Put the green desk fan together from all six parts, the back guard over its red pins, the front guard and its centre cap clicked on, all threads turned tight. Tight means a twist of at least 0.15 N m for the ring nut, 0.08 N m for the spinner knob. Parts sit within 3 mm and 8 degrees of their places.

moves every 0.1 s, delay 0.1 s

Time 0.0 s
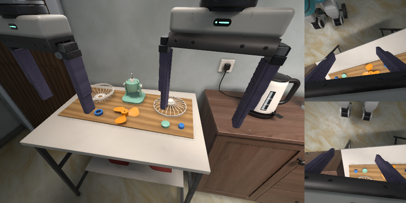C536 R522547301500600500407500537128e580494256 L448549313500600500407500538128e386496275 E522536

hold
R500498500 L500498500
R500492500e500492500 L500492500e500492500
R500483500e500483500 L500483500e500483500
R500477500e500478500 L500477500e500478500
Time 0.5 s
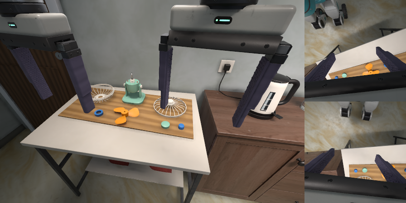C536 R522546301500600500407500537128e580493255 L448549313500600500407500537128e386496274 E522536

R500474500e499477500 L500473500e501477499
R500476500e499478500 L500476500e501478499
R500479500e500479500 L500479500e500479500
R500480500e500479500 L500480500e500479500
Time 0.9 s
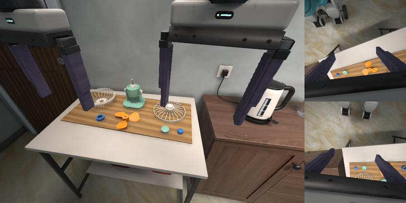C536 R522545301500600500407500537128e579493255 L448548314500600500407500537128e386496274 E522536

R500480500e500479500 L500480500e500479500
R500481500e501480500 L500481500e500480500
R500485500e502481501 L500485500e499482501
R500492500e502488501 L500493500e498489501
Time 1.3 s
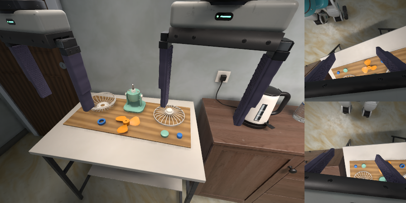C536 R522546301500600500407500537128e580493256 L448548314500600500407500538128e386496275 E522536

hold
hold
hold
hold
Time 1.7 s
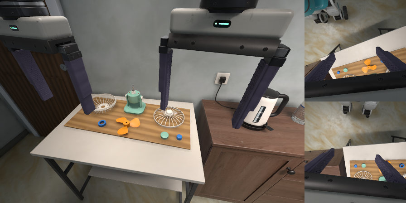C536 R522547301500600500407500538128e580494256 L448550314500600500407500537128e385497275 E522536

R500500500
L499500500
L497500501500498499500
L492502503500496499500
L488504505501495498500e491509495
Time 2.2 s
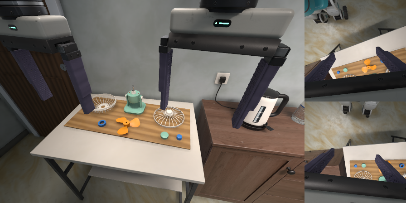C536 R522547301500600500407500537128e580494256 L447550314501600500407501536128e384498274 E522536

L484505507501493497500e488513493
L481507507500492497500e486516493
L479511508500491497500e485520494
L480515508499490496500e483525494
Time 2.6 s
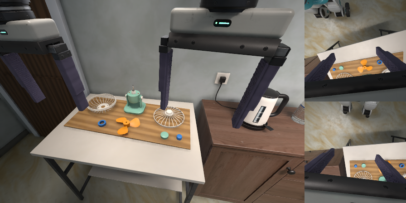C536 R522547301500600500407500537128e580494256 L440553317505600501403505525128e378506271 E522536

L481519507498490495500e484529496
L483522507498491495500e485532498
L486525507498492495500e488534502
L492529507497493496500e490536505
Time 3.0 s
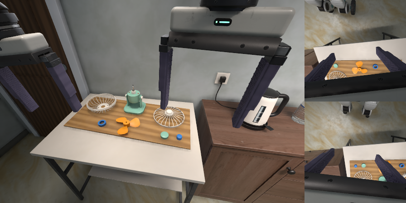C536 R522547301500600500407500537128e580494256 L432561320514599500402514511128e371520271 E522536

L498531506496495496500e494537510
L505532506496497497500e498538515
R500500500 L512532506497499498500e502536520
L517531506497501499500
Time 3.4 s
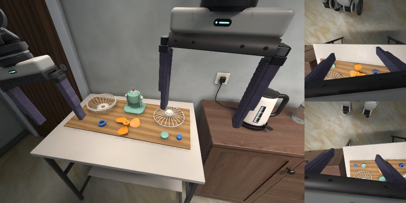C536 R522547301500600500407500537128e580494256 L433575323520598495402520503128e370536277 E522536

L522527506498503500500e511530526
L525525506498504501500e515528529
L528521506500506503500e518520530
L528516506501507504500e519511529
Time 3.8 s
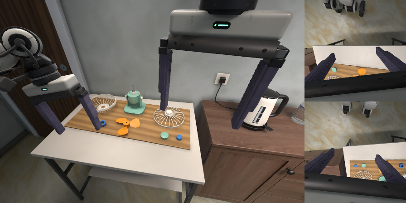C536 R522548301500600500407500537128e580494256 L442587326519598490402520507128e376549289 E522536

L527513505502507505500e520506527
L525511505503507505500e521504525
L523508505504506505500e521501523
L519506505505506505500e517498518
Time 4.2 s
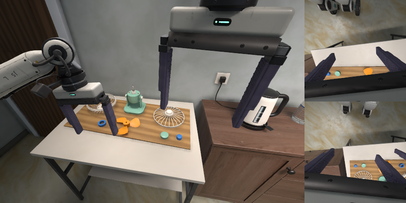C536 R522547301500600500407500537128e580494256 L454592328510599492402512519128e386550301 E522536

L516504504505505505500e516496516
L513502504504504505500e515495514
L510501504503503504500e512495511
L507500503503503503500e508495507
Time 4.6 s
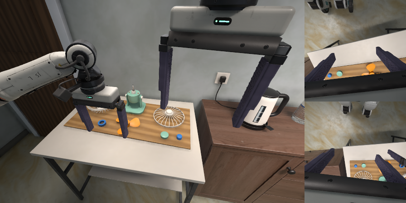C536 R522547301500600500407500537128e580494256 L460594330502600498403502526128e392548307 E522536

hold
L501500500
hold
hold
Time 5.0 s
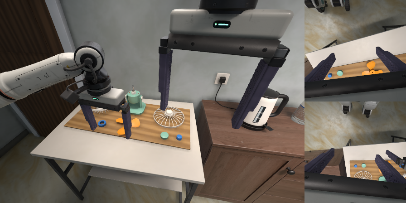C536 R522548301500600500407500537128e580494256 L462594330500600500404500528128e393548308 E522536

hold
B500500502
B500500508
B500500514
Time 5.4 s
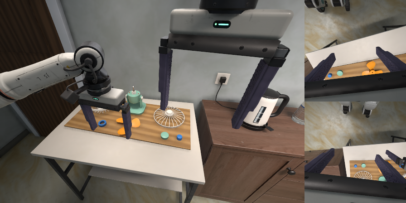C536 R522547301500600500407500537128e580494256 L462594330500600500404500528128e393548308 E522536

B500500521
B500500527
R499500500 B499500533
L499500500 B499500538
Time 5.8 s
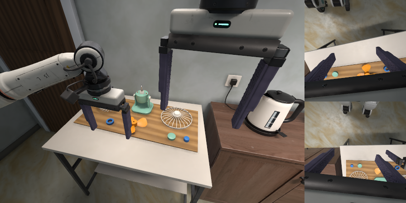C536 R522548301500600500407500537128e580494256 L462594330500600500404500528128e393548308 E522536

B500500544
B500500550
L500500500 B499500555
B499500560
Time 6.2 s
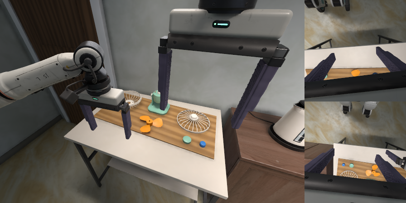C536 R521548301500600500407500537128e580494256 L462594330500600500404500528128e393548307 E522536

B499500564
B499500568
B499500572
R499500500 L499500500 B500500575
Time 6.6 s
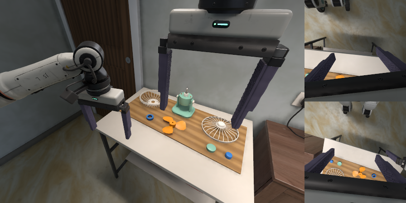C536 R521548301500600500407500537128e580494256 L462594330500600500404500528128e393548307 E522536

B500500578
B499500580
B499500582
B499500583
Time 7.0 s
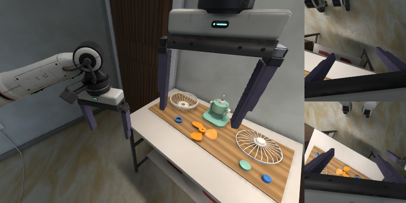C536 R521548301500600500407500537128e580494256 L461594330500600500404500528128e393548307 E522536

B499500584
B499500585
B499500585
B499500584
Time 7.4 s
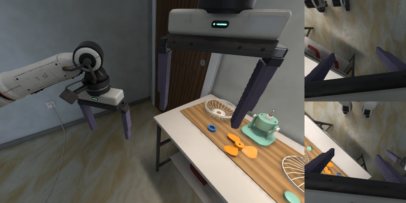C536 R521548301500600500407500537128e580494256 L461594330500600500404500528128e393548307 E522536

B499500583
B499500582
B499500580
B499499577
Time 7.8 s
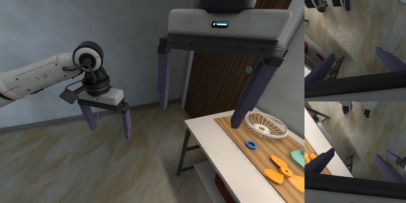C536 R521548301500600500407500537128e580494256 L461594330500600500404500528128e393548307 E522536

B499499574
B499500571
B500500567
B500500562
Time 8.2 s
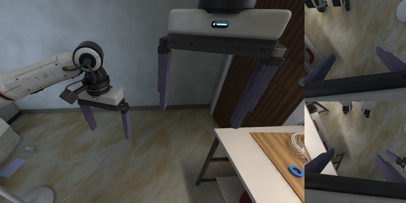C536 R521547301500600500407500537128e580494256 L461594330500600500404500528128e393548307 E522536

B499500558
B499500553
B500500548
R501500500 L501500500 B500500543
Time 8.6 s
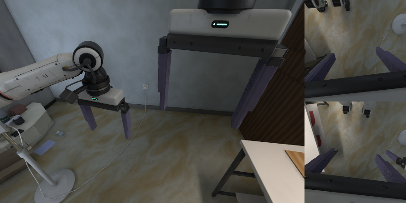C536 R521547301500600500407500537128e580494256 L461594330500600500404500528128e393548308 E522536

B500500537
B499500531
B499500525
B500500519
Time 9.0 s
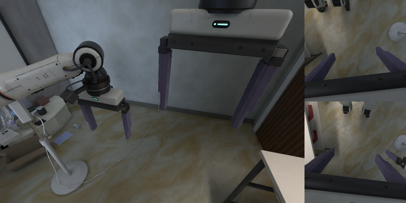C536 R522547301500600500407500537128e580494256 L462594330500600500404500528128e393548308 E522536

B500500512
R501500500 L501500501 B500500506
L501500500 B501500499
B504500492
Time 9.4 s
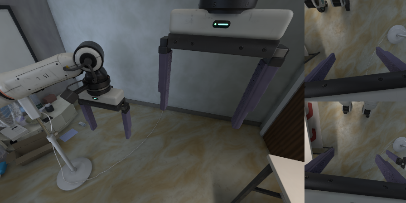C536 R522547301500600500407500537128e580494256 L462594330500600500404500528128e393548308 E522536

B509500485
B513500478
B516500471
L501500500 B520499464
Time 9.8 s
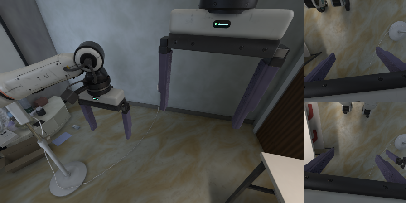C536 R522547301500600500407500537128e580494256 L462594330500600500404500528128e393548308 E522536

R501500500 L501500500 B524499457
B527499451
B530499446
L501500500 B533498441
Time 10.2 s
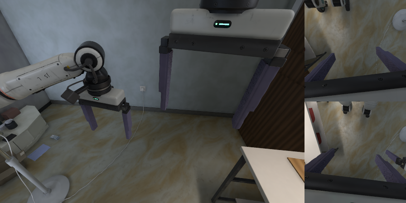C536 R522547301500600500407500537128e580494256 L462594330500600500404500528128e394548308 E522536

R501500500 B535498435
B538497431
B540497427
B542497424
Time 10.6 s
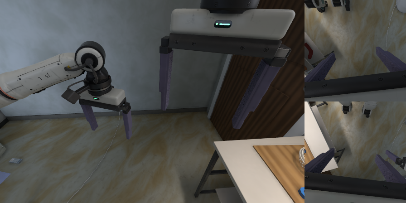C536 R522547301500600500407500537128e580494256 L462594330500600500404500528128e394548308 E522536

B543497421
B545497419
B545497417
B546496417
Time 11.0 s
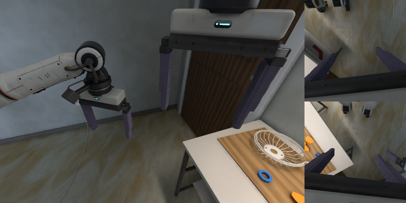C536 R522547301500600500407500537128e580494255 L462594330500600500404500528128e394548308 E522536

R501500499 B546496417
B546496417
B545497417
B544497419
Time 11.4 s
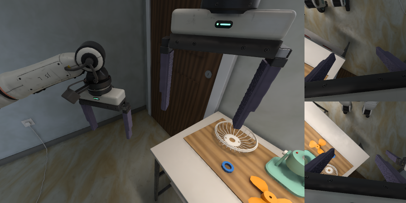C536 R522548301500600500407500537128e581494255 L462594330500600500404500528128e394548308 E522536

B543497421
B542497424
B540497428
B538497432
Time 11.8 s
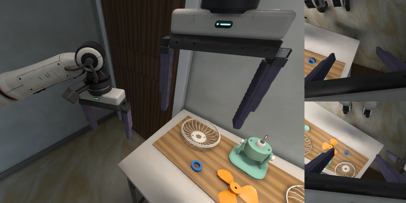C536 R522548301500600500407500537128e580494255 L462594330500600500404500528128e394548308 E522536

B535498436
B532499441
R499500500 B529499446
B527499452
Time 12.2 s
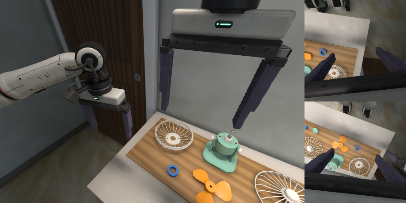C536 R522548301500600500407500537128e580494255 L462594330500600500404500528128e394548308 E522536

B523499458
B519499465
R499499499 L499499499 B516499471
B512500478
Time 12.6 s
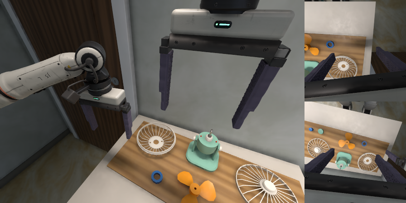C536 R522548301500600500407500537128e580494256 L462594330500600500404500528128e394548308 E522536

L499500500 B508500485
B504500493
R499500499
hold
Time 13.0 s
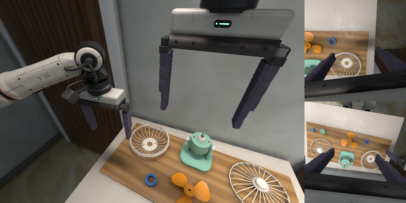C536 R522547301500600500407500537128e580494256 L462594330500600500404500528128e394548308 E522536

L499500500
hold
hold
hold
E490509
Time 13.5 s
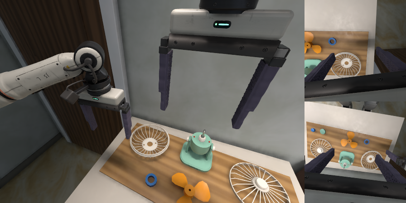C536 R522548301500600500407500537128e580494256 L462594330500600500404500528128e393548308 E522536

E466531
E438556
E420571
E425567
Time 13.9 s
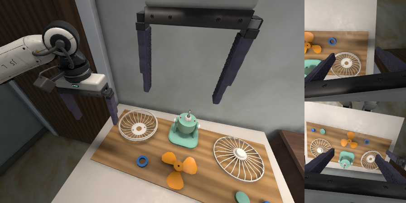C546 R506544306500600500402500518128e573490273 L442590322500600500400500508128e379544286 E510546

E449546
hold
hold
hold
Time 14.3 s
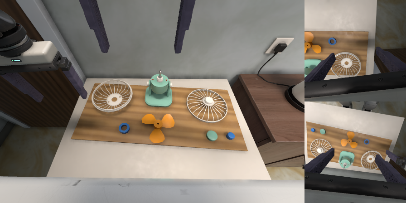C556 R493541308500600500400500500128e564487287 L427587312500600500400500490128e372541266 E500556

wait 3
B500500499
B504500492
B510500482
B512500479
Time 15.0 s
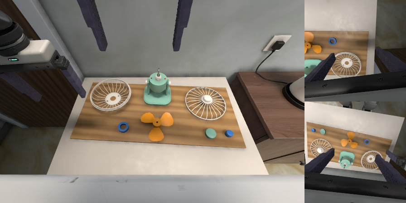C556 R493541308500600500400500500128e565487288 L427587313500600500400500490128e372541268 E500556

hold
hold
hold
hold
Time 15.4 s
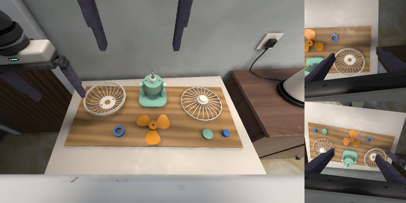C556 R493541308500600500400500500128e564487287 L427587312500600500400500490128e372541266 E500556

hold
hold
hold
R506503501 L500506502500496500493
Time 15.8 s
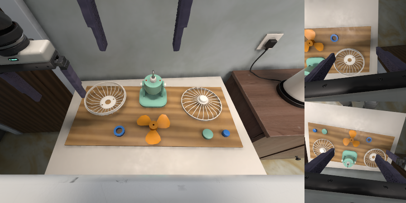C556 R493541308500600500400500500128e564487287 L427587312500600500400500490128e372541266 E500556

R514508504500500500490 L501514505500491500475
R525515507500499500500 L501525508500483500500
R534520508500499500481 L502534511500476500460
R540524510500499500500 L502541514500471500478
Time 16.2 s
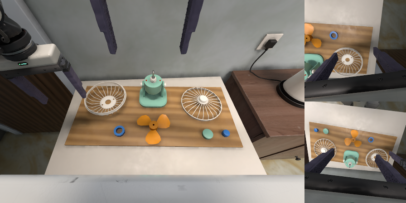C556 R501545310500600500400500499128e574491288 L427595315500600500404500471092e372545266 E500556

R543525510500499500474e539514497 L502544515500469500477
R543526510e538515495 L502545516501468500500
R543525510500499499492e537517494 L502544515501469500481
R543525510e535518493 L501542514501470500500
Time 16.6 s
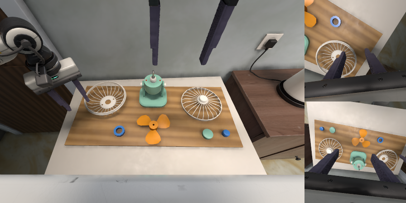C556 R519556314499600500400499498093e592498287 L428614321500600499428500431049e375552269 E500556

R543525511500499500491e534518490 L501538513501473500493
R543525511500499500500 L501528510501480500500
R543525510500499499491 L501517506501488500500
R543525510500499499500 L500507503501494500500
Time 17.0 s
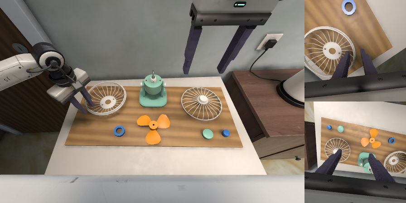C556 R538567319499600500400499496075e606506282 L428629326500600500456500410034e378557271 E500556

R543525510500499499492 L500502501
R544525510500499499500 L500500500500500500500
R543525510500499500492e521515483
R541524510500499500500
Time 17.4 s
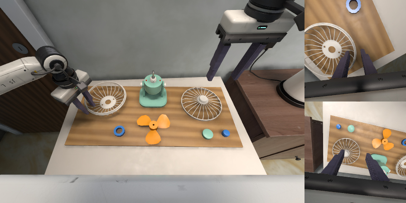C556 R557579323500600500400500495059e617515275 L428630327500600500459500409034e378558271 E500556

R537522510
R528517507500499499500
R518510504
R508504502
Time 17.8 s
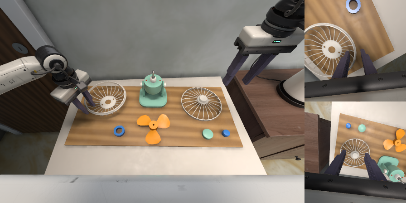C556 R571587326500600500400500493059e622520270 L428630327500600500459500409034e378558271 E500556

R503501501501500500497
hold
hold
hold
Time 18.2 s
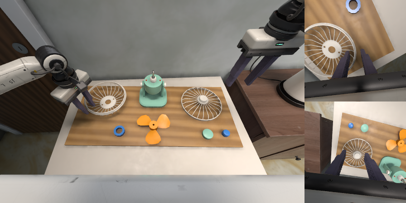C556 R573588327500600501400500493056e622520270 L428630327500600500459500409034e378558271 E500556

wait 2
L500504501
L500510501
L500515501
L501518501
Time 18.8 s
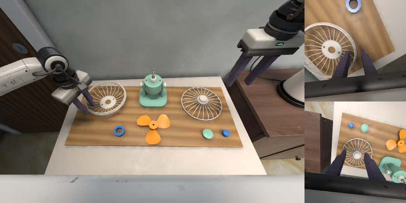C556 R573588327500600501400500493056e622520270 L428633327500600500459500409034e379559271 E500556

L501518501
L500516500
L500512500
L500507500
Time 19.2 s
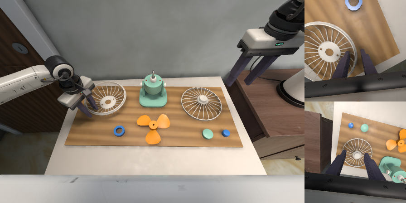C556 R573588327500600501400500493056e622520270 L429640327500600500459500409034e380562271 E500556

L500503500
L500501500
L500500500500500500466
L500500500
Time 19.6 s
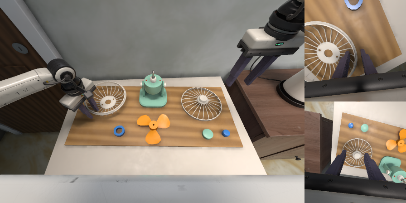C556 R573588327500600501400500493056e622520270 L428641327500600500459500409034e380562271 E500556

hold
hold
hold
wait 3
L500494500
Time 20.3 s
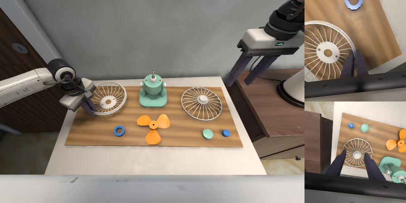C556 R573588327500600501400500493056e622520270 L429641327500600500459500409008e380562271 E500556

L501485500
L505473502500502500500
L510463504500504500500
L518458507500507500500
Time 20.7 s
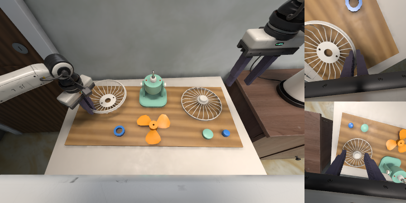C556 R573588327500600501400500493056e622520270 L430633328500600500457500410008e380559273 E500556

L525456509500510500500
L529456510500512500500
L530456511500512500500
L529456511500512499500
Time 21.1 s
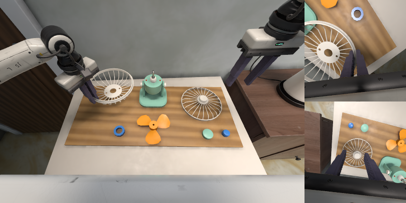C556 R573588327500600501400500493056e622520270 L441614332500600500444500417008e387553283 E500556

L529456510500512499500e521478523
L530457510501512500500e521470522
L532460511501512500500e525466522
R500500500 L536468513500512499500e528470520
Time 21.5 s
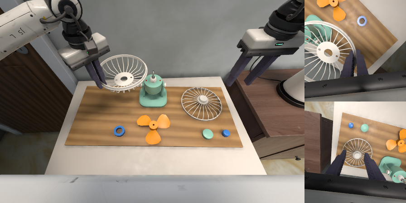C556 R573588327500600501400500493056e622520270 L454595336500600500429500429008e397541293 E500556

L540479515501512499500e535478521
L543490516501511500500e539490519
L543498516501510500500
L532503512501508499500
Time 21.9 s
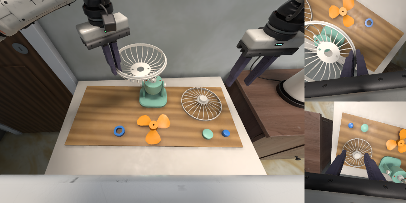C556 R573588327500600501400500493056e622520270 L471588342500600499418499443008e414536301 E500556

L519505507501505499500
L508505504
L502504501
L500502500
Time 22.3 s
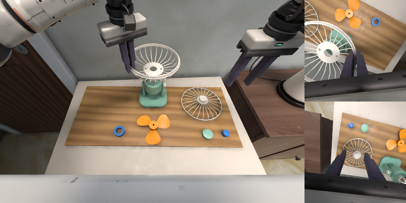C556 R573588327500600501400500493056e622520270 L479590345500600500415500448008e419536302 E500556

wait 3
L500500500
hold
hold
L500505500
L499512501501501499500
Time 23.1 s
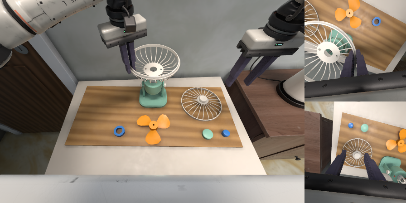C556 R573588327500600501400500493056e622520270 L479590345500600500415500448008e419537302 E500556

L499522501
L500527501
L500526500
L500520500
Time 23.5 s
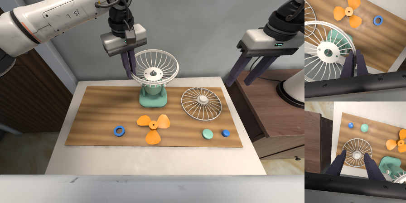C556 R573588327500600501400500493056e622520270 L479600345501600500414501449008e417542302 E500556

L500515500
L500512500
L500510500
L500508500
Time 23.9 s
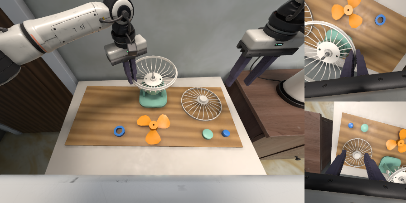C556 R573588327500600501400500493056e622520270 L478607346501600501414501448008e417545301 E500556

L500504500
L500501500
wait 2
L500501500500500500519
hold
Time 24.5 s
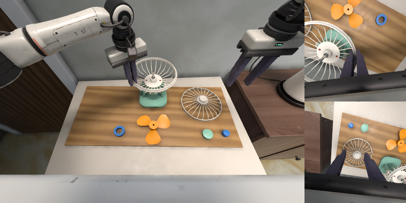C556 R573588327500600501400500493056e622520270 L478608346501600501414502448008e417545301 E500556

hold
hold
hold
hold
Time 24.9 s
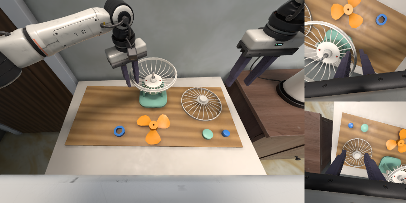C556 R573588327500600501400500493056e622520270 L478608346501600501414501448027e417545301 E500556

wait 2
L500494500
L500487499500499500503
L498480496500496500500
L496478492500490500510
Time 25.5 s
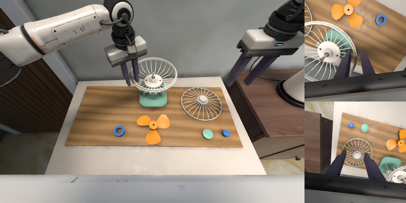C556 R573588327500600501400500493056e622520270 L478605345501600501415501447027e416543301 E500556

L492483483500480500500
L488493475500470500517
L486506472499464500500
L487517473499460500505
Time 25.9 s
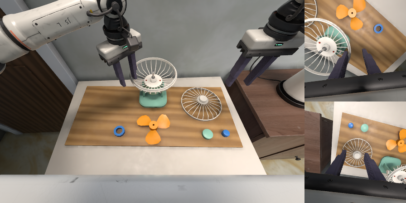C556 R573588327500600501400500493056e622520270 L474599337501600502438502421044e408543298 E500556

L489525476499459500500
L490531478499459500505
L490534479499459500500
L491534479499458499506
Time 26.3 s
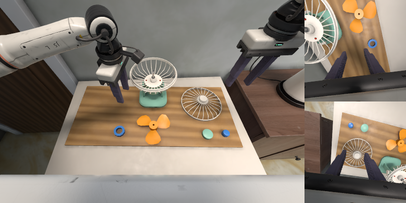C556 R573588327500600501400500493056e622520270 L470611327500600501495501400054e401551293 E500556

L491533479500458499500
L490533479500459500505
L490533479500459500500
L491533479500459499505
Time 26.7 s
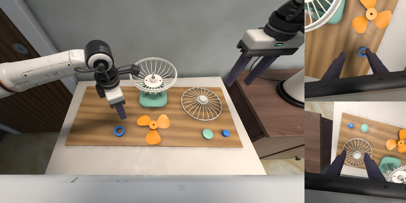C556 R573588327500600501400500493056e622520270 L465625317500600501554501416065e395559287 E500556

L491532480500461499500
L491529482499464500500
L494521487499473500500
L497513492499483499500
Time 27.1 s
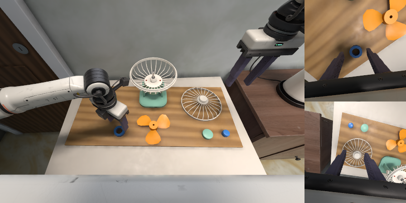C556 R573588327500600501400500493056e622520270 L462639309500600500591500458070e392567281 E500556

L499506496499492499500
L500502499500498500503
L500500500
hold
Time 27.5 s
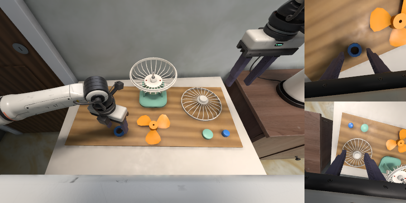C556 R573588327500600501400500493056e622520270 L461641308500600500595500468070e391568280 E500556

hold
hold
hold
L500506500
L499512500
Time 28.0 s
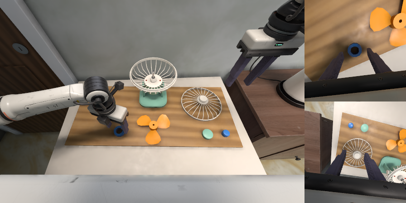C556 R573588327500600501400500493056e622520270 L461642308500600500595500468073e391568280 E500556

L499517500
L499518500
L499515500
L499510500
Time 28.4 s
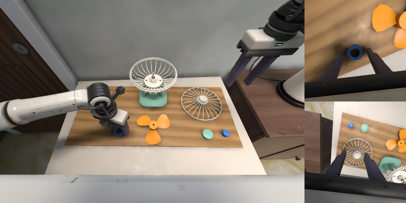C556 R573588327500600501400500493056e622520270 L461649308500600500595500467073e392571278 E500556

L500505500
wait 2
L500500500500500500460
L500500500499500500460
L500500500499500500460
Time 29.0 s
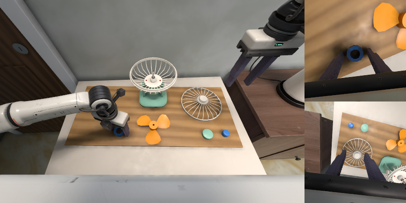C556 R573588327500600501400500493056e622520270 L461650308500600500595500467073e392571278 E500556

hold
L500500500501500500460
L500500500501500500490
L500500500500500500490
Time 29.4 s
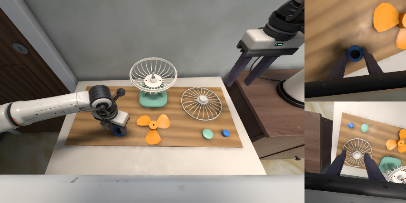C556 R573588327500600501400500493056e622520270 L461650308500600500595500467049e392571278 E500556

L500500500500500500490
hold
hold
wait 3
L500493500
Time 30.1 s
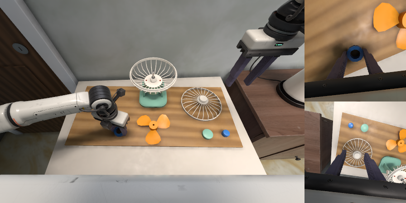C556 R573588327500600501400500493056e622520270 L461650308500600500595500467049e392571278 E500556

L500485501500499500500
L503473504499493500500
L506463508499486500500
L512457514500477500500
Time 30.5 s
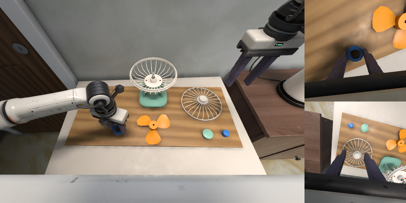C556 R573588327500600501400500493056e622520270 L461641309501600500597499475049e392568280 E500556

L515456520500468501500
L518455523499463501500e521487523
L519455523500462500500
L519455523500461500500e521478522
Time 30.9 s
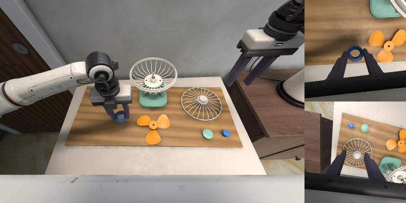C556 R573588327500600501400500493056e622520270 L468622318500600500597500523049e401563289 E500556

L518455523500461500500e520465523
L519457525500462500500e521458522
L520461527500462500500e522460518
L524472531500461500500
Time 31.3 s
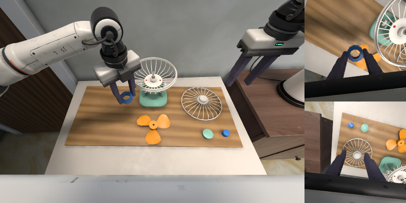C556 R573588327500600501400500493056e622520270 L476603328500600500569500573049e410546299 E500556

L528483535501461500500
L531493539501461500500
L532498542501462500500
L531501541502464500500
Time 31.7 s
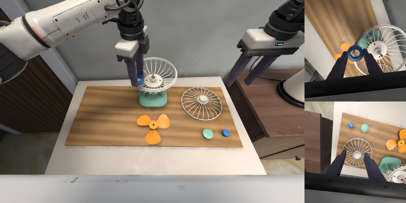C556 R573588327500600501400500493056e622520270 L489596344500600499517501599049e430541304 E500556

L529503538502467500500
L521507528502475500500
L512510517502485500500
L505509509502493500500
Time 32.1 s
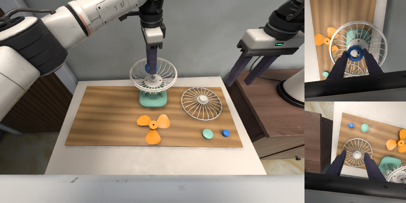C556 R573588327500600501400500493056e622520270 L499597357500600500474500597049e448539304 E500556

L501507503
hold
L500502500
hold
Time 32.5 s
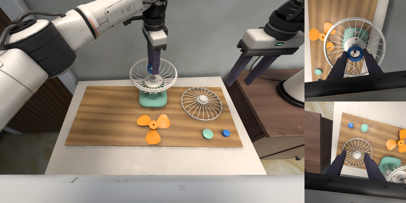C556 R573588327500600501400500493056e622520270 L500600359500600501470499595049e448540304 E500556

hold
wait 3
L500508500
L500516500499500500500
L501523499
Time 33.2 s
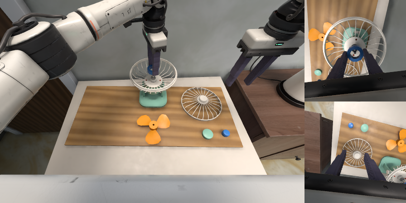C556 R573588327500600501400500493056e622520270 L500603359500600500471500596049e449541304 E500556

L501524499
L500520500
L499514500
L500510500
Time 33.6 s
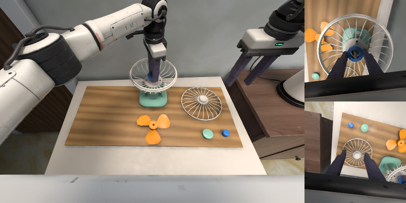C556 R573588327500600501400500493056e622520270 L501612358500600500470500596049e449546304 E500556

L500506500
L500503500
hold
L500502500
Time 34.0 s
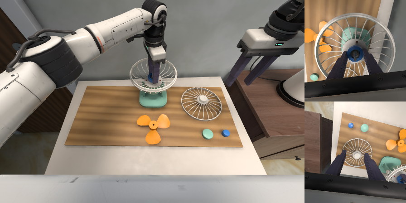C556 R573588327500600501400500493056e622520270 L501613359500600500470500596049e449546304 E500556

hold
L500502500500502500506
L500502500500513500500
L500502500500526500500
L500502500500540500500
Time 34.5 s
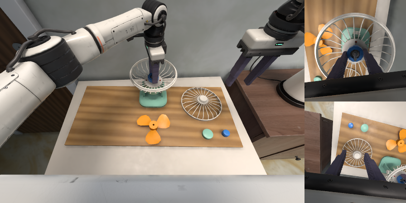C556 R573588327500600501400500493056e622520270 L501613359500600500489500599049e449546304 E500556

L500502500500550500500
L500502500500555500500
L500502500500556500500
L500501500500556500500
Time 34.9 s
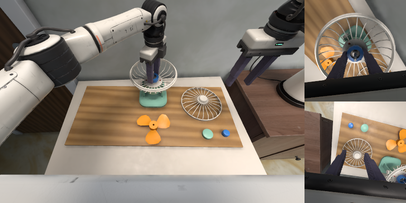C556 R573588327500600501400500493056e622520270 L501613358500600500563500578049e449545304 E500556

L500501501500556500500
L500501501500556500500
L500501501500556500500
L500501501500556500500
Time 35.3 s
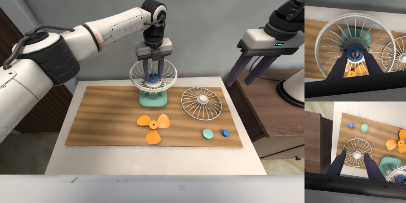C556 R573588327500600501400500493056e622520270 L500613358500600500600500505049e449545304 E500556

L501501501500556500500
L501501501501556500500
L501501501501556500500
L501501501500555500500
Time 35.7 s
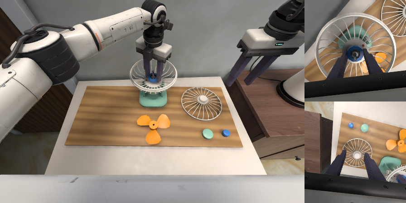C556 R573588327500600501400500493056e622520270 L500613358500600500571500429049e449544304 E500556

L501501501500555500500
L502500501501556500500
L502500500501556500500
L502500500500556500500
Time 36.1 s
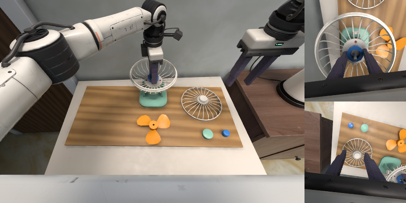C556 R573588327500600501400500493056e622520270 L500614358500600500495500400049e449543304 E500556

L502500500500556500500
L502500500500556499500
L502500500500555499500
L501500499500555500500
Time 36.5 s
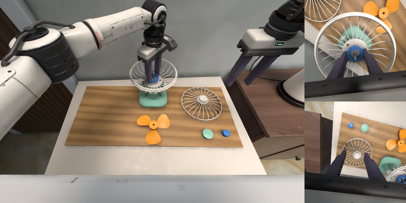C556 R573588327500600501400500493056e622520270 L500614359500600500423500437049e449543304 E500556

L501500499500556500500
L501500499500556499500
L501500499499553500513
L501499499499541500500
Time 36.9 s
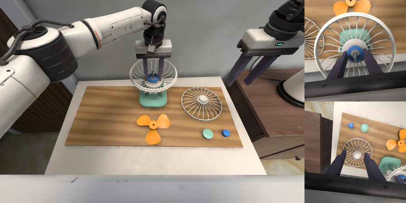C556 R573588327500600501400500493056e622520270 L500614359499600500401499514049e449542304 E500556

L501499499500528499500
L501499499500514499500
L501499499500503500500
L500500500500489500500
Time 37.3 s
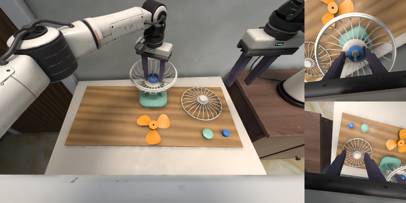C556 R573588327500600501400500493056e622520270 L501613358500600500408500538062e449542304 E500556

L499501501500477500500
L499500501500462500500
L500500500500451500500
L500500500500446500500
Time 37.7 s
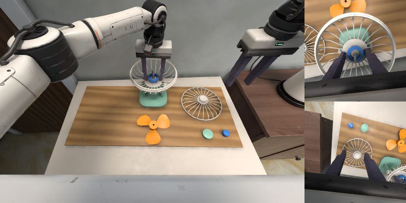C556 R573588327500600501400500493056e622520270 L501614358500600500401500486062e449542304 E500556

L500500500500445500500
L500500500500445500500
L500500500500445500500
L500500500500444499500e498505500
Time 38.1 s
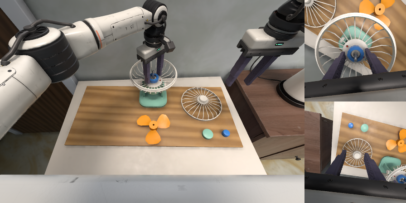C556 R573588327500600501400500493056e622520270 L501614358500600500443500418062e449542304 E500556

L500500500500444499500
L499501500500445500500
L500500500500445500500
L501500499500445500500
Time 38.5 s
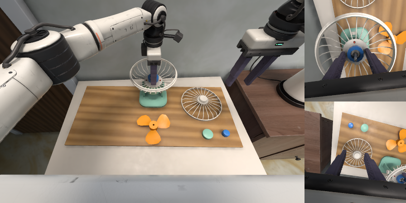C556 R573588327500600501400500493056e622520270 L501614358500600500523500403062e449544304 E500556

L500500500500445500500
L500500500500445500500
L500500500500444500500
L500500500500444500500
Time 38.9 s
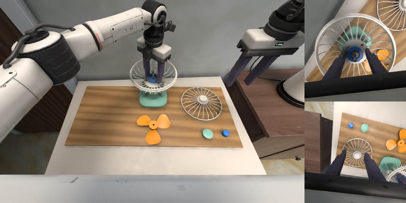C556 R573588327500600501400500493056e622520270 L501614358500600500588500452062e449544304 E500556

L500500500500445500500
L500500500500445500500
L500500500500445500500
L500500500500445500500
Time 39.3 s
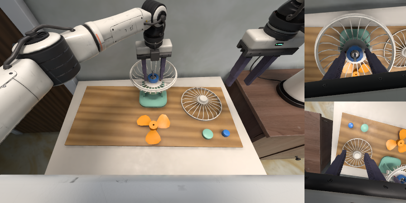C556 R573588327500600501400500493056e622520270 L501614358500600500595500532062e449545304 E500556

L500500500500445500500
L500500500500444500500
L500500500500447500497
L500500500499460500500
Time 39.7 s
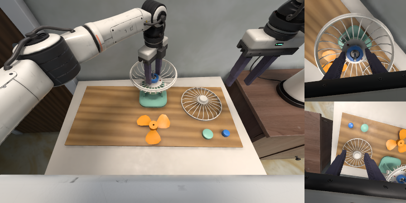C556 R573588327500600501400500493056e622520270 L501614358500600501541499591062e449545304 E500556

L500500500499475500500
L500500499500488500500
L500500500500497500497
hold
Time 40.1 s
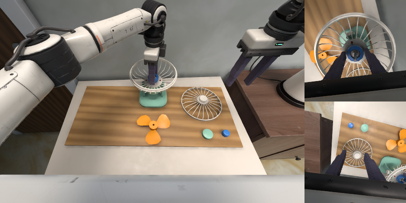C556 R573588327500600501400500493056e622520270 L501614358500600500518500598056e449545304 E500556

L500500500500500500497
hold
L500500500500500500497
hold
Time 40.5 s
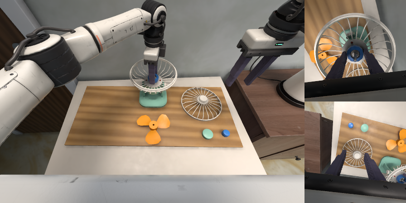C556 R573588327500600501400500493056e622520270 L501614358500600500518500598050e449545304 E500556

L500500500500501500497
hold
L500500500500502500497
L500500500500510500497
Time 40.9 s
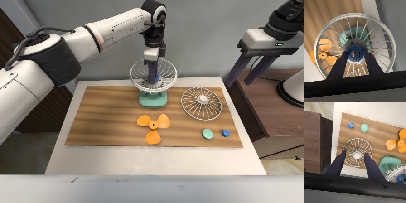C556 R573588327500600501400500493056e622520270 L500614358500600500520500598050e449545304 E500556

L500500500500522500497
L500500500500537500500
L500500500500549500497
L500500500500555500500
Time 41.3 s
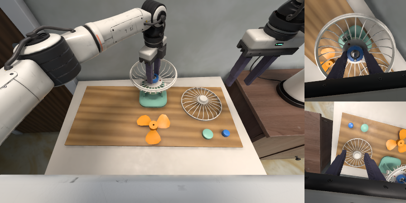C556 R573588327500600501400500493056e622520270 L500614358500600500566500576050e449545304 E500556

L500500500500556500500
L500500500500555500500
L501500500500555500500
L501500501500556500500
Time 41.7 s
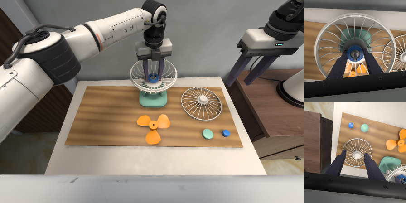C556 R573588327500600501400500493056e622520270 L500614358500600500600500502050e449544304 E500556

L501500501500556500500
L501500501500555500500
L501500500500555499500
L501500500500556499500
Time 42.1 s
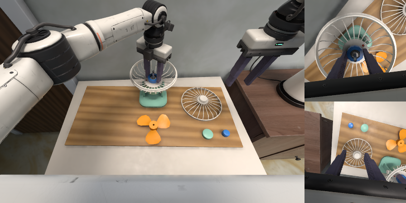C556 R573588327500600501400500493056e622520270 L500614358500600500569500427050e449544304 E500556

L501500500500556500500
L501500500500555500500
L501500500500555499500
L501500500500555499500
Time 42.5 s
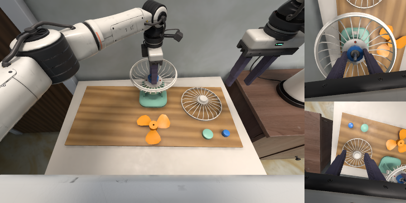C556 R573588327500600501400500493056e622520270 L500614358500600500492500400050e449543304 E500556

L501500500500556500500
L501500500500556500500
L501500500500555500500
L501500500500555500500
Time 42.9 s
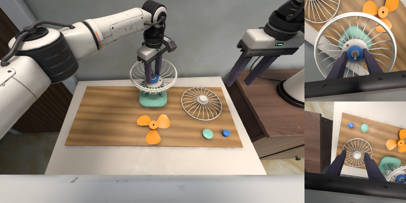C556 R573588327500600501400500493056e622520270 L500614358500600500421500439050e449543304 E500556

L501500500500556500500
L501500500500556500500
L501500500500553500512
L501500500500540500500
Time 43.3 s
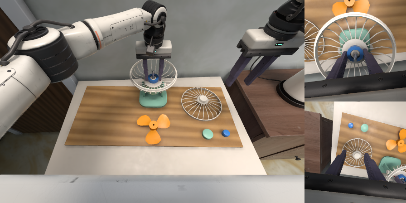C556 R573588327500600501400500493056e622520270 L500614358500600500401500517050e449542304 E500556

L501500500500525500500
L499500500500512500500
L499500500500501500500
L499500500500489500500
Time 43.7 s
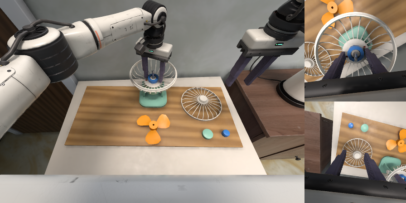C556 R573588327500600501400500493056e622520270 L501614358500600500408500538062e449542304 E500556

L500500500500478500500
L500500500500463500500
L500501500499451500500
L500501500499447500500e503506499
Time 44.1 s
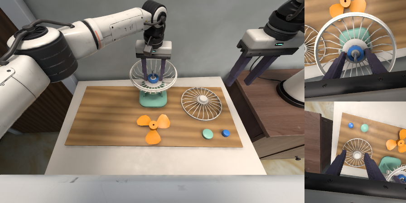C556 R573588327500600501400500493056e622520270 L501614359500600500401500487062e449542304 E500556

L500500500500446500500
L499500500500445500500
L499499500500445500500
L500500500500446500500
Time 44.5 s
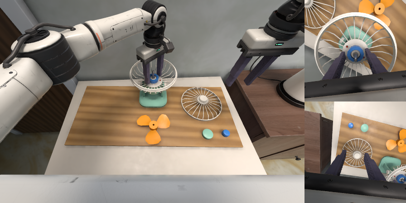C556 R573588327500600501400500493056e622520270 L501614358500600500442500419062e449544304 E500556

L500500500500446500500
L500500500500446500500
L500500500500445500500
L500500500500445500500
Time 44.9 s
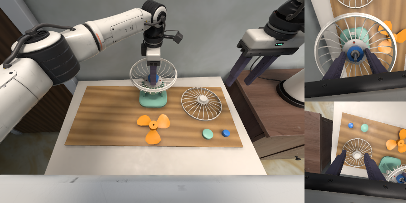C556 R573588327500600501400500493056e622520270 L500614358500600500519500402062e449544304 E500556

L501500500500446500500
L500500500500446500500
L500500500500446500500
L500500500500446500500
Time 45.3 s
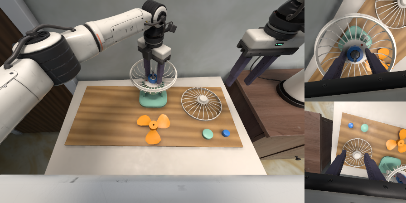C556 R573588327500600501400500493056e622520270 L500614358500600500585500447062e449545304 E500556

L500501500500445500500
L500501500500445500500
L500500500500446500500
L500499500500446500500
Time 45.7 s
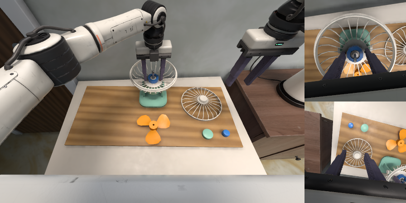C556 R573588327500600501400500493056e622520270 L501614358500600500597500526062e449545304 E500556

L500500500500446501500
L500500500500445501500
L500500500500448500497
L500500500500461500500
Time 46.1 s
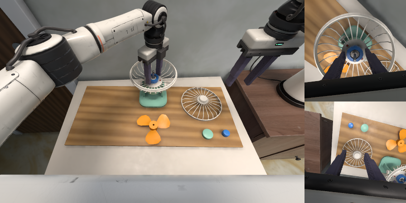C556 R573588327500600501400500493056e622520270 L501614358500600500548500588062e449545304 E500556

L500500500500475500500
L500500499500488500497
hold
L500500500500500500497
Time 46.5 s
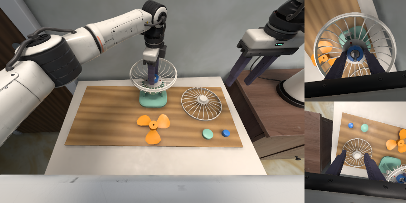C556 R573588327500600501400500493056e622520270 L501614358500600500526500597056e449546304 E500556

hold
L500500500500501500497
hold
L500500500500500500497
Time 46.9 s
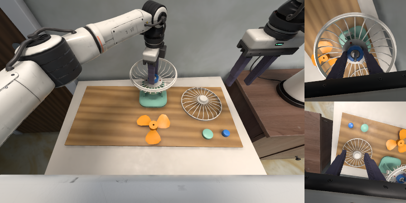C556 R573588327500600501400500493056e622520270 L501614358500600500527500596050e449546304 E500556

hold
L500500500500500500497
L500500500500502500497
L500500500500510500497
L500500500500522500500
L500500500500537500497
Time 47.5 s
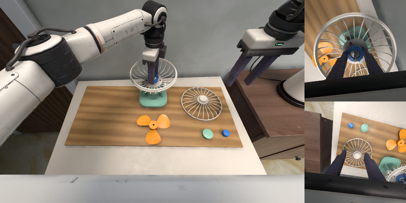C556 R573588327500600501400500493056e622520270 L501614358500600500537500593050e449546304 E500556

L500500500500548500500
L500500501500553500500
L500500501500555500500
L500500501500555500500
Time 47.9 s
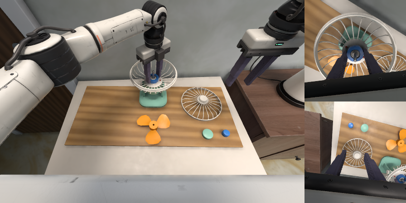C556 R573588327500600501400500493056e622520270 L501614358500600500589500546050e449545304 E500556

L500500501500554500500
L501500501500554500500
L501500501500555500500
L501500501500555500500
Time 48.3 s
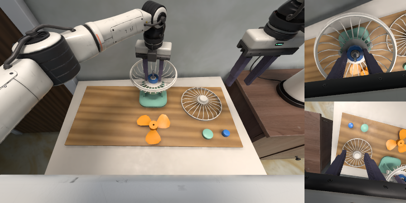C556 R573588327500600501400500493056e622520270 L500615358500600500594500466050e449544304 E500556

L501500501500554500500
L501500501500554500500
L501500501500555499500
L502500501500555499500
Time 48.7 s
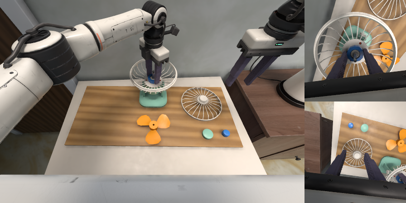C556 R573588327500600501400500493056e622520270 L500615358500600500539500408050e449544304 E500556

L502500500500554500500
L502500500500554500500
L502500500500555499500
L502500500500555499500
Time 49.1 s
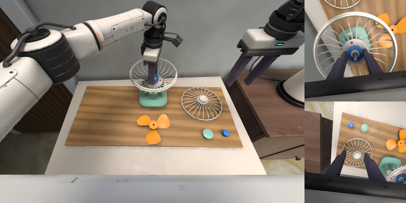C556 R573588327500600501400500493056e622520270 L500615358499600500459500409050e449543304 E500556

L502500500500555500500
L501500499500554500500
L501500499500554499500
L501500499499555500500
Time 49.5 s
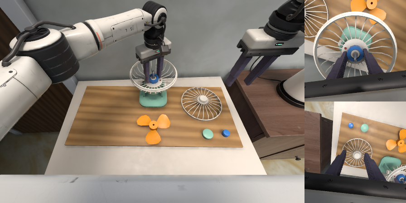C556 R573588327500600501400500493056e622520270 L500615359500600500405500467050e448543304 E500556

L501500499500552500512
L501500499500539500500
L501500499500525500500
L500500500500512500500
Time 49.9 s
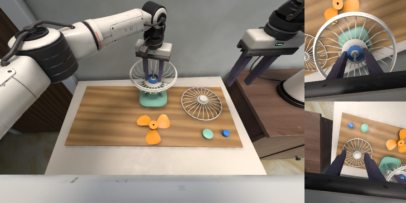C556 R573588327500600501400500493056e622520270 L501615358500600500406500533062e449543304 E500556

L499500501500501500500
L499500500500483500500
L500500500500467500500
L500500500500455500500
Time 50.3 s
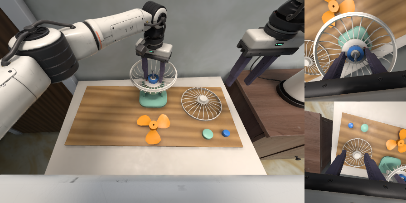C556 R573588327500600501400500493056e622520270 L501615358500600500403500523062e449543304 E500556

L500500500500448500500
L500500500500445500500
L500500500500445500500
L500500500500445499500e498505500
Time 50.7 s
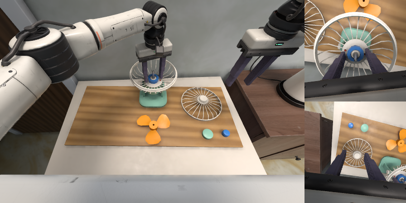C556 R573588327500600501400500493056e622520270 L501615358500600500415500448062e449543304 E500556

L500500500500444499500
L499501500500444500500
L500500500500445500500
L501500500500445500500
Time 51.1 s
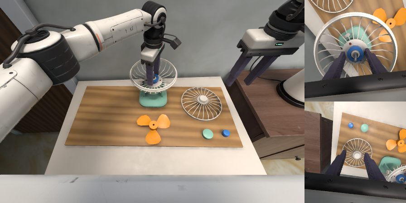C556 R573588327500600501400500493056e622520270 L500615358500600500482500402062e449544304 E500556

L500500500500444500500
L500500500500444500500
L499500500500445500500
L500500500500445500500
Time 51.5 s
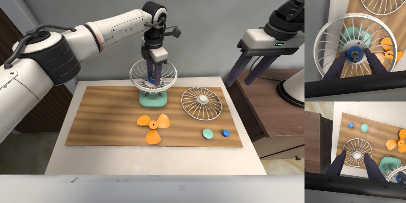C556 R573588327500600501400500493056e622520270 L501615358500600500561500421062e449544304 E500556

L500500500500445500500
L500500500500445500500
L500500500500444500500
L500500500500444500500
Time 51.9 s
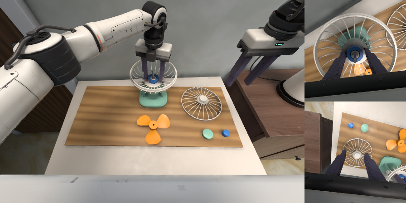C556 R573588327500600501400500493056e622520270 L500615358500600500600500491062e449545304 E500556

L500500500500445500500
L500500500500445500500
L500500500500446500497
L500500500500456500500
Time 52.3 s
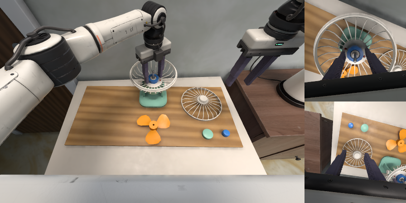C556 R573588327500600501400500493056e622520270 L500615358500600500573500568062e449545304 E500556

L500500500500468500500
L500500500500482500500
hold
L500500500500500500497
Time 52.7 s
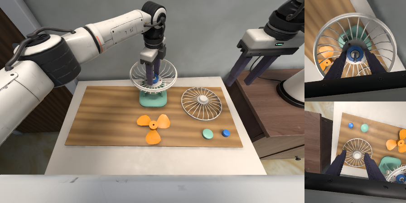C556 R573588327500600501400500493056e622520270 L500615358500600500540500592059e449546304 E500556

hold
L500500500500500500497
hold
L500500500500500500497
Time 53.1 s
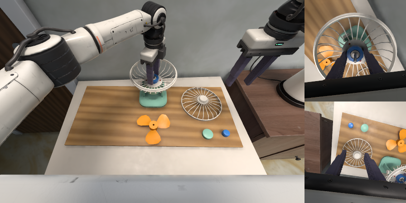C556 R573588327500600501400500493056e622520270 L500615358500600500540500592053e449546304 E500556

hold
L501500500500500500497
L501500500500502500500
L501500500500512500497
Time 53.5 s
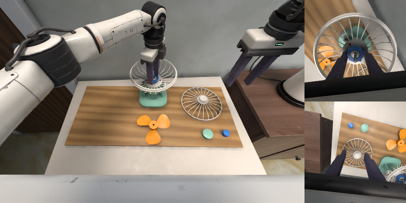C556 R573588327500600501400500493056e622520270 L501615358500600500541500591050e449546304 E500556

L500500500500525500497
L500500500500539500497
L500500500500549500500
L501500500500554500497
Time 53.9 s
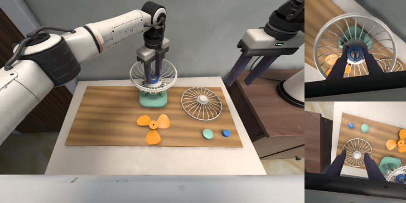C556 R573588327500600501400500493056e622520270 L500615358500600500582500557049e449545304 E500556

L501500500500556500500
L501500500500556500500
L501500500500555500500
L501500500500555500500
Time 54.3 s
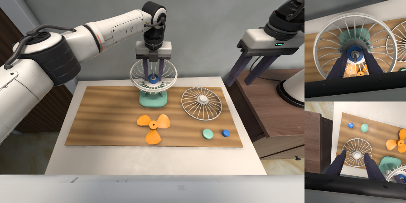C556 R573588327500600501400500493056e622520270 L500615358500600500597500477049e449544304 E500556

L501500500500556500500
L501500500500556500500
L501500500500556500500
L501500500500555500500
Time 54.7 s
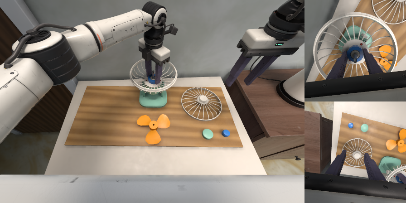C556 R573588327500600501400500493056e622520270 L500615358500600500548500412049e449544304 E500556

L501500500500555500500
L501500500500556499500
L501500500500556499500
L501500500500555500500
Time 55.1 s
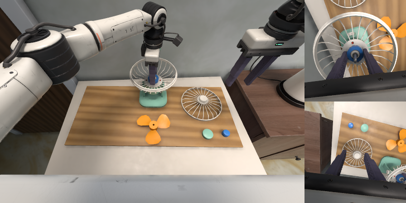C556 R573588327500600501400500493056e622520270 L500615358500600500467500406049e449544304 E500556

L501500500500555500500
L501500500500556500500
L501500500500556500500
L501500500500556500500
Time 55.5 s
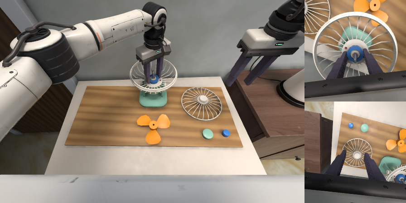C556 R573588327500600501400500493056e622520270 L500615358500600500408500461049e449543304 E500556

L501500500500553500500
L501500500500541500500
L501500500500528500500
L500500500500514500500
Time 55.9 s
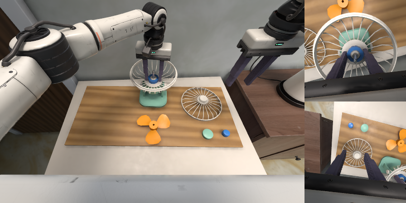C556 R573588327500600501400500493056e622520270 L501615358500600500402500520051e449543304 E500556

L501500500500505500500
hold
hold
L501500500500501500512
hold
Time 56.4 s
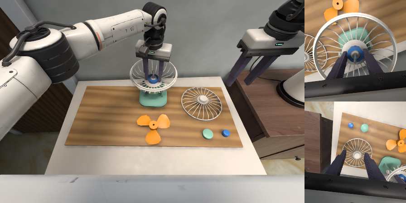C556 R573588327500600501400500493056e622520270 L501615359500600500403500524050e449543304 E500556

hold
hold
hold
hold
hold
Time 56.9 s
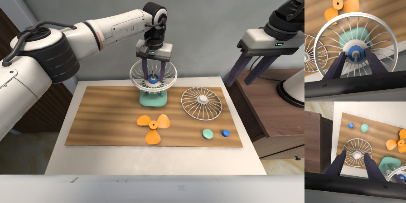C556 R573588327500600501400500493056e622520270 L501615358500600500403500525062e449543304 E500556

L499494500
L499487499
L500478497
L501471494
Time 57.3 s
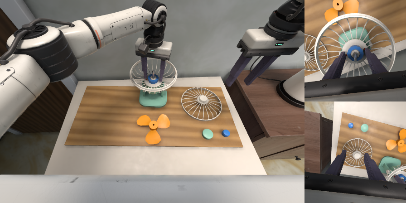C556 R573588327500600501400500493056e622520270 L500612358500600500403500525062e448540304 E500556

L500473483e483490502
L500479470e475497502
L500486459e471498501
L500491452
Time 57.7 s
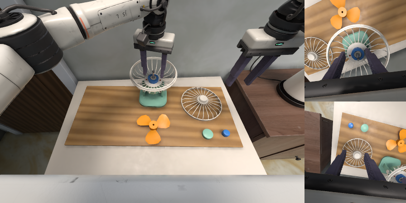C556 R573588327500600501400500493056e622520270 L501601349500600501403500525062e438537305 E500556

L500494450
L500496451
L500506458
L500519466
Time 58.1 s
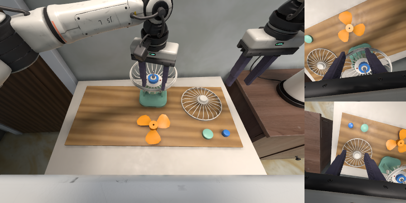C556 R573588327500600501400500493056e622520270 L501598328500600502403500525062e429537304 E500556

L501533476
L500544484
L500549488
L500549489
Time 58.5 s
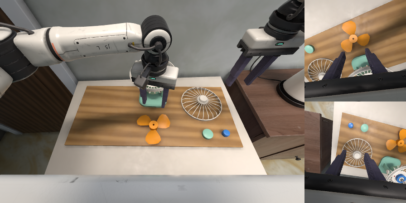C556 R573588327500600501400500493056e622520270 L501614319500600500403500525062e427546303 E500556

L501547489
L501544490
L500533493
L500520496
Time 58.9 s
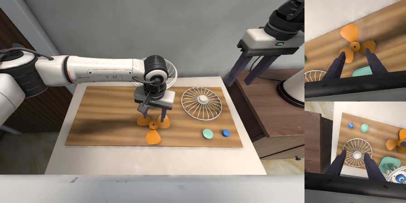C556 R573588327500600501400500493056e622520270 L501634314500600500403500525062e428556302 E500556

L500509498
hold
hold
hold
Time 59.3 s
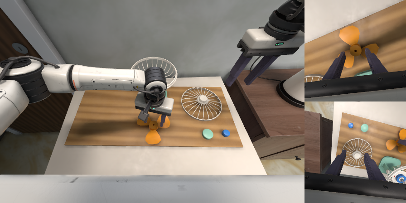C556 R573588327500600501400500493056e622520270 L501637313500600500403500525062e428557301 E500556

hold
L500505500
L500511501
L500517501499500500500
L500518501
L500514501
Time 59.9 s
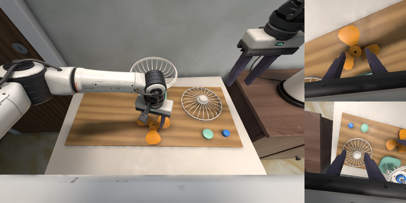C556 R573588327500600501400500493056e622520270 L501643314500600499403500524062e429560300 E500556

L500509500
L500505500
hold
L500500500
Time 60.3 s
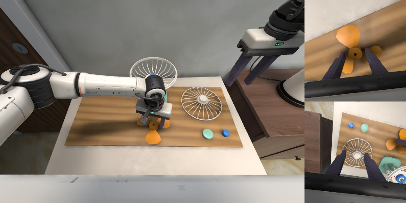C556 R573588327500600501400500493056e622520270 L501646314500600499403500525062e429561300 E500556

L500500500500500499460
L500500500500500500460
L500500500500500500460
L500499500500500500460
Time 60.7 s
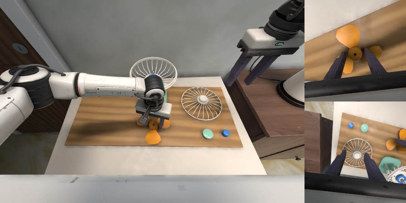C556 R573588327500600501400500493056e622520270 L501646314500600499403500525041e429561300 E500556

L500499500500500500490
L500500500500500500490
L500500500500500500490
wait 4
L500494500
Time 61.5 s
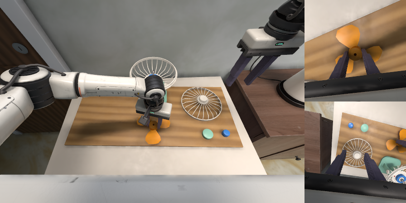C556 R573588327500600501400500493056e622520270 L501646314500600499403500525041e429561300 E500556

L500485499
L500473495
L500462492500499500500
L500455490500498500500
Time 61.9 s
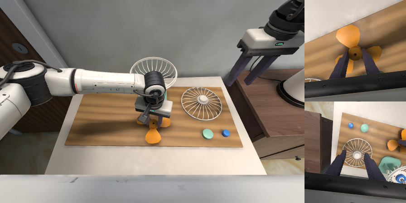C556 R573588327500600501400500493056e622520270 L501638312501600500403501524041e427556301 E500556

L500452489
L500450492499498501500
L500449496
L501449499500498500500
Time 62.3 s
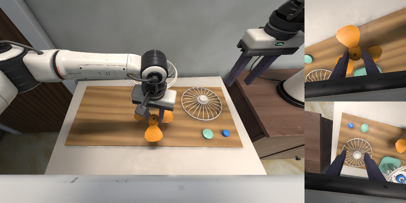C556 R573588327500600501400500493056e622520270 L501616309500600500402500521041e426545303 E500556

L500450501500498500500
L500457508
L500466518499498500500
L500480532
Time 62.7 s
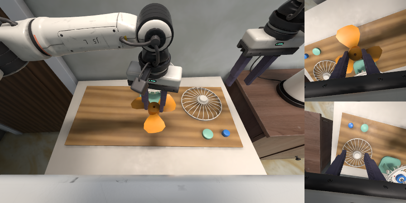C556 R573588327500600501400500493056e622520270 L501596311501600500402501519041e426536304 E500556

L500491543500498500500
L500498549
L500500552501498500500
L500500552502498500500
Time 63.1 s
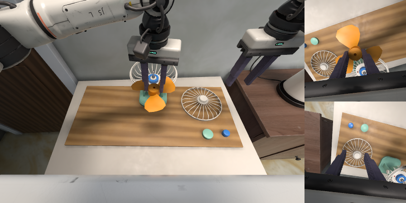C556 R573588327500600501400500493056e622520270 L501592330500600498401501517041e432534305 E500556

L499500552502498500500
L499501550502498500500
L500503544
L500505532502499500500
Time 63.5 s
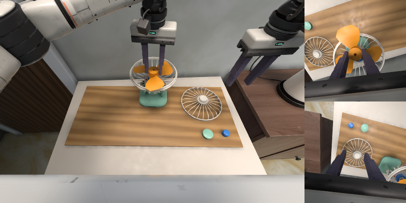C556 R573588327500600501400500493056e622520270 L500592351501600498401501513041e444532305 E500556

L500506519
L500505509
L500504503
hold
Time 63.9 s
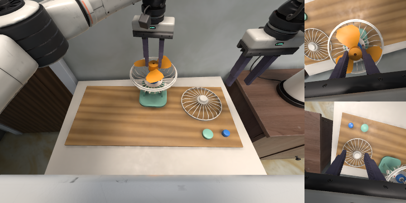C556 R573588327500600501400500493056e622520270 L501594358501600500401501513041e448533304 E500556

L500501500
hold
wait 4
L500502501
L500504501
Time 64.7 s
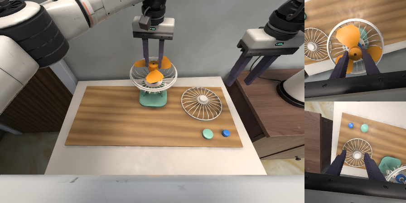C556 R573588327500600501400500493056e622520270 L501595358501600500401501513041e448533304 E500556

L500505501499500501500
L500506501
L500506500
L500504500
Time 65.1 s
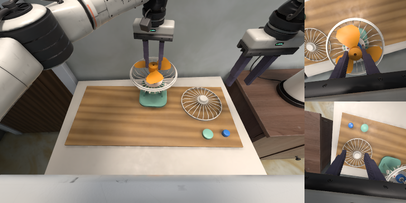C556 R573588327500600501400500493056e622520270 L500597359500600499401500513041e450534304 E500556

L500502500
hold
hold
hold
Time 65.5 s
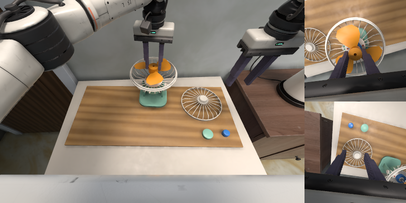C556 R573588327500600501400500493056e622520270 L501598359500600499401500513041e450535304 E500556

L500504500
L500509500
L500514500
L500516500
L499521500
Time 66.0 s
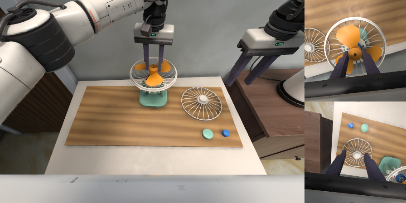C556 R573587327500600501400500493056e622520270 L501600359500600500401500513041e450536305 E500556

L499525500
L499526500
hold
hold
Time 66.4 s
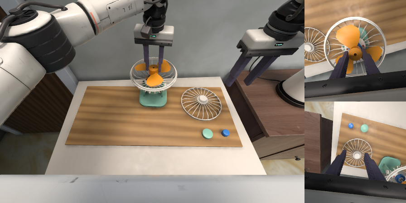C555 R573588327500600501400500493056e622520271 L501600360500600501401499513041e450536305 E500556

L500522500
L500518500
L500511500
L500503500
L500494500
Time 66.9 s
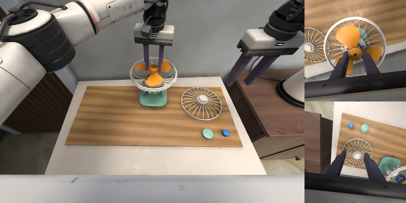C556 R573588327500600501400500493056e622520270 L501600359499600499401500513041e450536304 E500556

L500487500
L500485499
L500489499
hold
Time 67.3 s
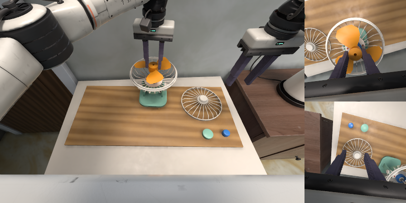C556 R573587327500600501400500493056e622520270 L501596359500600499401500513041e450533304 E500556

hold
L500500500
hold
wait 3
L500502500
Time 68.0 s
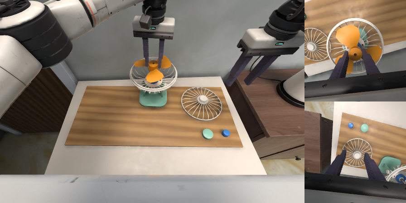C556 R573588327500600501400500493056e622520270 L500595359500600499401500513041e450533304 E500556

L500504499501500499500
L500506499
L500506500
L500505500
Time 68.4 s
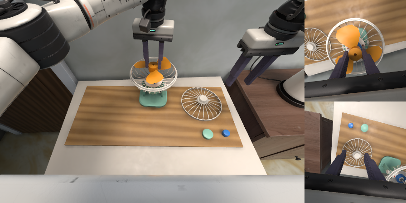C556 R573588327500600501400500493056e622520270 L501597358501600500401501513041e448534304 E500556

L500504500
hold
L500505500
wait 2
L500501500
L500498500
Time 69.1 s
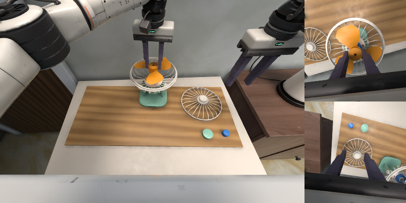C556 R573588327500600501400500493056e622520270 L500597359501600500401501513041e448534305 E500556

L500495500
L500493500
L500495500
hold
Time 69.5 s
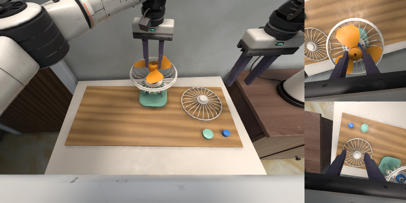C556 R573588327500600501400500493056e622520270 L500595358501600500401501513041e448533304 E500556

hold
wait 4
L501501500
L501502501499500501500
L500503501
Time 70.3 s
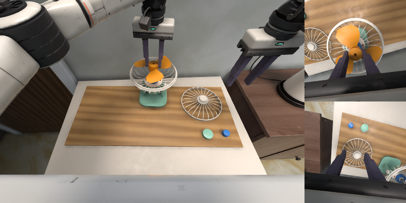C556 R573588327500600501400500493056e622520270 L501595359500600499401500513041e450533304 E500556

L500503501500500501500
hold
hold
L500500500
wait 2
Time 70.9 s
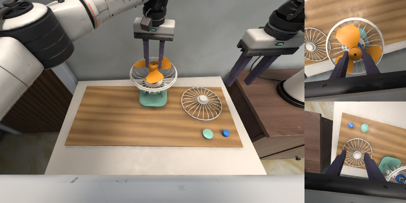C556 R573588327500600501400500493056e622520270 L501596359499600499401499513041e451533304 E500556

L500501500
L500502500
L499503500
L499504500
L500504500
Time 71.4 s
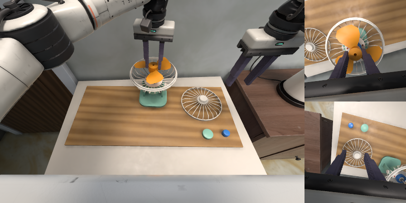C556 R573588327500600501400500493056e622520270 L500597359499600499401500513041e450534304 E500556

L500503500
L500502499
hold
L500500500
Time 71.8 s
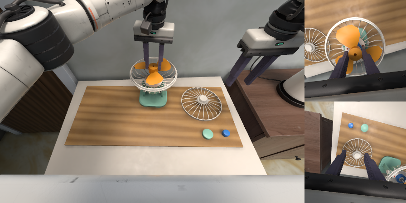C556 R573588327500600501400500493056e622520270 L500598359499600499401499513041e450535304 E500556

hold
L500500500
L500501500
L500503500
L500505500
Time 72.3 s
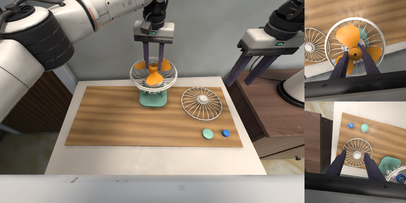C556 R573588327500600501400500493056e622520270 L500599359499600499401500513041e450535304 E500556

L500507500
L500506500
L500505500
hold
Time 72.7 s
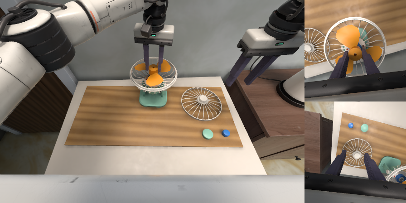C556 R573588327500600501400500493056e622520270 L501600359499600499401499513041e450536304 E500556

hold
L500504500499497501500
L501502500499494501500
L501502500500490500500
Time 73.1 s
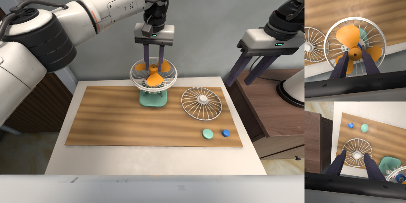C556 R573588327500600501400500493056e622520270 L501600359498600499400498509041e451535304 E500556

L500502501500487499500
L500502501500486499500
L500499500500486500500
L499499500500486500500
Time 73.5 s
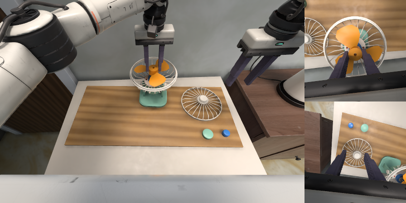C556 R573588327500600501400500493056e622520270 L501601359499600499401499488041e451536304 E500556

L499499500500486500500
L500500499500487500500
L500500499500487500500
L500500499500486500500
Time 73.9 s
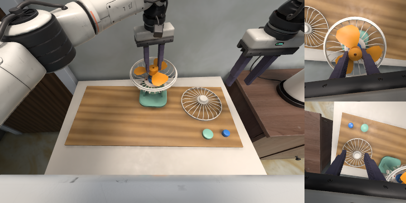C556 R573588327500600501400500493056e622520270 L500601359500600499405499468041e450536304 E500556

L501500499500487500500
L501500499499490500500
L500500500499492500500
hold
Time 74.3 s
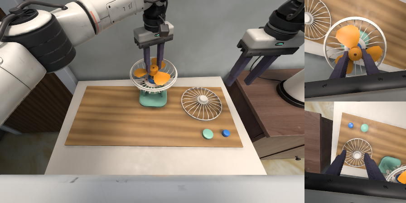C556 R573588327500600501400500493056e622520270 L500601359500600498412499453041e451536304 E500556

hold
L500503500
L500506500
L500510500
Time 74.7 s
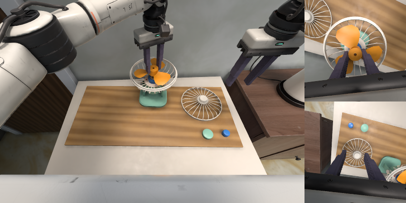C556 R573588327500600501400500493056e622520270 L500602359500600498412499452041e451537304 E500556

L500512500501500500500
L500511500
L500508500
hold
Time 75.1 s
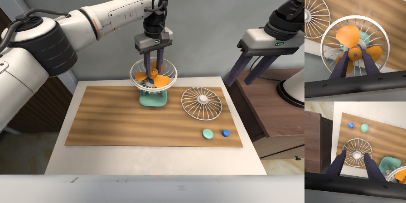C556 R573588327500600501400500493056e622520270 L500606359500600499412499452041e450539304 E500556

hold
L500500500
hold
L500500500500500500515
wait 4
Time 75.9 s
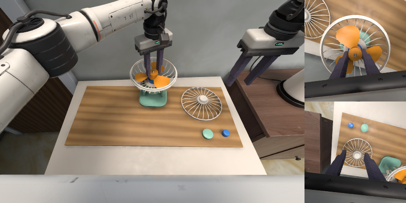C556 R573588327500600501400500493056e622520270 L501607359500600499412499452056e450539304 E500556

hold
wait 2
R501506498500501500500 L498495499
R503513494 L494490497
R506524489499502500500 L484485493
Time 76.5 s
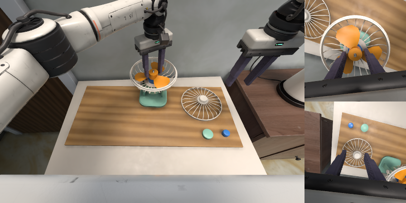C556 R573589326500600501400500494056e623521269 L500605358500600499412499452056e448538304 E500556

R508534485499504500500 L473482488
R509541483500504500500e510512487 L462481484
R509543482500504500500 L456483481
R510543481500504500500 L453484479
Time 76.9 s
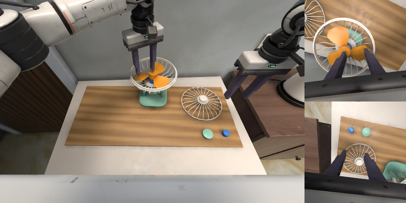C556 R577605320500600500400500499056e627527264 L487598353500600500412500452056e427535304 E500556

R510543481500504500500e505510491 L453484479e450499488
R510543482500504500500e507514489 L453484479
R510542482500505500500e506517490 L453485480
R510542481500505500500 L452487480
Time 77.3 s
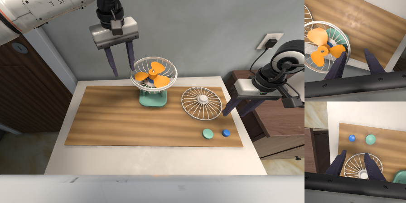C556 R581624312500600499400500505056e630533259 L467591344500600500412500452056e406534297 E500556

R509537484500503500500 L452491479
R506527488500502500500 L451495479
R504517493500502500500 L452498479
R502508497 L453500479500500500500
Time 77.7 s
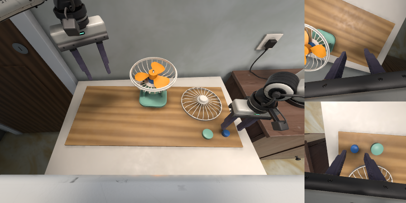C556 R584638305500600499401500510056e631537258 L446587335500600500412500452056e388534286 E500556

R501502499 L457500481
L467500486
L479500491
L491500496
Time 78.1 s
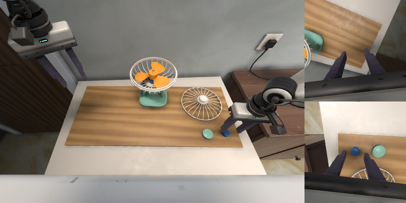C556 R585639305500600499401500511056e631537257 L430587328501600500412501452056e377535275 E500556

hold
L500500500
hold
R500501500
R500507501501500500500
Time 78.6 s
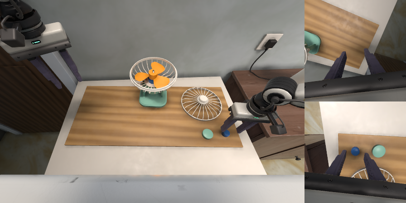C556 R585639305500600499401500511056e631537257 L428587327500600500412500452056e377535274 E500556

R499514501
R499519500
R500521500
R501518499
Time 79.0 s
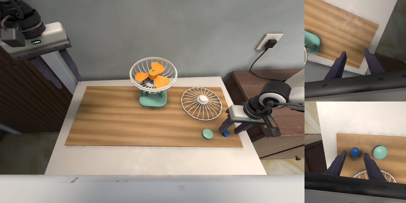C556 R584646305500600500401500511056e630540260 L428587327500600500412500452056e377535274 E500556

R501512500
R500506500501500500500
hold
hold
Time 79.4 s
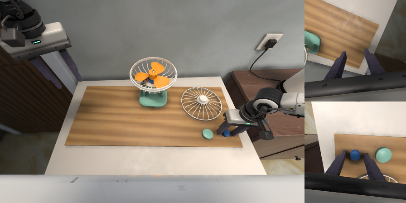C556 R584650305500600500401500511056e629541261 L428587327500600500412500452056e377535274 E500556

hold
R500500500500500500460
R500500500500500500460
R500500500500500500460
R500500500500500500460
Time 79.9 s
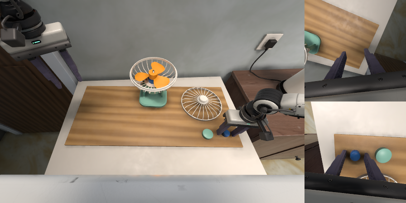C556 R584650305500600501401500511037e629541261 L428587327500600500412500452056e377535274 E500556

R500500500500500500469
hold
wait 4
R499493501
R496486503500499500500
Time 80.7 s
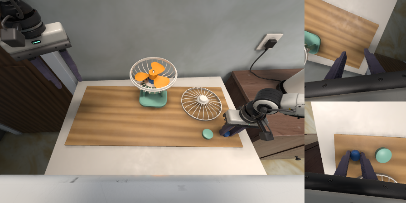C556 R584649305500600501401500511031e629541261 L428587327500600500412500452056e377535274 E500556

R489476507500497500500
R481469513500495500500e494488513
R472466518499492499500
R466466521499491499500
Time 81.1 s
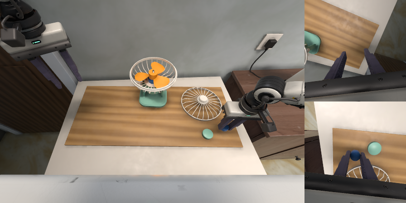C556 R576637310500600501400500503031e627536266 L428587327500600500412500452056e377535275 E500556

R464466523500491500500
R465466523500491501500
R465466522500490501500 L500500500
R465466523500490500500
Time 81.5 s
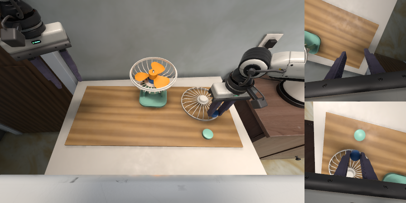C556 R561622320500600500401500489031e618531277 L428587327500600500412500452056e377535275 E500556

R464466523500491500500
R464467523500491500500e470483525
R465467523500490500500
R465467523501490500500
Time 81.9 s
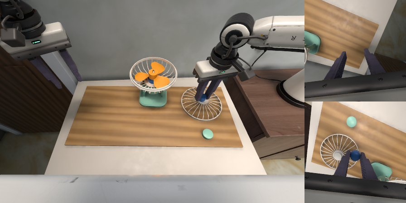C556 R545607330501600500403501474031e605524288 L428587327500600500412500452056e377535274 E500556

R463470523501491501500
R462476524500491500500
R459485527500490500500
R456494528501490500500
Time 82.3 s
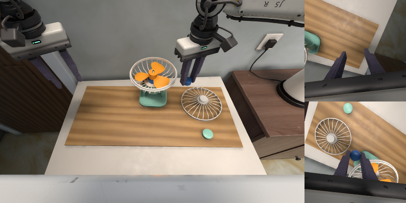C556 R529596341500600500408500461031e589521297 L428587327500600500412500452056e377535275 E500556

R455499529501491500500
R456500529501491501500
R457501528501491501500
R461502526502492500500
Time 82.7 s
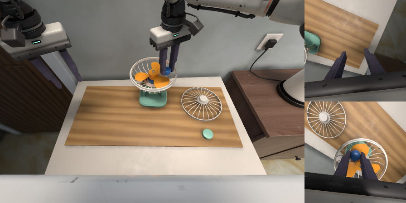C556 R509596353500600499415499448031e565524304 L428587327500600500412500452056e377535274 E500556

R472505519502494500500
R484506512
R494506507501499500500
R498505503
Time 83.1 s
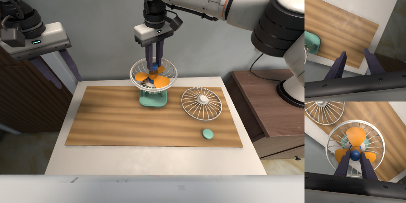C556 R501598359500600500418500443031e552527304 L428587327500600500412500452056e377535274 E500556

hold
hold
R501500500
hold
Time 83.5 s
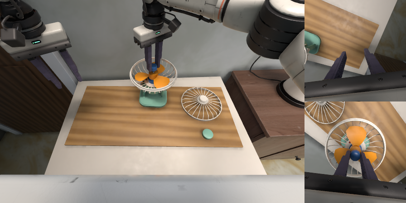C556 R500599359500600500418500443031e552528304 L428587327500600500412500452056e377535274 E500556

hold
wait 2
R500502500
R500504499
R500506499
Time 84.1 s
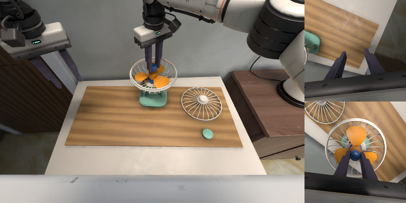C556 R501599359500600500418500443031e552528304 L428587327500600500412500452056e377535274 E500556

R500507500500500501500
R500506500
R500505500
hold
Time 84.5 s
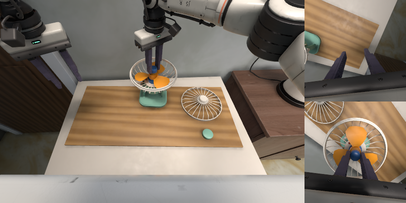C556 R500602359499600500418500443031e553529304 L428587327500600500412500452056e377535274 E500556

hold
hold
R500502500500519500504
R500502500500538500500
R500501500500549500500e498495500
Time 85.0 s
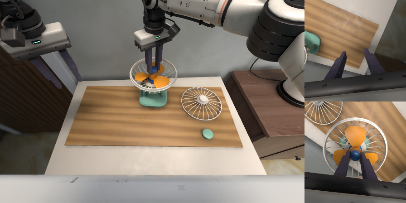C556 R500602359499600501408500460031e553529304 L428587327500600500412500452056e377535275 E500556

R500501500500554500500
R500501500500556500500
R500501500500555500500
R500501500500555500500
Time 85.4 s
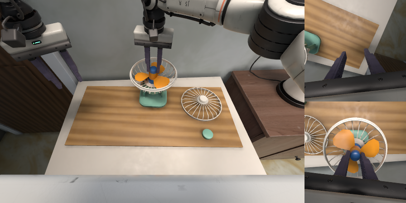C556 R500602359500600501407500538031e552528304 L428587327500600500412500452056e377535274 E500556

R500501500500556500500
R500501500500556500500
R500501500500555500500
R500501500500555500500
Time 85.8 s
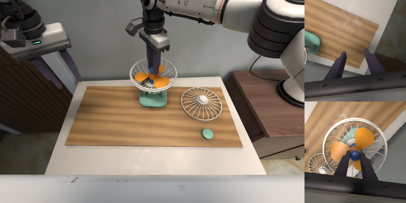C556 R500602359501600501466500594031e551527304 L428587327500600500412500452056e377535274 E500556

R501501500500556500500e497494499
R500501500500556500500
R500501500500555500500
R500500500500555500500
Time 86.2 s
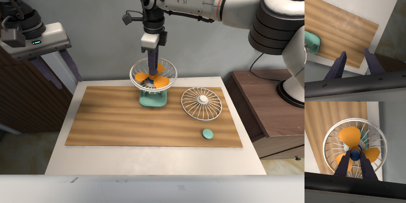C556 R501602359501600500547500588031e550525303 L428587327500600500412500452056e377535275 E500556

R500500500500555500500
R500500500500556500500
R500500500500556500500
R500500500500555500500
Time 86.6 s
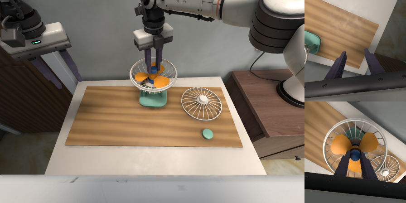C556 R500602359500600499597500524031e549524303 L428587327500600500412500452056e377535274 E500556

R500500500500555500500
R500500500500555500500
R500500500500556500500
R500500500500556500500e499493498
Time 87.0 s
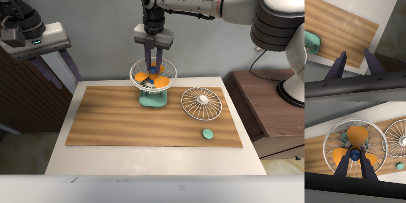C556 R500602359500600499583500445031e549523303 L428587327500600500412500452056e377535274 E500556

R500500500500555500500
R500500500500555500500
R500499500500554500512
R500499500500546500500
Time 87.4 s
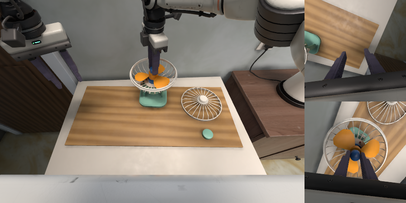C556 R500602359499600500515500401031e548520302 L428587327500600500412500452056e377535274 E500556

R500499500500536500500
R500500500500520500500
R500501500500505500500
R500500500500490500500
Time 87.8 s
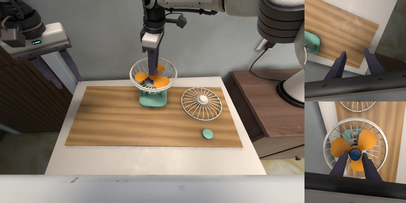C556 R500602359499600500472500404043e548519302 L428587327500600500412500452056e377535274 E500556

R500500500500478500500
R500500500500463500500
R500500500500452500500
R500500500500447500500
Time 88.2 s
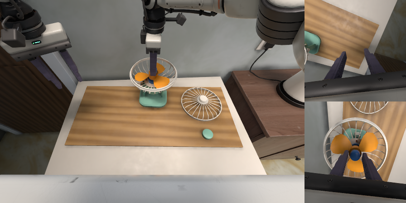C556 R500602359499600500514500401043e549521303 L428587327500600500412500452056e377535274 E500556

R501500500500446500500
R500500500500446500500
R500500500500446500500
R500500500500446500500
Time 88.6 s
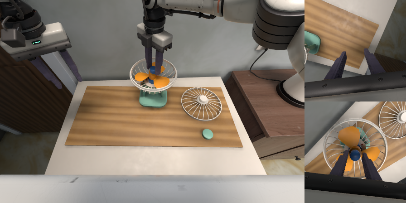C556 R500602359500600499581500442043e549523303 L428587327500600500412500452056e377535274 E500556

R500500500500446500500
R500500500500446500500e501500499
R500500500500446501500
R500500500500446500500
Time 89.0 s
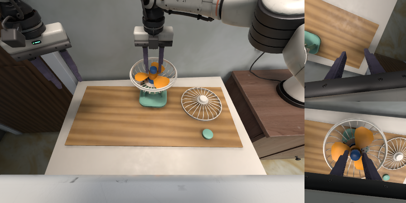C556 R501602359501600499598500519043e549524303 L428587327500600500412500452056e377535274 E500556

R501501500500446500500
R500500500500446500500
R500500500500446500500
R499500500500446500500
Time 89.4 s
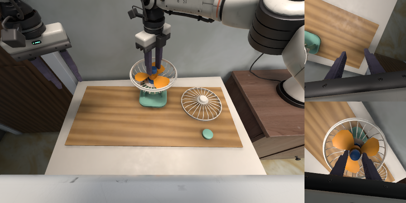C556 R501602359501600500554500584043e550526304 L428587327500600500412500452056e377535274 E500556

R500500500500446500500
R500500500500446500500
R501500501500446500500
R500500500500446500500
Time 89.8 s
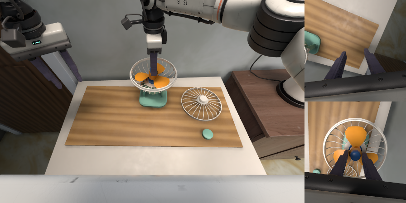C556 R501602359501600501475500597043e551527304 L428587327500600500412500452056e377535274 E500556

R500500500500446500500
R500500500499446500500
R500500500500447500500
R499501500500446500500e499499500
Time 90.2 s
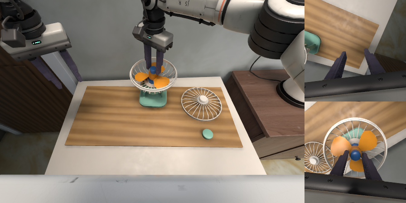C556 R501602359500600501413500549043e553528304 L428587327500600500412500452056e377535274 E500556

R500500500500448500494
R499499500500461500500
R500500500500476500500
R500500500500489500494
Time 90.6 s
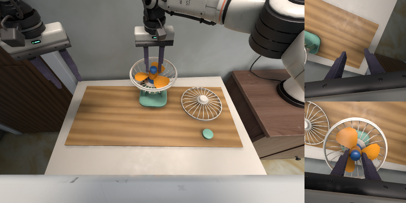C556 R500602359499600501401500485037e552528304 L428587327500600500412500452056e377535274 E500556

R500500500
R500500500500500499494
hold
R500500500500500500500
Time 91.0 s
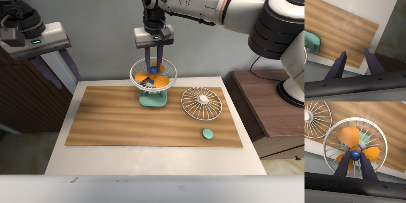C556 R500602359500600501402500479031e552528304 L428587327500600500412500452056e377535274 E500556

hold
hold
R500500500500510500500
R500500500500523500500
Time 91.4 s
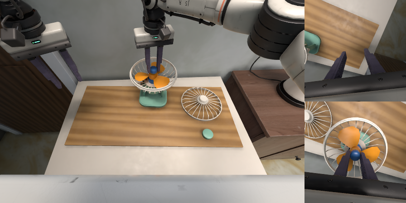C556 R500602359500600501401500485031e552528304 L428587327500600500412500452056e377535274 E500556

R500500500500537500500
R500500500500548500500
R500500500500553500500
R500500500500555500500
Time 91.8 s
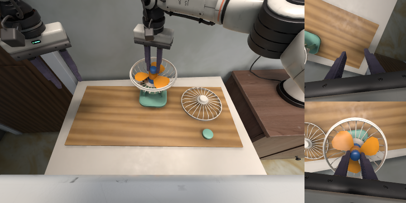C556 R500602359500600501413500549031e552528304 L428587327500600500412500452056e377535274 E500556

R500500500500555500500
R500500500500554500500
R500500500500554500500
R500500500500555500500
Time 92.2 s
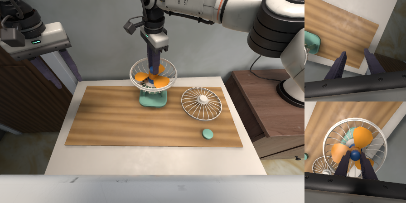C556 R500602359501600500476500597031e551527304 L428587327500600500412500452056e377535274 E500556

R500500500500555500500
R500500500500554500500e497494499
R500500500500554500500
R500500500500555500500
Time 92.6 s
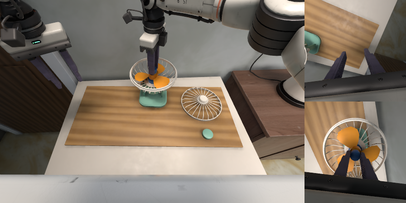C556 R501602359501600500555500584031e550525303 L428587327500600500412500452056e377535274 E500556

R500500500500555500500
R500500500500554500500
R500500500500554500500
R500500500500554500500
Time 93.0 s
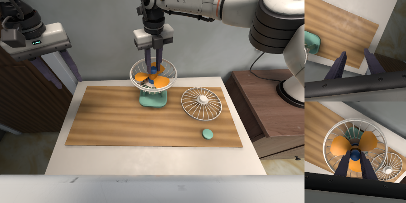C556 R500602359500600499599500517031e550524303 L428587327500600500412500452056e377535274 E500556

R500500500500554500500
R500500500500555500500
R500500500500555500500
R500500500500554500500e498493498
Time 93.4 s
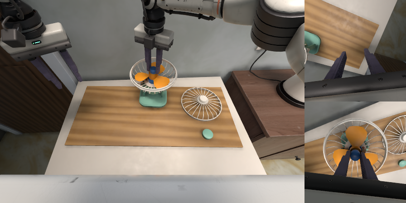C556 R500602359500600499579500439031e549523303 L428587327500600500412500452056e377535274 E500556

R500500500500554500500
R500500500500555500500
R500500500500555500500
R500500500500552500512
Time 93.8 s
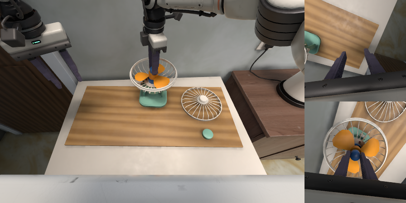C556 R500602359499600500509500400031e548520302 L428587327500600500412500452056e377535274 E500556

R500500500500539500500
R500500500500524500500
R500500500500512500500
R500500500500500500500
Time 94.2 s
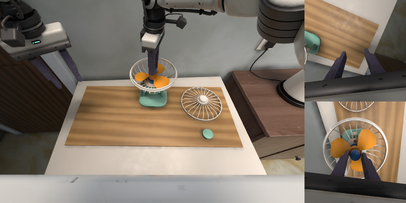C556 R500602359499600500468500405043e548519302 L428587327500600500412500452056e377535274 E500556

R500500500500481500500
R501501500500463500500
R500501500500451500500
R500500500500446500500
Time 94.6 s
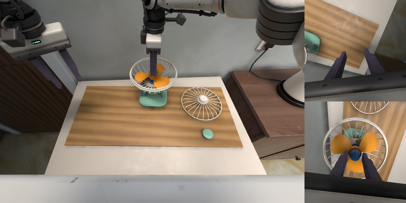C556 R500602359499600499516500401043e549521303 L428587327500600500412500452056e377535274 E500556

R500499500500445500500
R500500500500445500500
R501500500500445500500
R500500500501445500500
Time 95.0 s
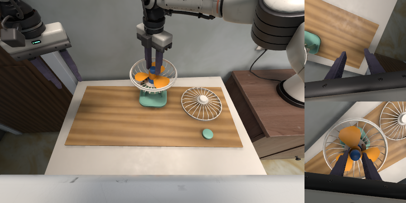C556 R501602359500600499583499445043e549523303 L428587327500600500412500452056e377535274 E500556

R500500500501444500500
R500500500500444500500
R500500500499445500500e499501499
R500500500500445500500
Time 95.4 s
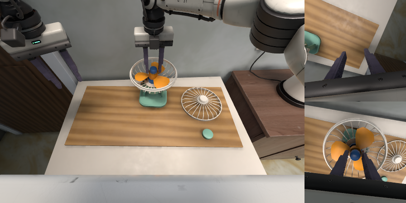C556 R501602358500600499597500525043e550524303 L428587327500600500412500452056e377535274 E500556

R500500500500444500500
R500500500500444500500
R500500501500445500500
R500501500500445500500
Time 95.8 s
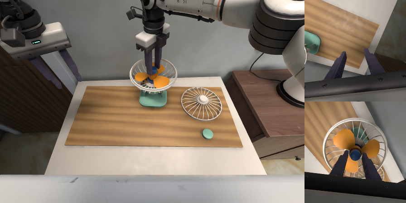C556 R501602359501600500546500589043e550526303 L428587327500600500412500452056e377535274 E500556

R500500500500445500500
R500500500500445500500
R500500500500444500500
R500500500499444500500
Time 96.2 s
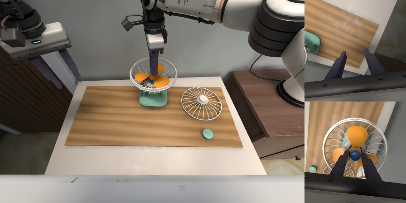C556 R501602359500600501465499594043e552527304 L428587327500600500412500452056e377535274 E500556

R500500500500445500500
R499500500500445500500
R500500500500445500500
R500500500500446500494
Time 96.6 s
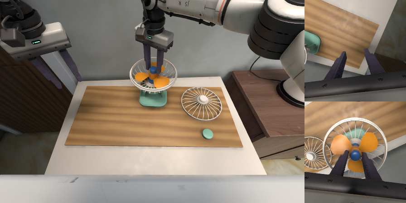C556 R500602359500600501407500537043e552529304 L428587327500600500412500452056e377535274 E500556

R500500500500454500500
R500500500500464499500
R500500500500480499494e498497499
R500500500500493500500
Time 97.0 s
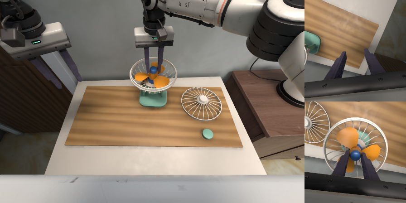C556 R501602359500600501401500485033e552529304 L428587327500600500412500452056e377535274 E500556

R500500500500499500494
hold
hold
hold
R500500500500520500494
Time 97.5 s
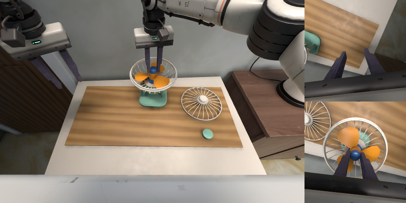C556 R500602359500600501401500484031e552529304 L428587327500600500412500452056e377535274 E500556

R500500500500540500500
R500500500500550500500
R500500500500553500500
R500500500500555500500
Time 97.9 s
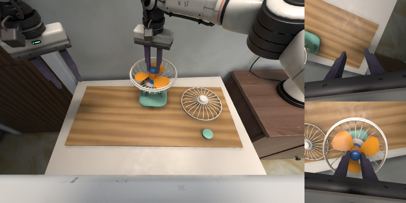C556 R500602359500600500414500551031e552528304 L428587327500600500412500452056e377535274 E500556

R500500500500555500500
R500500500500555500500
R500500500500556500500
R500500500500556500500
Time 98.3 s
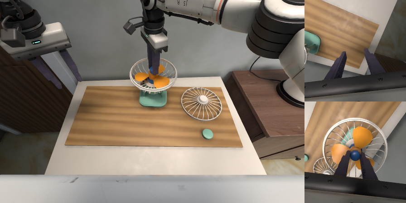C556 R500602359501600500480500598031e551527304 L428587327500600500412500452056e377535274 E500556

R500500500500555500500e497494499
R500500500500555500500
R500500500500556500500
R500500500500556500500
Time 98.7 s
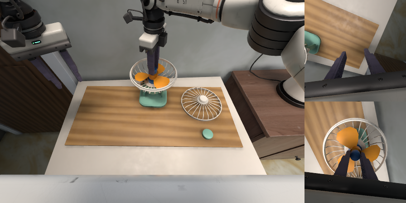C556 R501602359500600499559500581031e550526303 L428587327500600500412500452056e377535274 E500556

R500500500500555500500
R500500500500555500500
R500501500500555500500
R500501500500555500500
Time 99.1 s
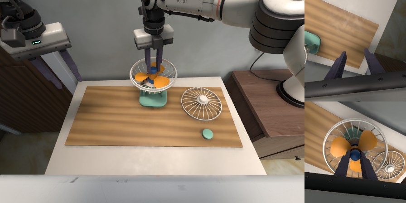C556 R500603359500600499599500511031e550525303 L428587327500600500412500452056e377535274 E500556

R500501500500556500500
R500501500500556500500
R500501500500555500500
R500501500500555500500
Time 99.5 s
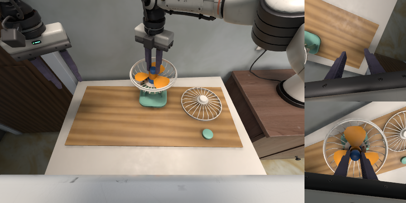C556 R500603359499600500575500433031e550523303 L428587327500600500412500452056e377535274 E500556

R500501500500556500500e497492498
R500501500500556500500
R500501500500554500512
R500501500500546500500
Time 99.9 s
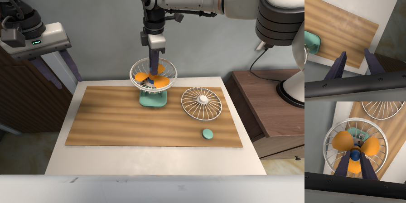C556 R500603359499600500501500400031e549520302 L428587327500600500412500452056e377535275 E500556

R500501500500536500500
R500501500500520500500
R500499500500504500500
R500499500500484500500
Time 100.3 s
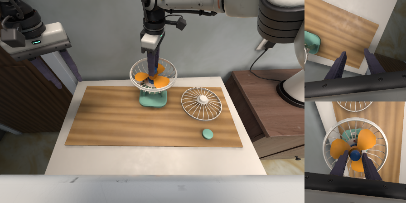C556 R500603359499600500469500405043e548519302 L428587327500600500412500452056e377535274 E500556

R500500500500467500500
R500501500500454500500
R500500500500447500500
R500499500500445500500
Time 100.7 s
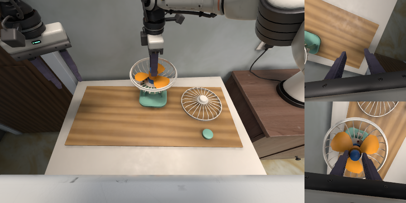C556 R500603359499600500531500405043e549521303 L428587327500600500412500452056e377535274 E500556

R501500500500445500500
R501500501500445500500
R500500501500445500500
R499500500500445500500
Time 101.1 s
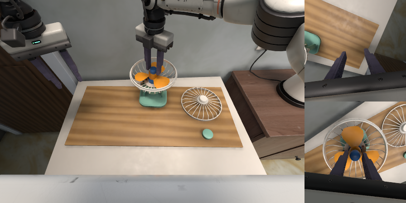C556 R501603359500600499591500459043e549524303 L428587327500600500412500452056e377535274 E500556

R500500499500444500500
R501500500500444500500
R500500500500445500500
R499500500500445500500
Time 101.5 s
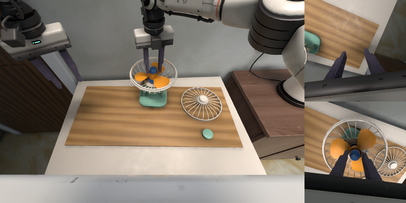C556 R501603359501600499592500540043e550526303 L428587327500600500412500452056e377535274 E500556

R500501500500444500500
R500500500500444500500e502500500
R501500500500445500500
R500500500500445500500
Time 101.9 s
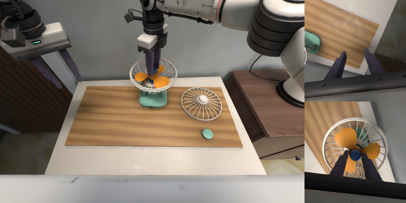C556 R501603359501600500531499595043e551526304 L428587327500600500412500452056e377535274 E500556

R500500500499445500500
R500500501500445500500
R500500500500445500500
R500500500500444500500
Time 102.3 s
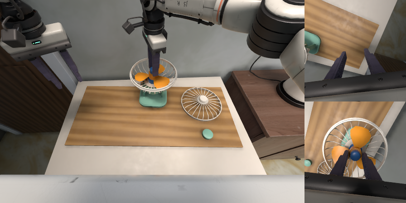C556 R501603359501600501451500587043e552528304 L428587327500600500412500452056e377535274 E500556

R500500500500444500500
R500500500500445500500
R500500500500447500494
R500500500500456500500
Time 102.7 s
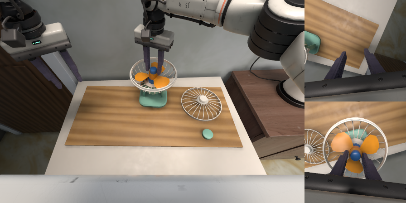C556 R501603359500600501403499523043e553529304 L428587327500600500412500452056e377535274 E500556

R500500500500467499500
R500500500500482499494
hold
R500500500500500500494
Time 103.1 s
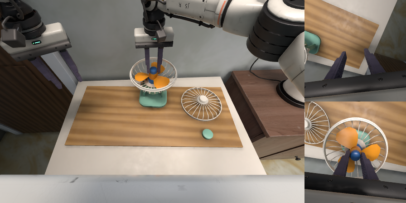C556 R501603359500600501400500492033e553529304 L428587327500600500412500452056e377535274 E500556

hold
hold
hold
R500501500500516500494
R500501500500533500500e498496499
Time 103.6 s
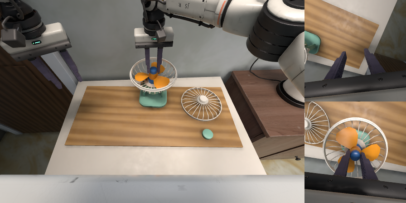C556 R500603359500600501400500502031e553529304 L428587327500600500412500452056e377535274 E500556

R500501500500545500500
R500501500500552500500
R500501500500555501500
R500501500500555501500
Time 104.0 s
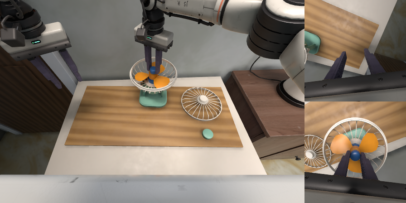C556 R501602359501600501428500569031e551528304 L428587327500600500412500452056e377535274 E500556

R500501500500555500500
R500501500500556500500
R500501500500556500500
R500501500500555500500
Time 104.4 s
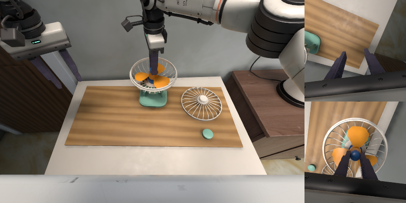C556 R500603359501600500503500600031e550527304 L428587327500600500412500452056e377535275 E500556

R500501500500555500500e498495499
R500501500500556500500
R500501500500556500500
R500501500500555500500
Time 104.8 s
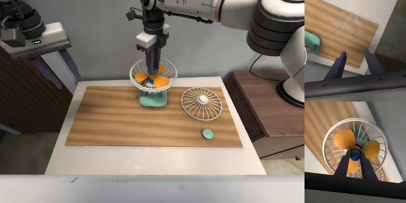C556 R501603359500600499576500565031e550526304 L428587327500600500412500452056e377535275 E500556

R500501500500555500500
R500501500500556500500
R500501500500556500500
R500501500500555500500
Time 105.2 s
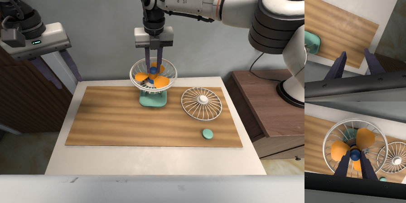C556 R500603359500600499599500487031e550525303 L428587327500600500412500452056e377535275 E500556

R500501500500555500500
R500501500500555500500e498493499
R500501500500556500500
R500501500500556500500
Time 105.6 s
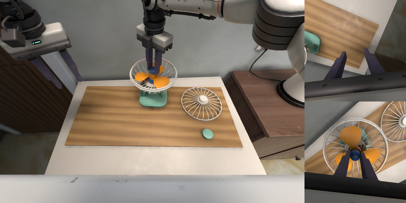C556 R500603359499600500557500418031e549522303 L428587327500600500412500452056e377535275 E500556

R500501500500555500500
R500501500500553500512
R500501500500544500500
R500501500500532500500
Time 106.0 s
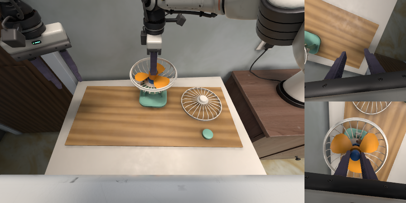C556 R500603359499600500484500401031e549520302 L428587327500600500412500452056e377535275 E500556

R500501500500517500500
R500500500500503500500
R500499500500488500500
R500499500500475500500
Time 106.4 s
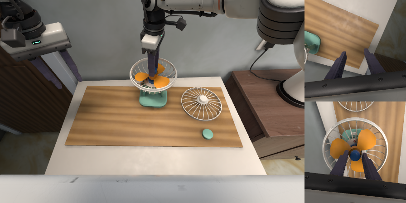C556 R500603359499600500477500403043e549520302 L428587327500600500412500452056e377535274 E500556

R500500500500461500500
R500500500500450500500
R500500501500445500500
R500500500500444500500
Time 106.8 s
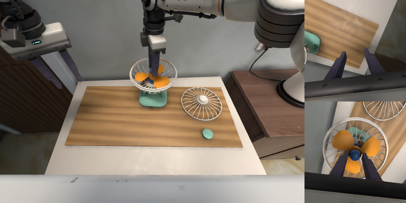C556 R500603359499600499544500410043e549522303 L428587327500600500412500452056e377535274 E500556

R500500500500445500500
R501500500500445500500
R500500500500444500500
R500500500500444500500
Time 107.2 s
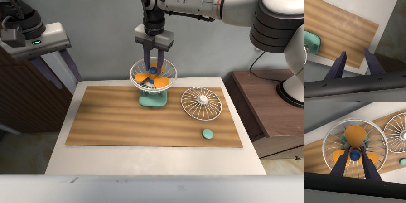C556 R501603359500600499596500473043e550525303 L428587327500600500412500452056e377535274 E500556

R500500500500445500500
R500500500500445500500
R500500500500445501500e501501501
R500501500500444500500
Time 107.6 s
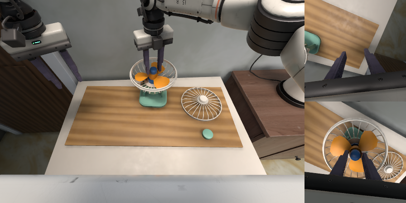C556 R501603358501600499585500553043e550526303 L428587327500600500412500452056e377535274 E500556

R500500501500444500500
R499500500500445500500
R500500500500445500500
R500500500500444500500
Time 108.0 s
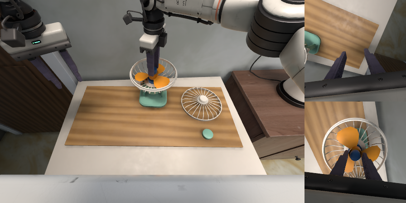C556 R500603359501600500517500598043e550527304 L428587327500600500412500452056e377535274 E500556

R501500500500445500500
R500500500500445500500
R500500500500445500500
R500501500500444500500
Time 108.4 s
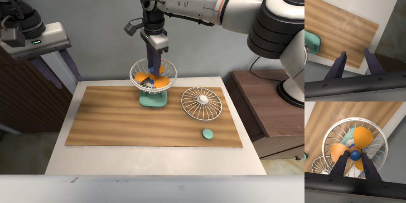C556 R501603359501600501439500579043e552528304 L428587327500600500412500452056e377535274 E500556

R500500500500444500500
R500500500500447500494e499498501
R500500500500459500500
R499500500500473500500
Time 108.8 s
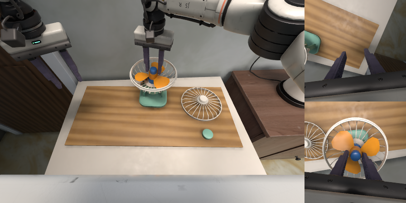C556 R501603359500600501401499516043e553528304 L428587327500600500412500452056e377535274 E500556

R500500500500487499500
R500500500500496499494
hold
R500500500500500500494
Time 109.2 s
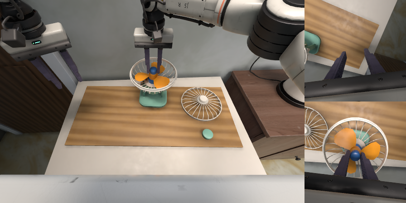C556 R501603359500600501400500504032e552528304 L428587327500600500412500452056e377535274 E500556

hold
hold
R500500500500511500500
R500500500500524500500
R500500500500537500500
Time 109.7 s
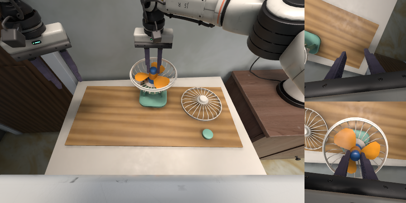C556 R500603359500600501401500515031e552528304 L428587327500600500412500452056e377535274 E500556

R500500500500548500500
R500500500500553500500
R501500500500554501500
R501500500500554501500
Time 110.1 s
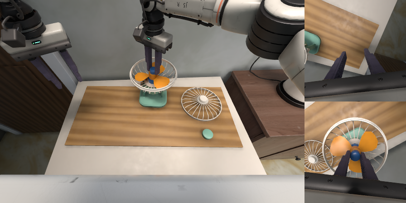C556 R500603359501600500435500576031e551528304 L428587327500600500412500452056e377535274 E500556

R501500500500555500500
R500500500500555500500
R500500500500554500500
R501500500500554500500
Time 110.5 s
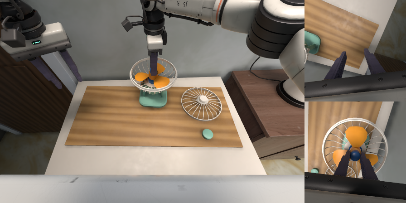C556 R500603359500600500512500599031e551527304 L428587327500600500412500452056e377535274 E500556

R501500500500554500500
R501500500500555500500
R500500500500555500500e497494499
R500500500500554500500
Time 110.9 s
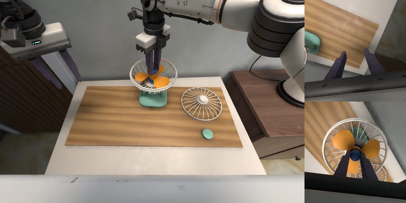C556 R501603359500600500581500559031e550526303 L428587327500600500412500452056e377535274 E500556

R500500500500554500500
R500500500500554500500
R500500500500554500500
R500500500500554500500
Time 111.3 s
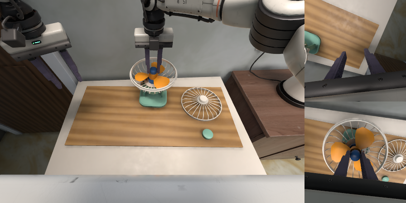C556 R500603359500600499598500482031e550524303 L428587327500600500412500452056e377535274 E500556

R500500500500555500500
R500500500500555500500
R500500500500554500500
R500500500500554500500
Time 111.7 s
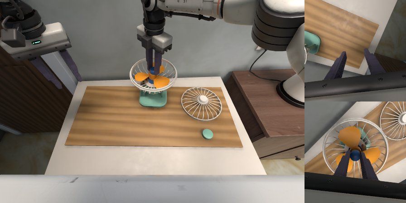C556 R500603359499600500554500416031e549523303 L428587327500600500412500452056e377535274 E500556

R500500500500552500500
R500500500500540500500e497494498
R500500500500525500500
R500500500500513500500
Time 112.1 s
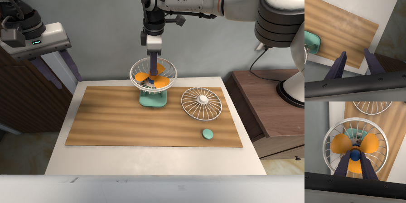C556 R501603359500600500491500400031e548520302 L428587327500600500412500452056e377535274 E500556

hold
hold
hold
R500500500500501501515
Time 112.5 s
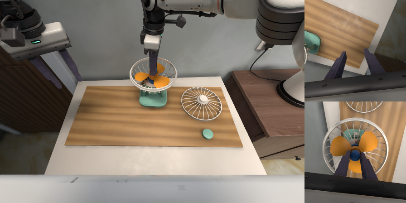C556 R501603359500600500485500401031e548520302 L428587327500600500412500452056e377535274 E500556

hold
R500500500500501500500
hold
R500500500
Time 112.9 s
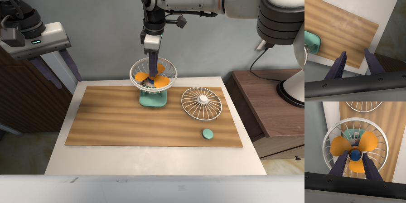C556 R501603359499600500484500401046e549520302 L428587327500600500412500452056e377535274 E500556

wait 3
R501495500
R503489499500500500503
R513485498
R526486496500500500505
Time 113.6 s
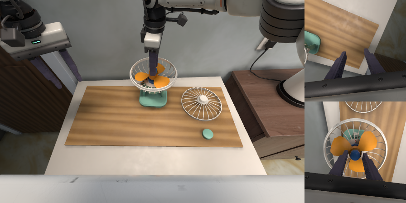C556 R502600358499600500484500401046e552517302 L428587327500600500412500452056e377535274 E500556

R539491494
R548498492499500500507
R550503491
R549508491
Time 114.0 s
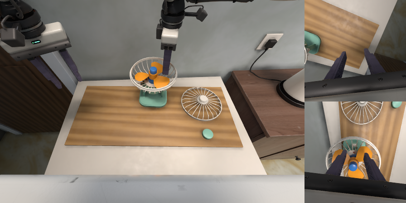C556 R519597356499600500484500401054e570511300 L428587327500600500412500452056e377535274 E500556

R545517492
R542527492500500499503
R539534493e530516496
R538536494e529521496
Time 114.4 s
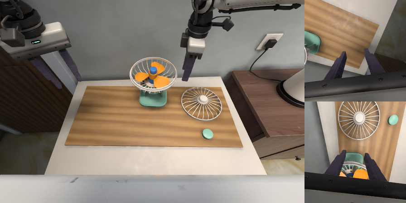C556 R539606352500600501484500401057e585514297 L428587327500600500412500452056e377535274 E500556

R538536494499500500500e528524495
R538536493e528526493
R536535494e524522492
R534533494500500499503e522524491
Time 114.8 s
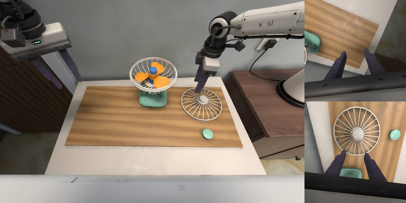C556 R555622349499600499484499401057e597524294 L428587327500600500412500452056e377535274 E500556

R525525496e517520492
R516516497e510512495
R508507499e504504498
Re501500499
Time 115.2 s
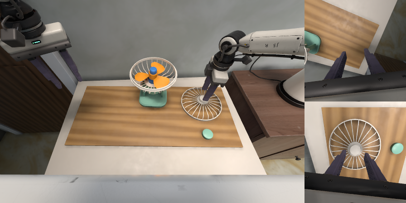C556 R565632347500600499484500401057e602531292 L428588327500600500412500452056e377535274 E500556

hold
hold
hold
hold
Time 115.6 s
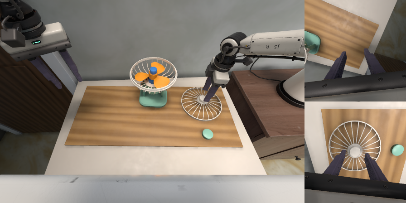C556 R565632347500600500484500401060e602530292 L428587327500600500412500452056e377535274 E500556

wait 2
R500506500
R499512501
R499517501
R499518501501500501500
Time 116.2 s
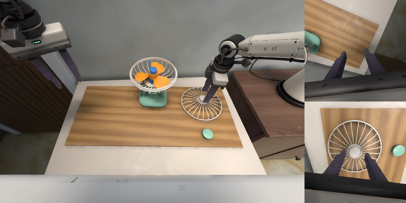C556 R565635348500600499484499401060e601533293 L428587327500600500412500452056e377535274 E500556

R500515500
R501510501
R500505500
hold
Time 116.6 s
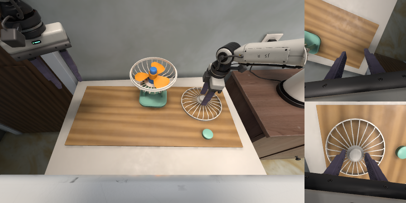C556 R565641348500600500484500401060e600536293 L428587327500600500412500452056e377535274 E500556

R500500500
hold
R500500500500500500460
R500500500500500500460
R500500500500500500460
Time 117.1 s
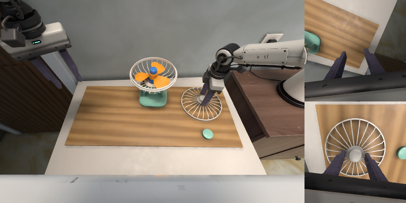C556 R565641348500600500484500401060e600536293 L428587327500600500412500452056e377535274 E500556

hold
R500500500500500500461
hold
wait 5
R500494500
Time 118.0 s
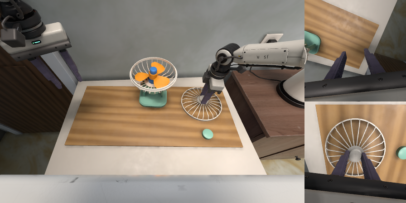C556 R565641348500600500484500401038e600536293 L428587327500600500412500452056e377535274 E500556

R500486500
R500474500
R499465500
R496457501
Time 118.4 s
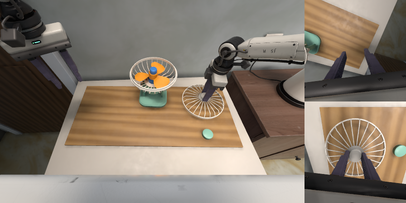C556 R565631348500600501484501401038e602530291 L428587327500600500412500452056e377535274 E500556

R493454501499499500500
R491452501499497500500
R489451501e496475497
R488450502500497500500
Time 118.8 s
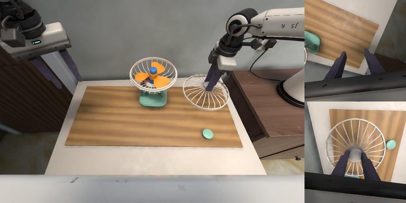C556 R561610348499600500487500401038e603520290 L428587327500600500412500452056e377535274 E500556

R488450502500497500500
R487453502500497500500
R483457503499497500500
R473469505499497500500
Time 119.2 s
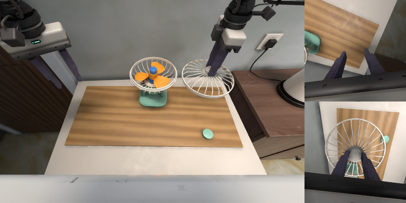C556 R555589349499600500492500400038e599511289 L428587327500600500412500452056e377535275 E500556

R463482507500497500500
R456492508500497499500
R452498508500497500500
R449500508501497500500
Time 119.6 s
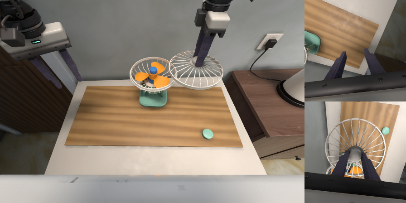C556 R537584353500600499496499400038e585510296 L428587327500600500412500452056e377535274 E500556

R449500509501497500500
R449500509
R449500509500498501500
R452501508501497501500
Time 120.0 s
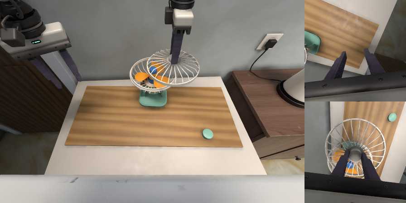C556 R514584356500600499500499400038e564513301 L428587327500600500412500452056e377535274 E500556

R458503507501497500500
R471506505501498500500
R483508503
R494507502
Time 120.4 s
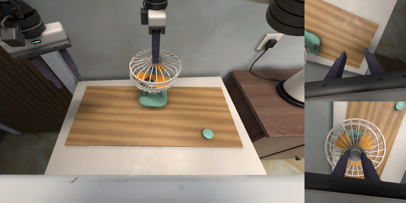C556 R501587358500600500503500400038e550517302 L428587327500600500412500452056e377535274 E500556

R499505501
hold
R500501500
hold
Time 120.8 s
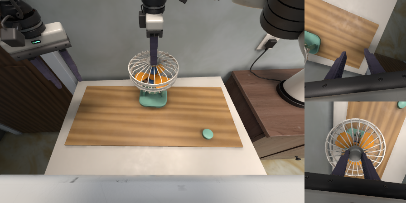C556 R500588359500600500503500400038e550518302 L428587327500600500412500452056e377535274 E500556

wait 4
R500504500
R501509500500500501500
R501512499
R501512499
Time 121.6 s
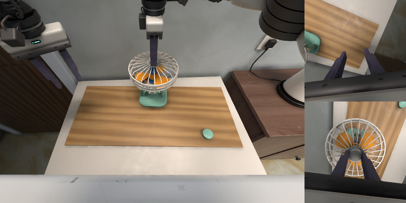C556 R501591359499600500503500400038e551519302 L428587327500600500412500452056e377535274 E500556

R500511500
R500510500
R500510500
R500511500
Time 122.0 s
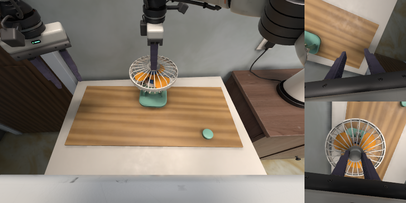C556 R501595359499600500503500400038e551521303 L428587327500600500412500452056e377535275 E500556

R500514500
R500516500
R501516500
hold
hold
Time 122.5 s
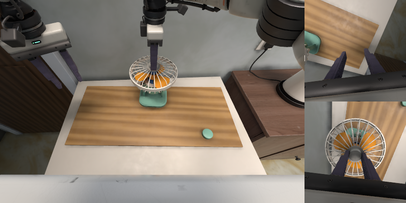C556 R500595359499600500503500400038e551521304 L428587328500600500412500452056e377535275 E500556

R501513500
R501510500
R501506500
R501503500
R501500500
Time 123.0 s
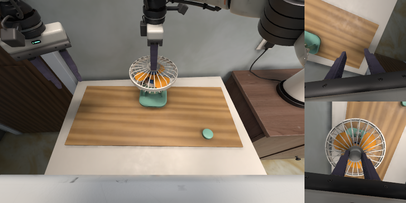C556 R500595359499600500503500400038e551521303 L428587327500600500412500452056e377535275 E500556

R501497500
hold
hold
hold
R501497500500500500518
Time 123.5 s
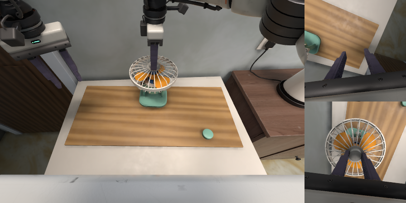C556 R500595358499600500503500400038e552521303 L428587327500600500412500452056e377535274 E500556

hold
hold
hold
hold
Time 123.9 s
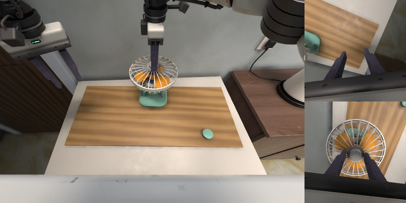C556 R501594359499600501503501400056e552520303 L428587327500600500412500452056e377535275 E500556

hold
R499501499
hold
hold
hold
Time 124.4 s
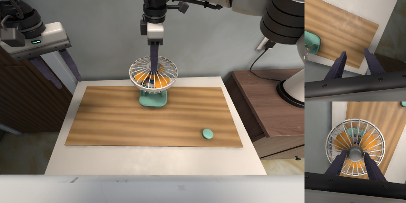C556 R501594358499600500503500400056e552520303 L428587327500600500412500452056e377535274 E500556

R502495499
R505490496
R514485488e522481497
R524484479500500500503
R533486472
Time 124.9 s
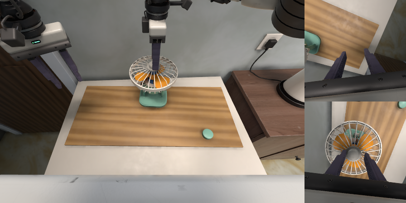C556 R505589355499600501503501400056e561513301 L428587327500600500412500452056e377535274 E500556

R537491468499500500505
R537501468
R535513470
R533525472
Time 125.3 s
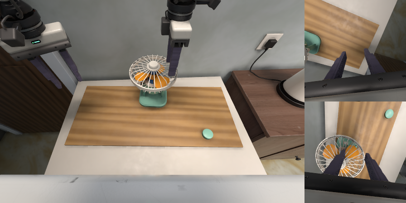C556 R520588342499600501503501400061e582508296 L428587327500600500412500452056e377535274 E500556

R531534474499500499500
R530537474
R529537474499500499503
R529537474
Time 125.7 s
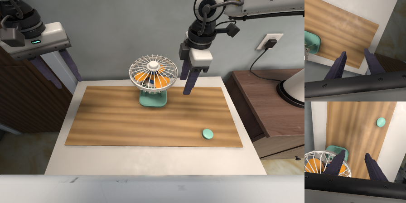C556 R534602330499600501503501400061e596512291 L428587327500600500412500452056e377535274 E500556

R530538475499500500504
R530538475
R529537474
R529537474500500499500e527529485
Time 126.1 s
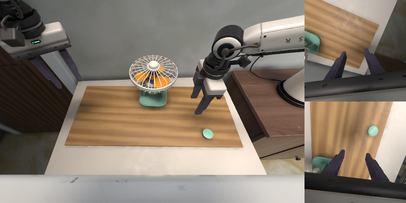C556 R546619319499600500503500400065e607519286 L428587327500600500412500452056e377535274 E500556

R529537475e530538481
R529536476e529537477
R527533477500500500503e524531476
R520525482e517522481
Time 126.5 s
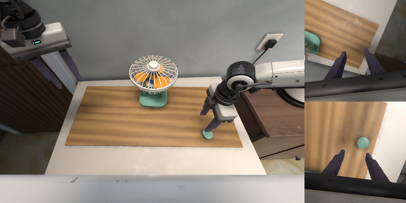C556 R559635308500600500503500400065e619534276 L428587327500600500412500452056e377535274 E500556

R512515489e510516487 Le499501500
R506507495e505508493
Re501503498
hold
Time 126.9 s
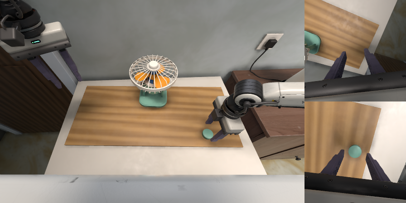C556 R563640304500600500503500400068e622538272 L428587327500600500412500452056e377535274 E500556

hold
hold
R499506501
R499512501
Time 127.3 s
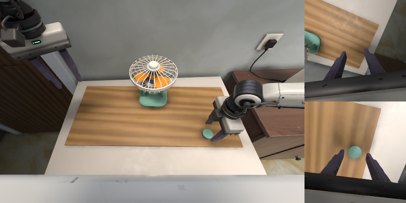C556 R563641304500600500503500400068e622539273 L428587327500600500412500452056e377535275 E500556

R499517500
R500519500
R499516500
R500511500
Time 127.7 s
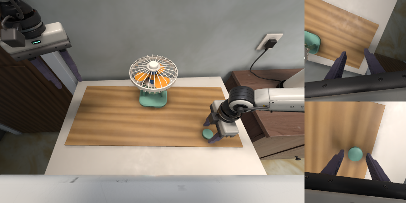C556 R563649304500600500503500400068e620543275 L428587327500600500412500452056e377535274 E500556

hold
R500501500
hold
R500500500500500500460
R500500500500500500460
R500500500500500500460
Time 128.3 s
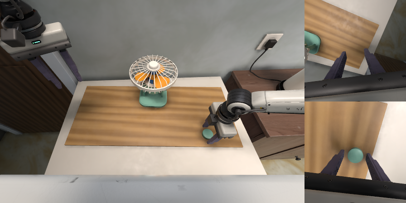C556 R563650304500600500503500400068e620543275 L428587327500600500412500452056e377535274 E500556

hold
R500500500500500500460
R500500500500500500490
R500500500500500500490
R500500500500500500490
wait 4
R499494501
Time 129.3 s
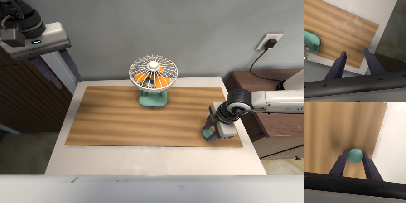C556 R563650304500600500503500400046e620543275 L428587327500600500412500452056e377535274 E500556

R498487502
R493476506500499500500
R487467511500498499500
R480463517500498499500e489482515
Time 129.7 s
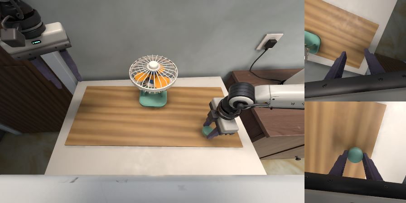C556 R560640307500600500504500400046e620540276 L428587327500600500412500452056e377535275 E500556

R476462520500498500500e485481517
R475461522499497500500e483483518
R475461522499497500500e481483518
R474461522500498500500
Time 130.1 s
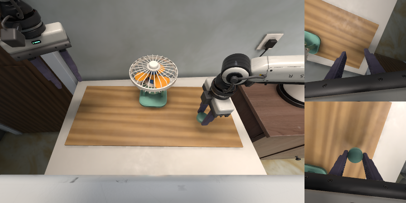C556 R549623316500600500508499400046e612532284 L428587327500600500412500452056e377535274 E500556

R474462522501498500500
R475462522500497500500
R475461523500497500500
R475461522500497500500
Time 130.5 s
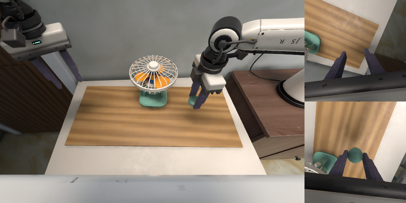C556 R538606326500600500512500401046e603525291 L428587327500600500412500452056e377535274 E500556

R474462522
R473464523500498500500
R473468524500497500500
R470477527501497500500
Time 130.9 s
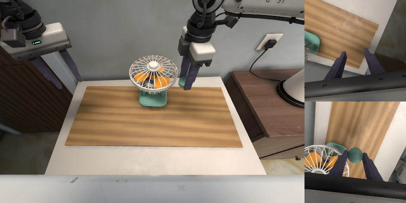C556 R527591336501600499516499401046e590519296 L428587327500600500412500452056e377535274 E500556

R466487530501497500500
R463495532
R463500533501498500500
R464502532501497500500
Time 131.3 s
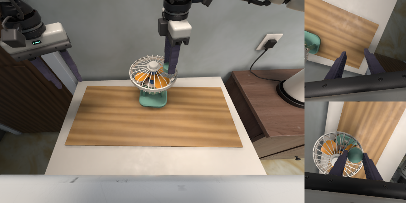C556 R511587349501600499519498402046e569519302 L428587327500600500412500452056e377535274 E500556

R468503529
R478505521502499501500
R488506512
R496506506
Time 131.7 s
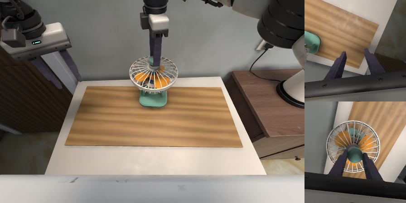C556 R501589358500600499522499402046e552523303 L428587327500600500412500452056e377535274 E500556

R499504502
hold
hold
hold
hold
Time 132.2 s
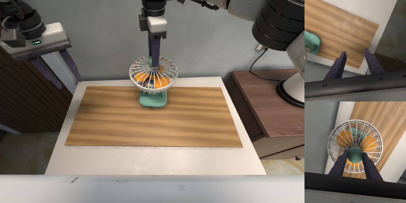C556 R501590358500600500522500402046e552524303 L428587327500600500412500452056e377535274 E500556

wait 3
R500503500
R501506500
R501510500
R500511500
R500512500
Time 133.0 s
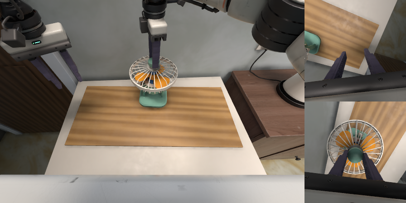C556 R501593358500600500522500402046e552525304 L428587327500600500412500452056e377535274 E500556

R500511500
R500509500
R501511500
hold
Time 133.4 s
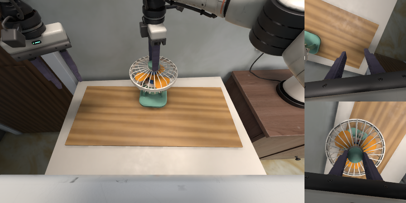C556 R501595359500600500522500402046e552526304 L428587328500600500412500452056e377535275 E500556

hold
R501508500
R501505500
R501501500
R501498500
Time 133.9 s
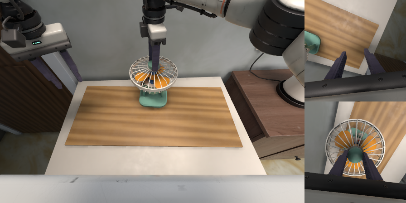C556 R501595359500600500522500402046e552526304 L428587327500600500412500452056e377535275 E500556

hold
hold
hold
R501498500500500499516
hold
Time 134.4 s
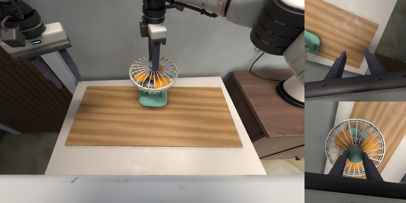C556 R501595358500600500522500402046e552526304 L428587327500600500412500452056e377535274 E500556

hold
hold
hold
hold
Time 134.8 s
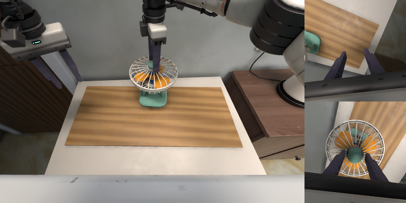C556 R501594359501600500522500402062e552526304 L428587327500600500412500452056e377535274 E500556

hold
hold
R500495499
R502488499
R509479496
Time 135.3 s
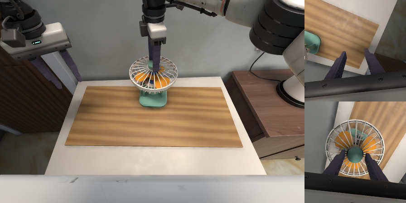C556 R501593358501600500522500402062e552524303 L428587327500600500412500452056e377535274 E500556

R517474492
R527476488
R534482484
R540490482
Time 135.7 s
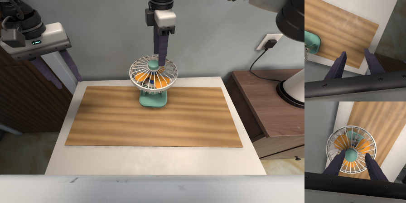C556 R510583354501600501522500402062e567518302 L428587327500600500412500452056e377535274 E500556

R543497480e549492489
R544500479
R544500480499500501500
R542501481
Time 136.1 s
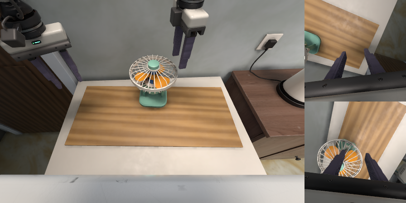C556 R528581346500600501522501402062e588515296 L428587327500600500412500452056e377535274 E500556

R538501482
R528501487
R518500492
R508500496
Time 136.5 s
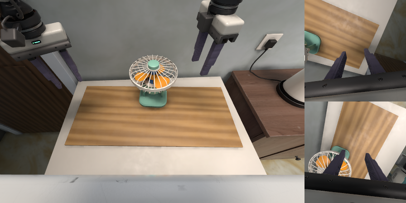C556 R542581339499600501522501402062e600516290 L428587327500600500412500452056e377535274 E500556

hold
R500501500
hold
hold
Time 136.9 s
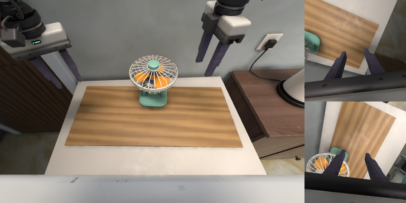C556 R544581339500600500522500402062e601516290 L428587327500600500412500452056e377535274 E500556

hold
hold
hold
hold
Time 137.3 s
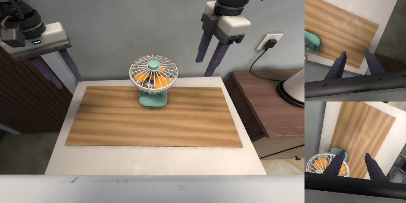C556 R544581339500600500522500402062e601516290 L428587327500600500412500452056e377535274 E500556

hold
hold
hold
hold
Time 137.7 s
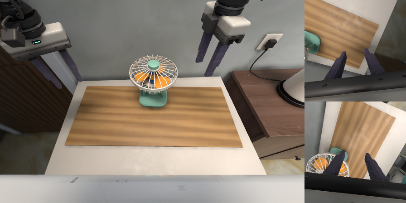C556 R544581339500600500522500402062e601516290 L428587327500600500412500452056e377535274 E500556

done
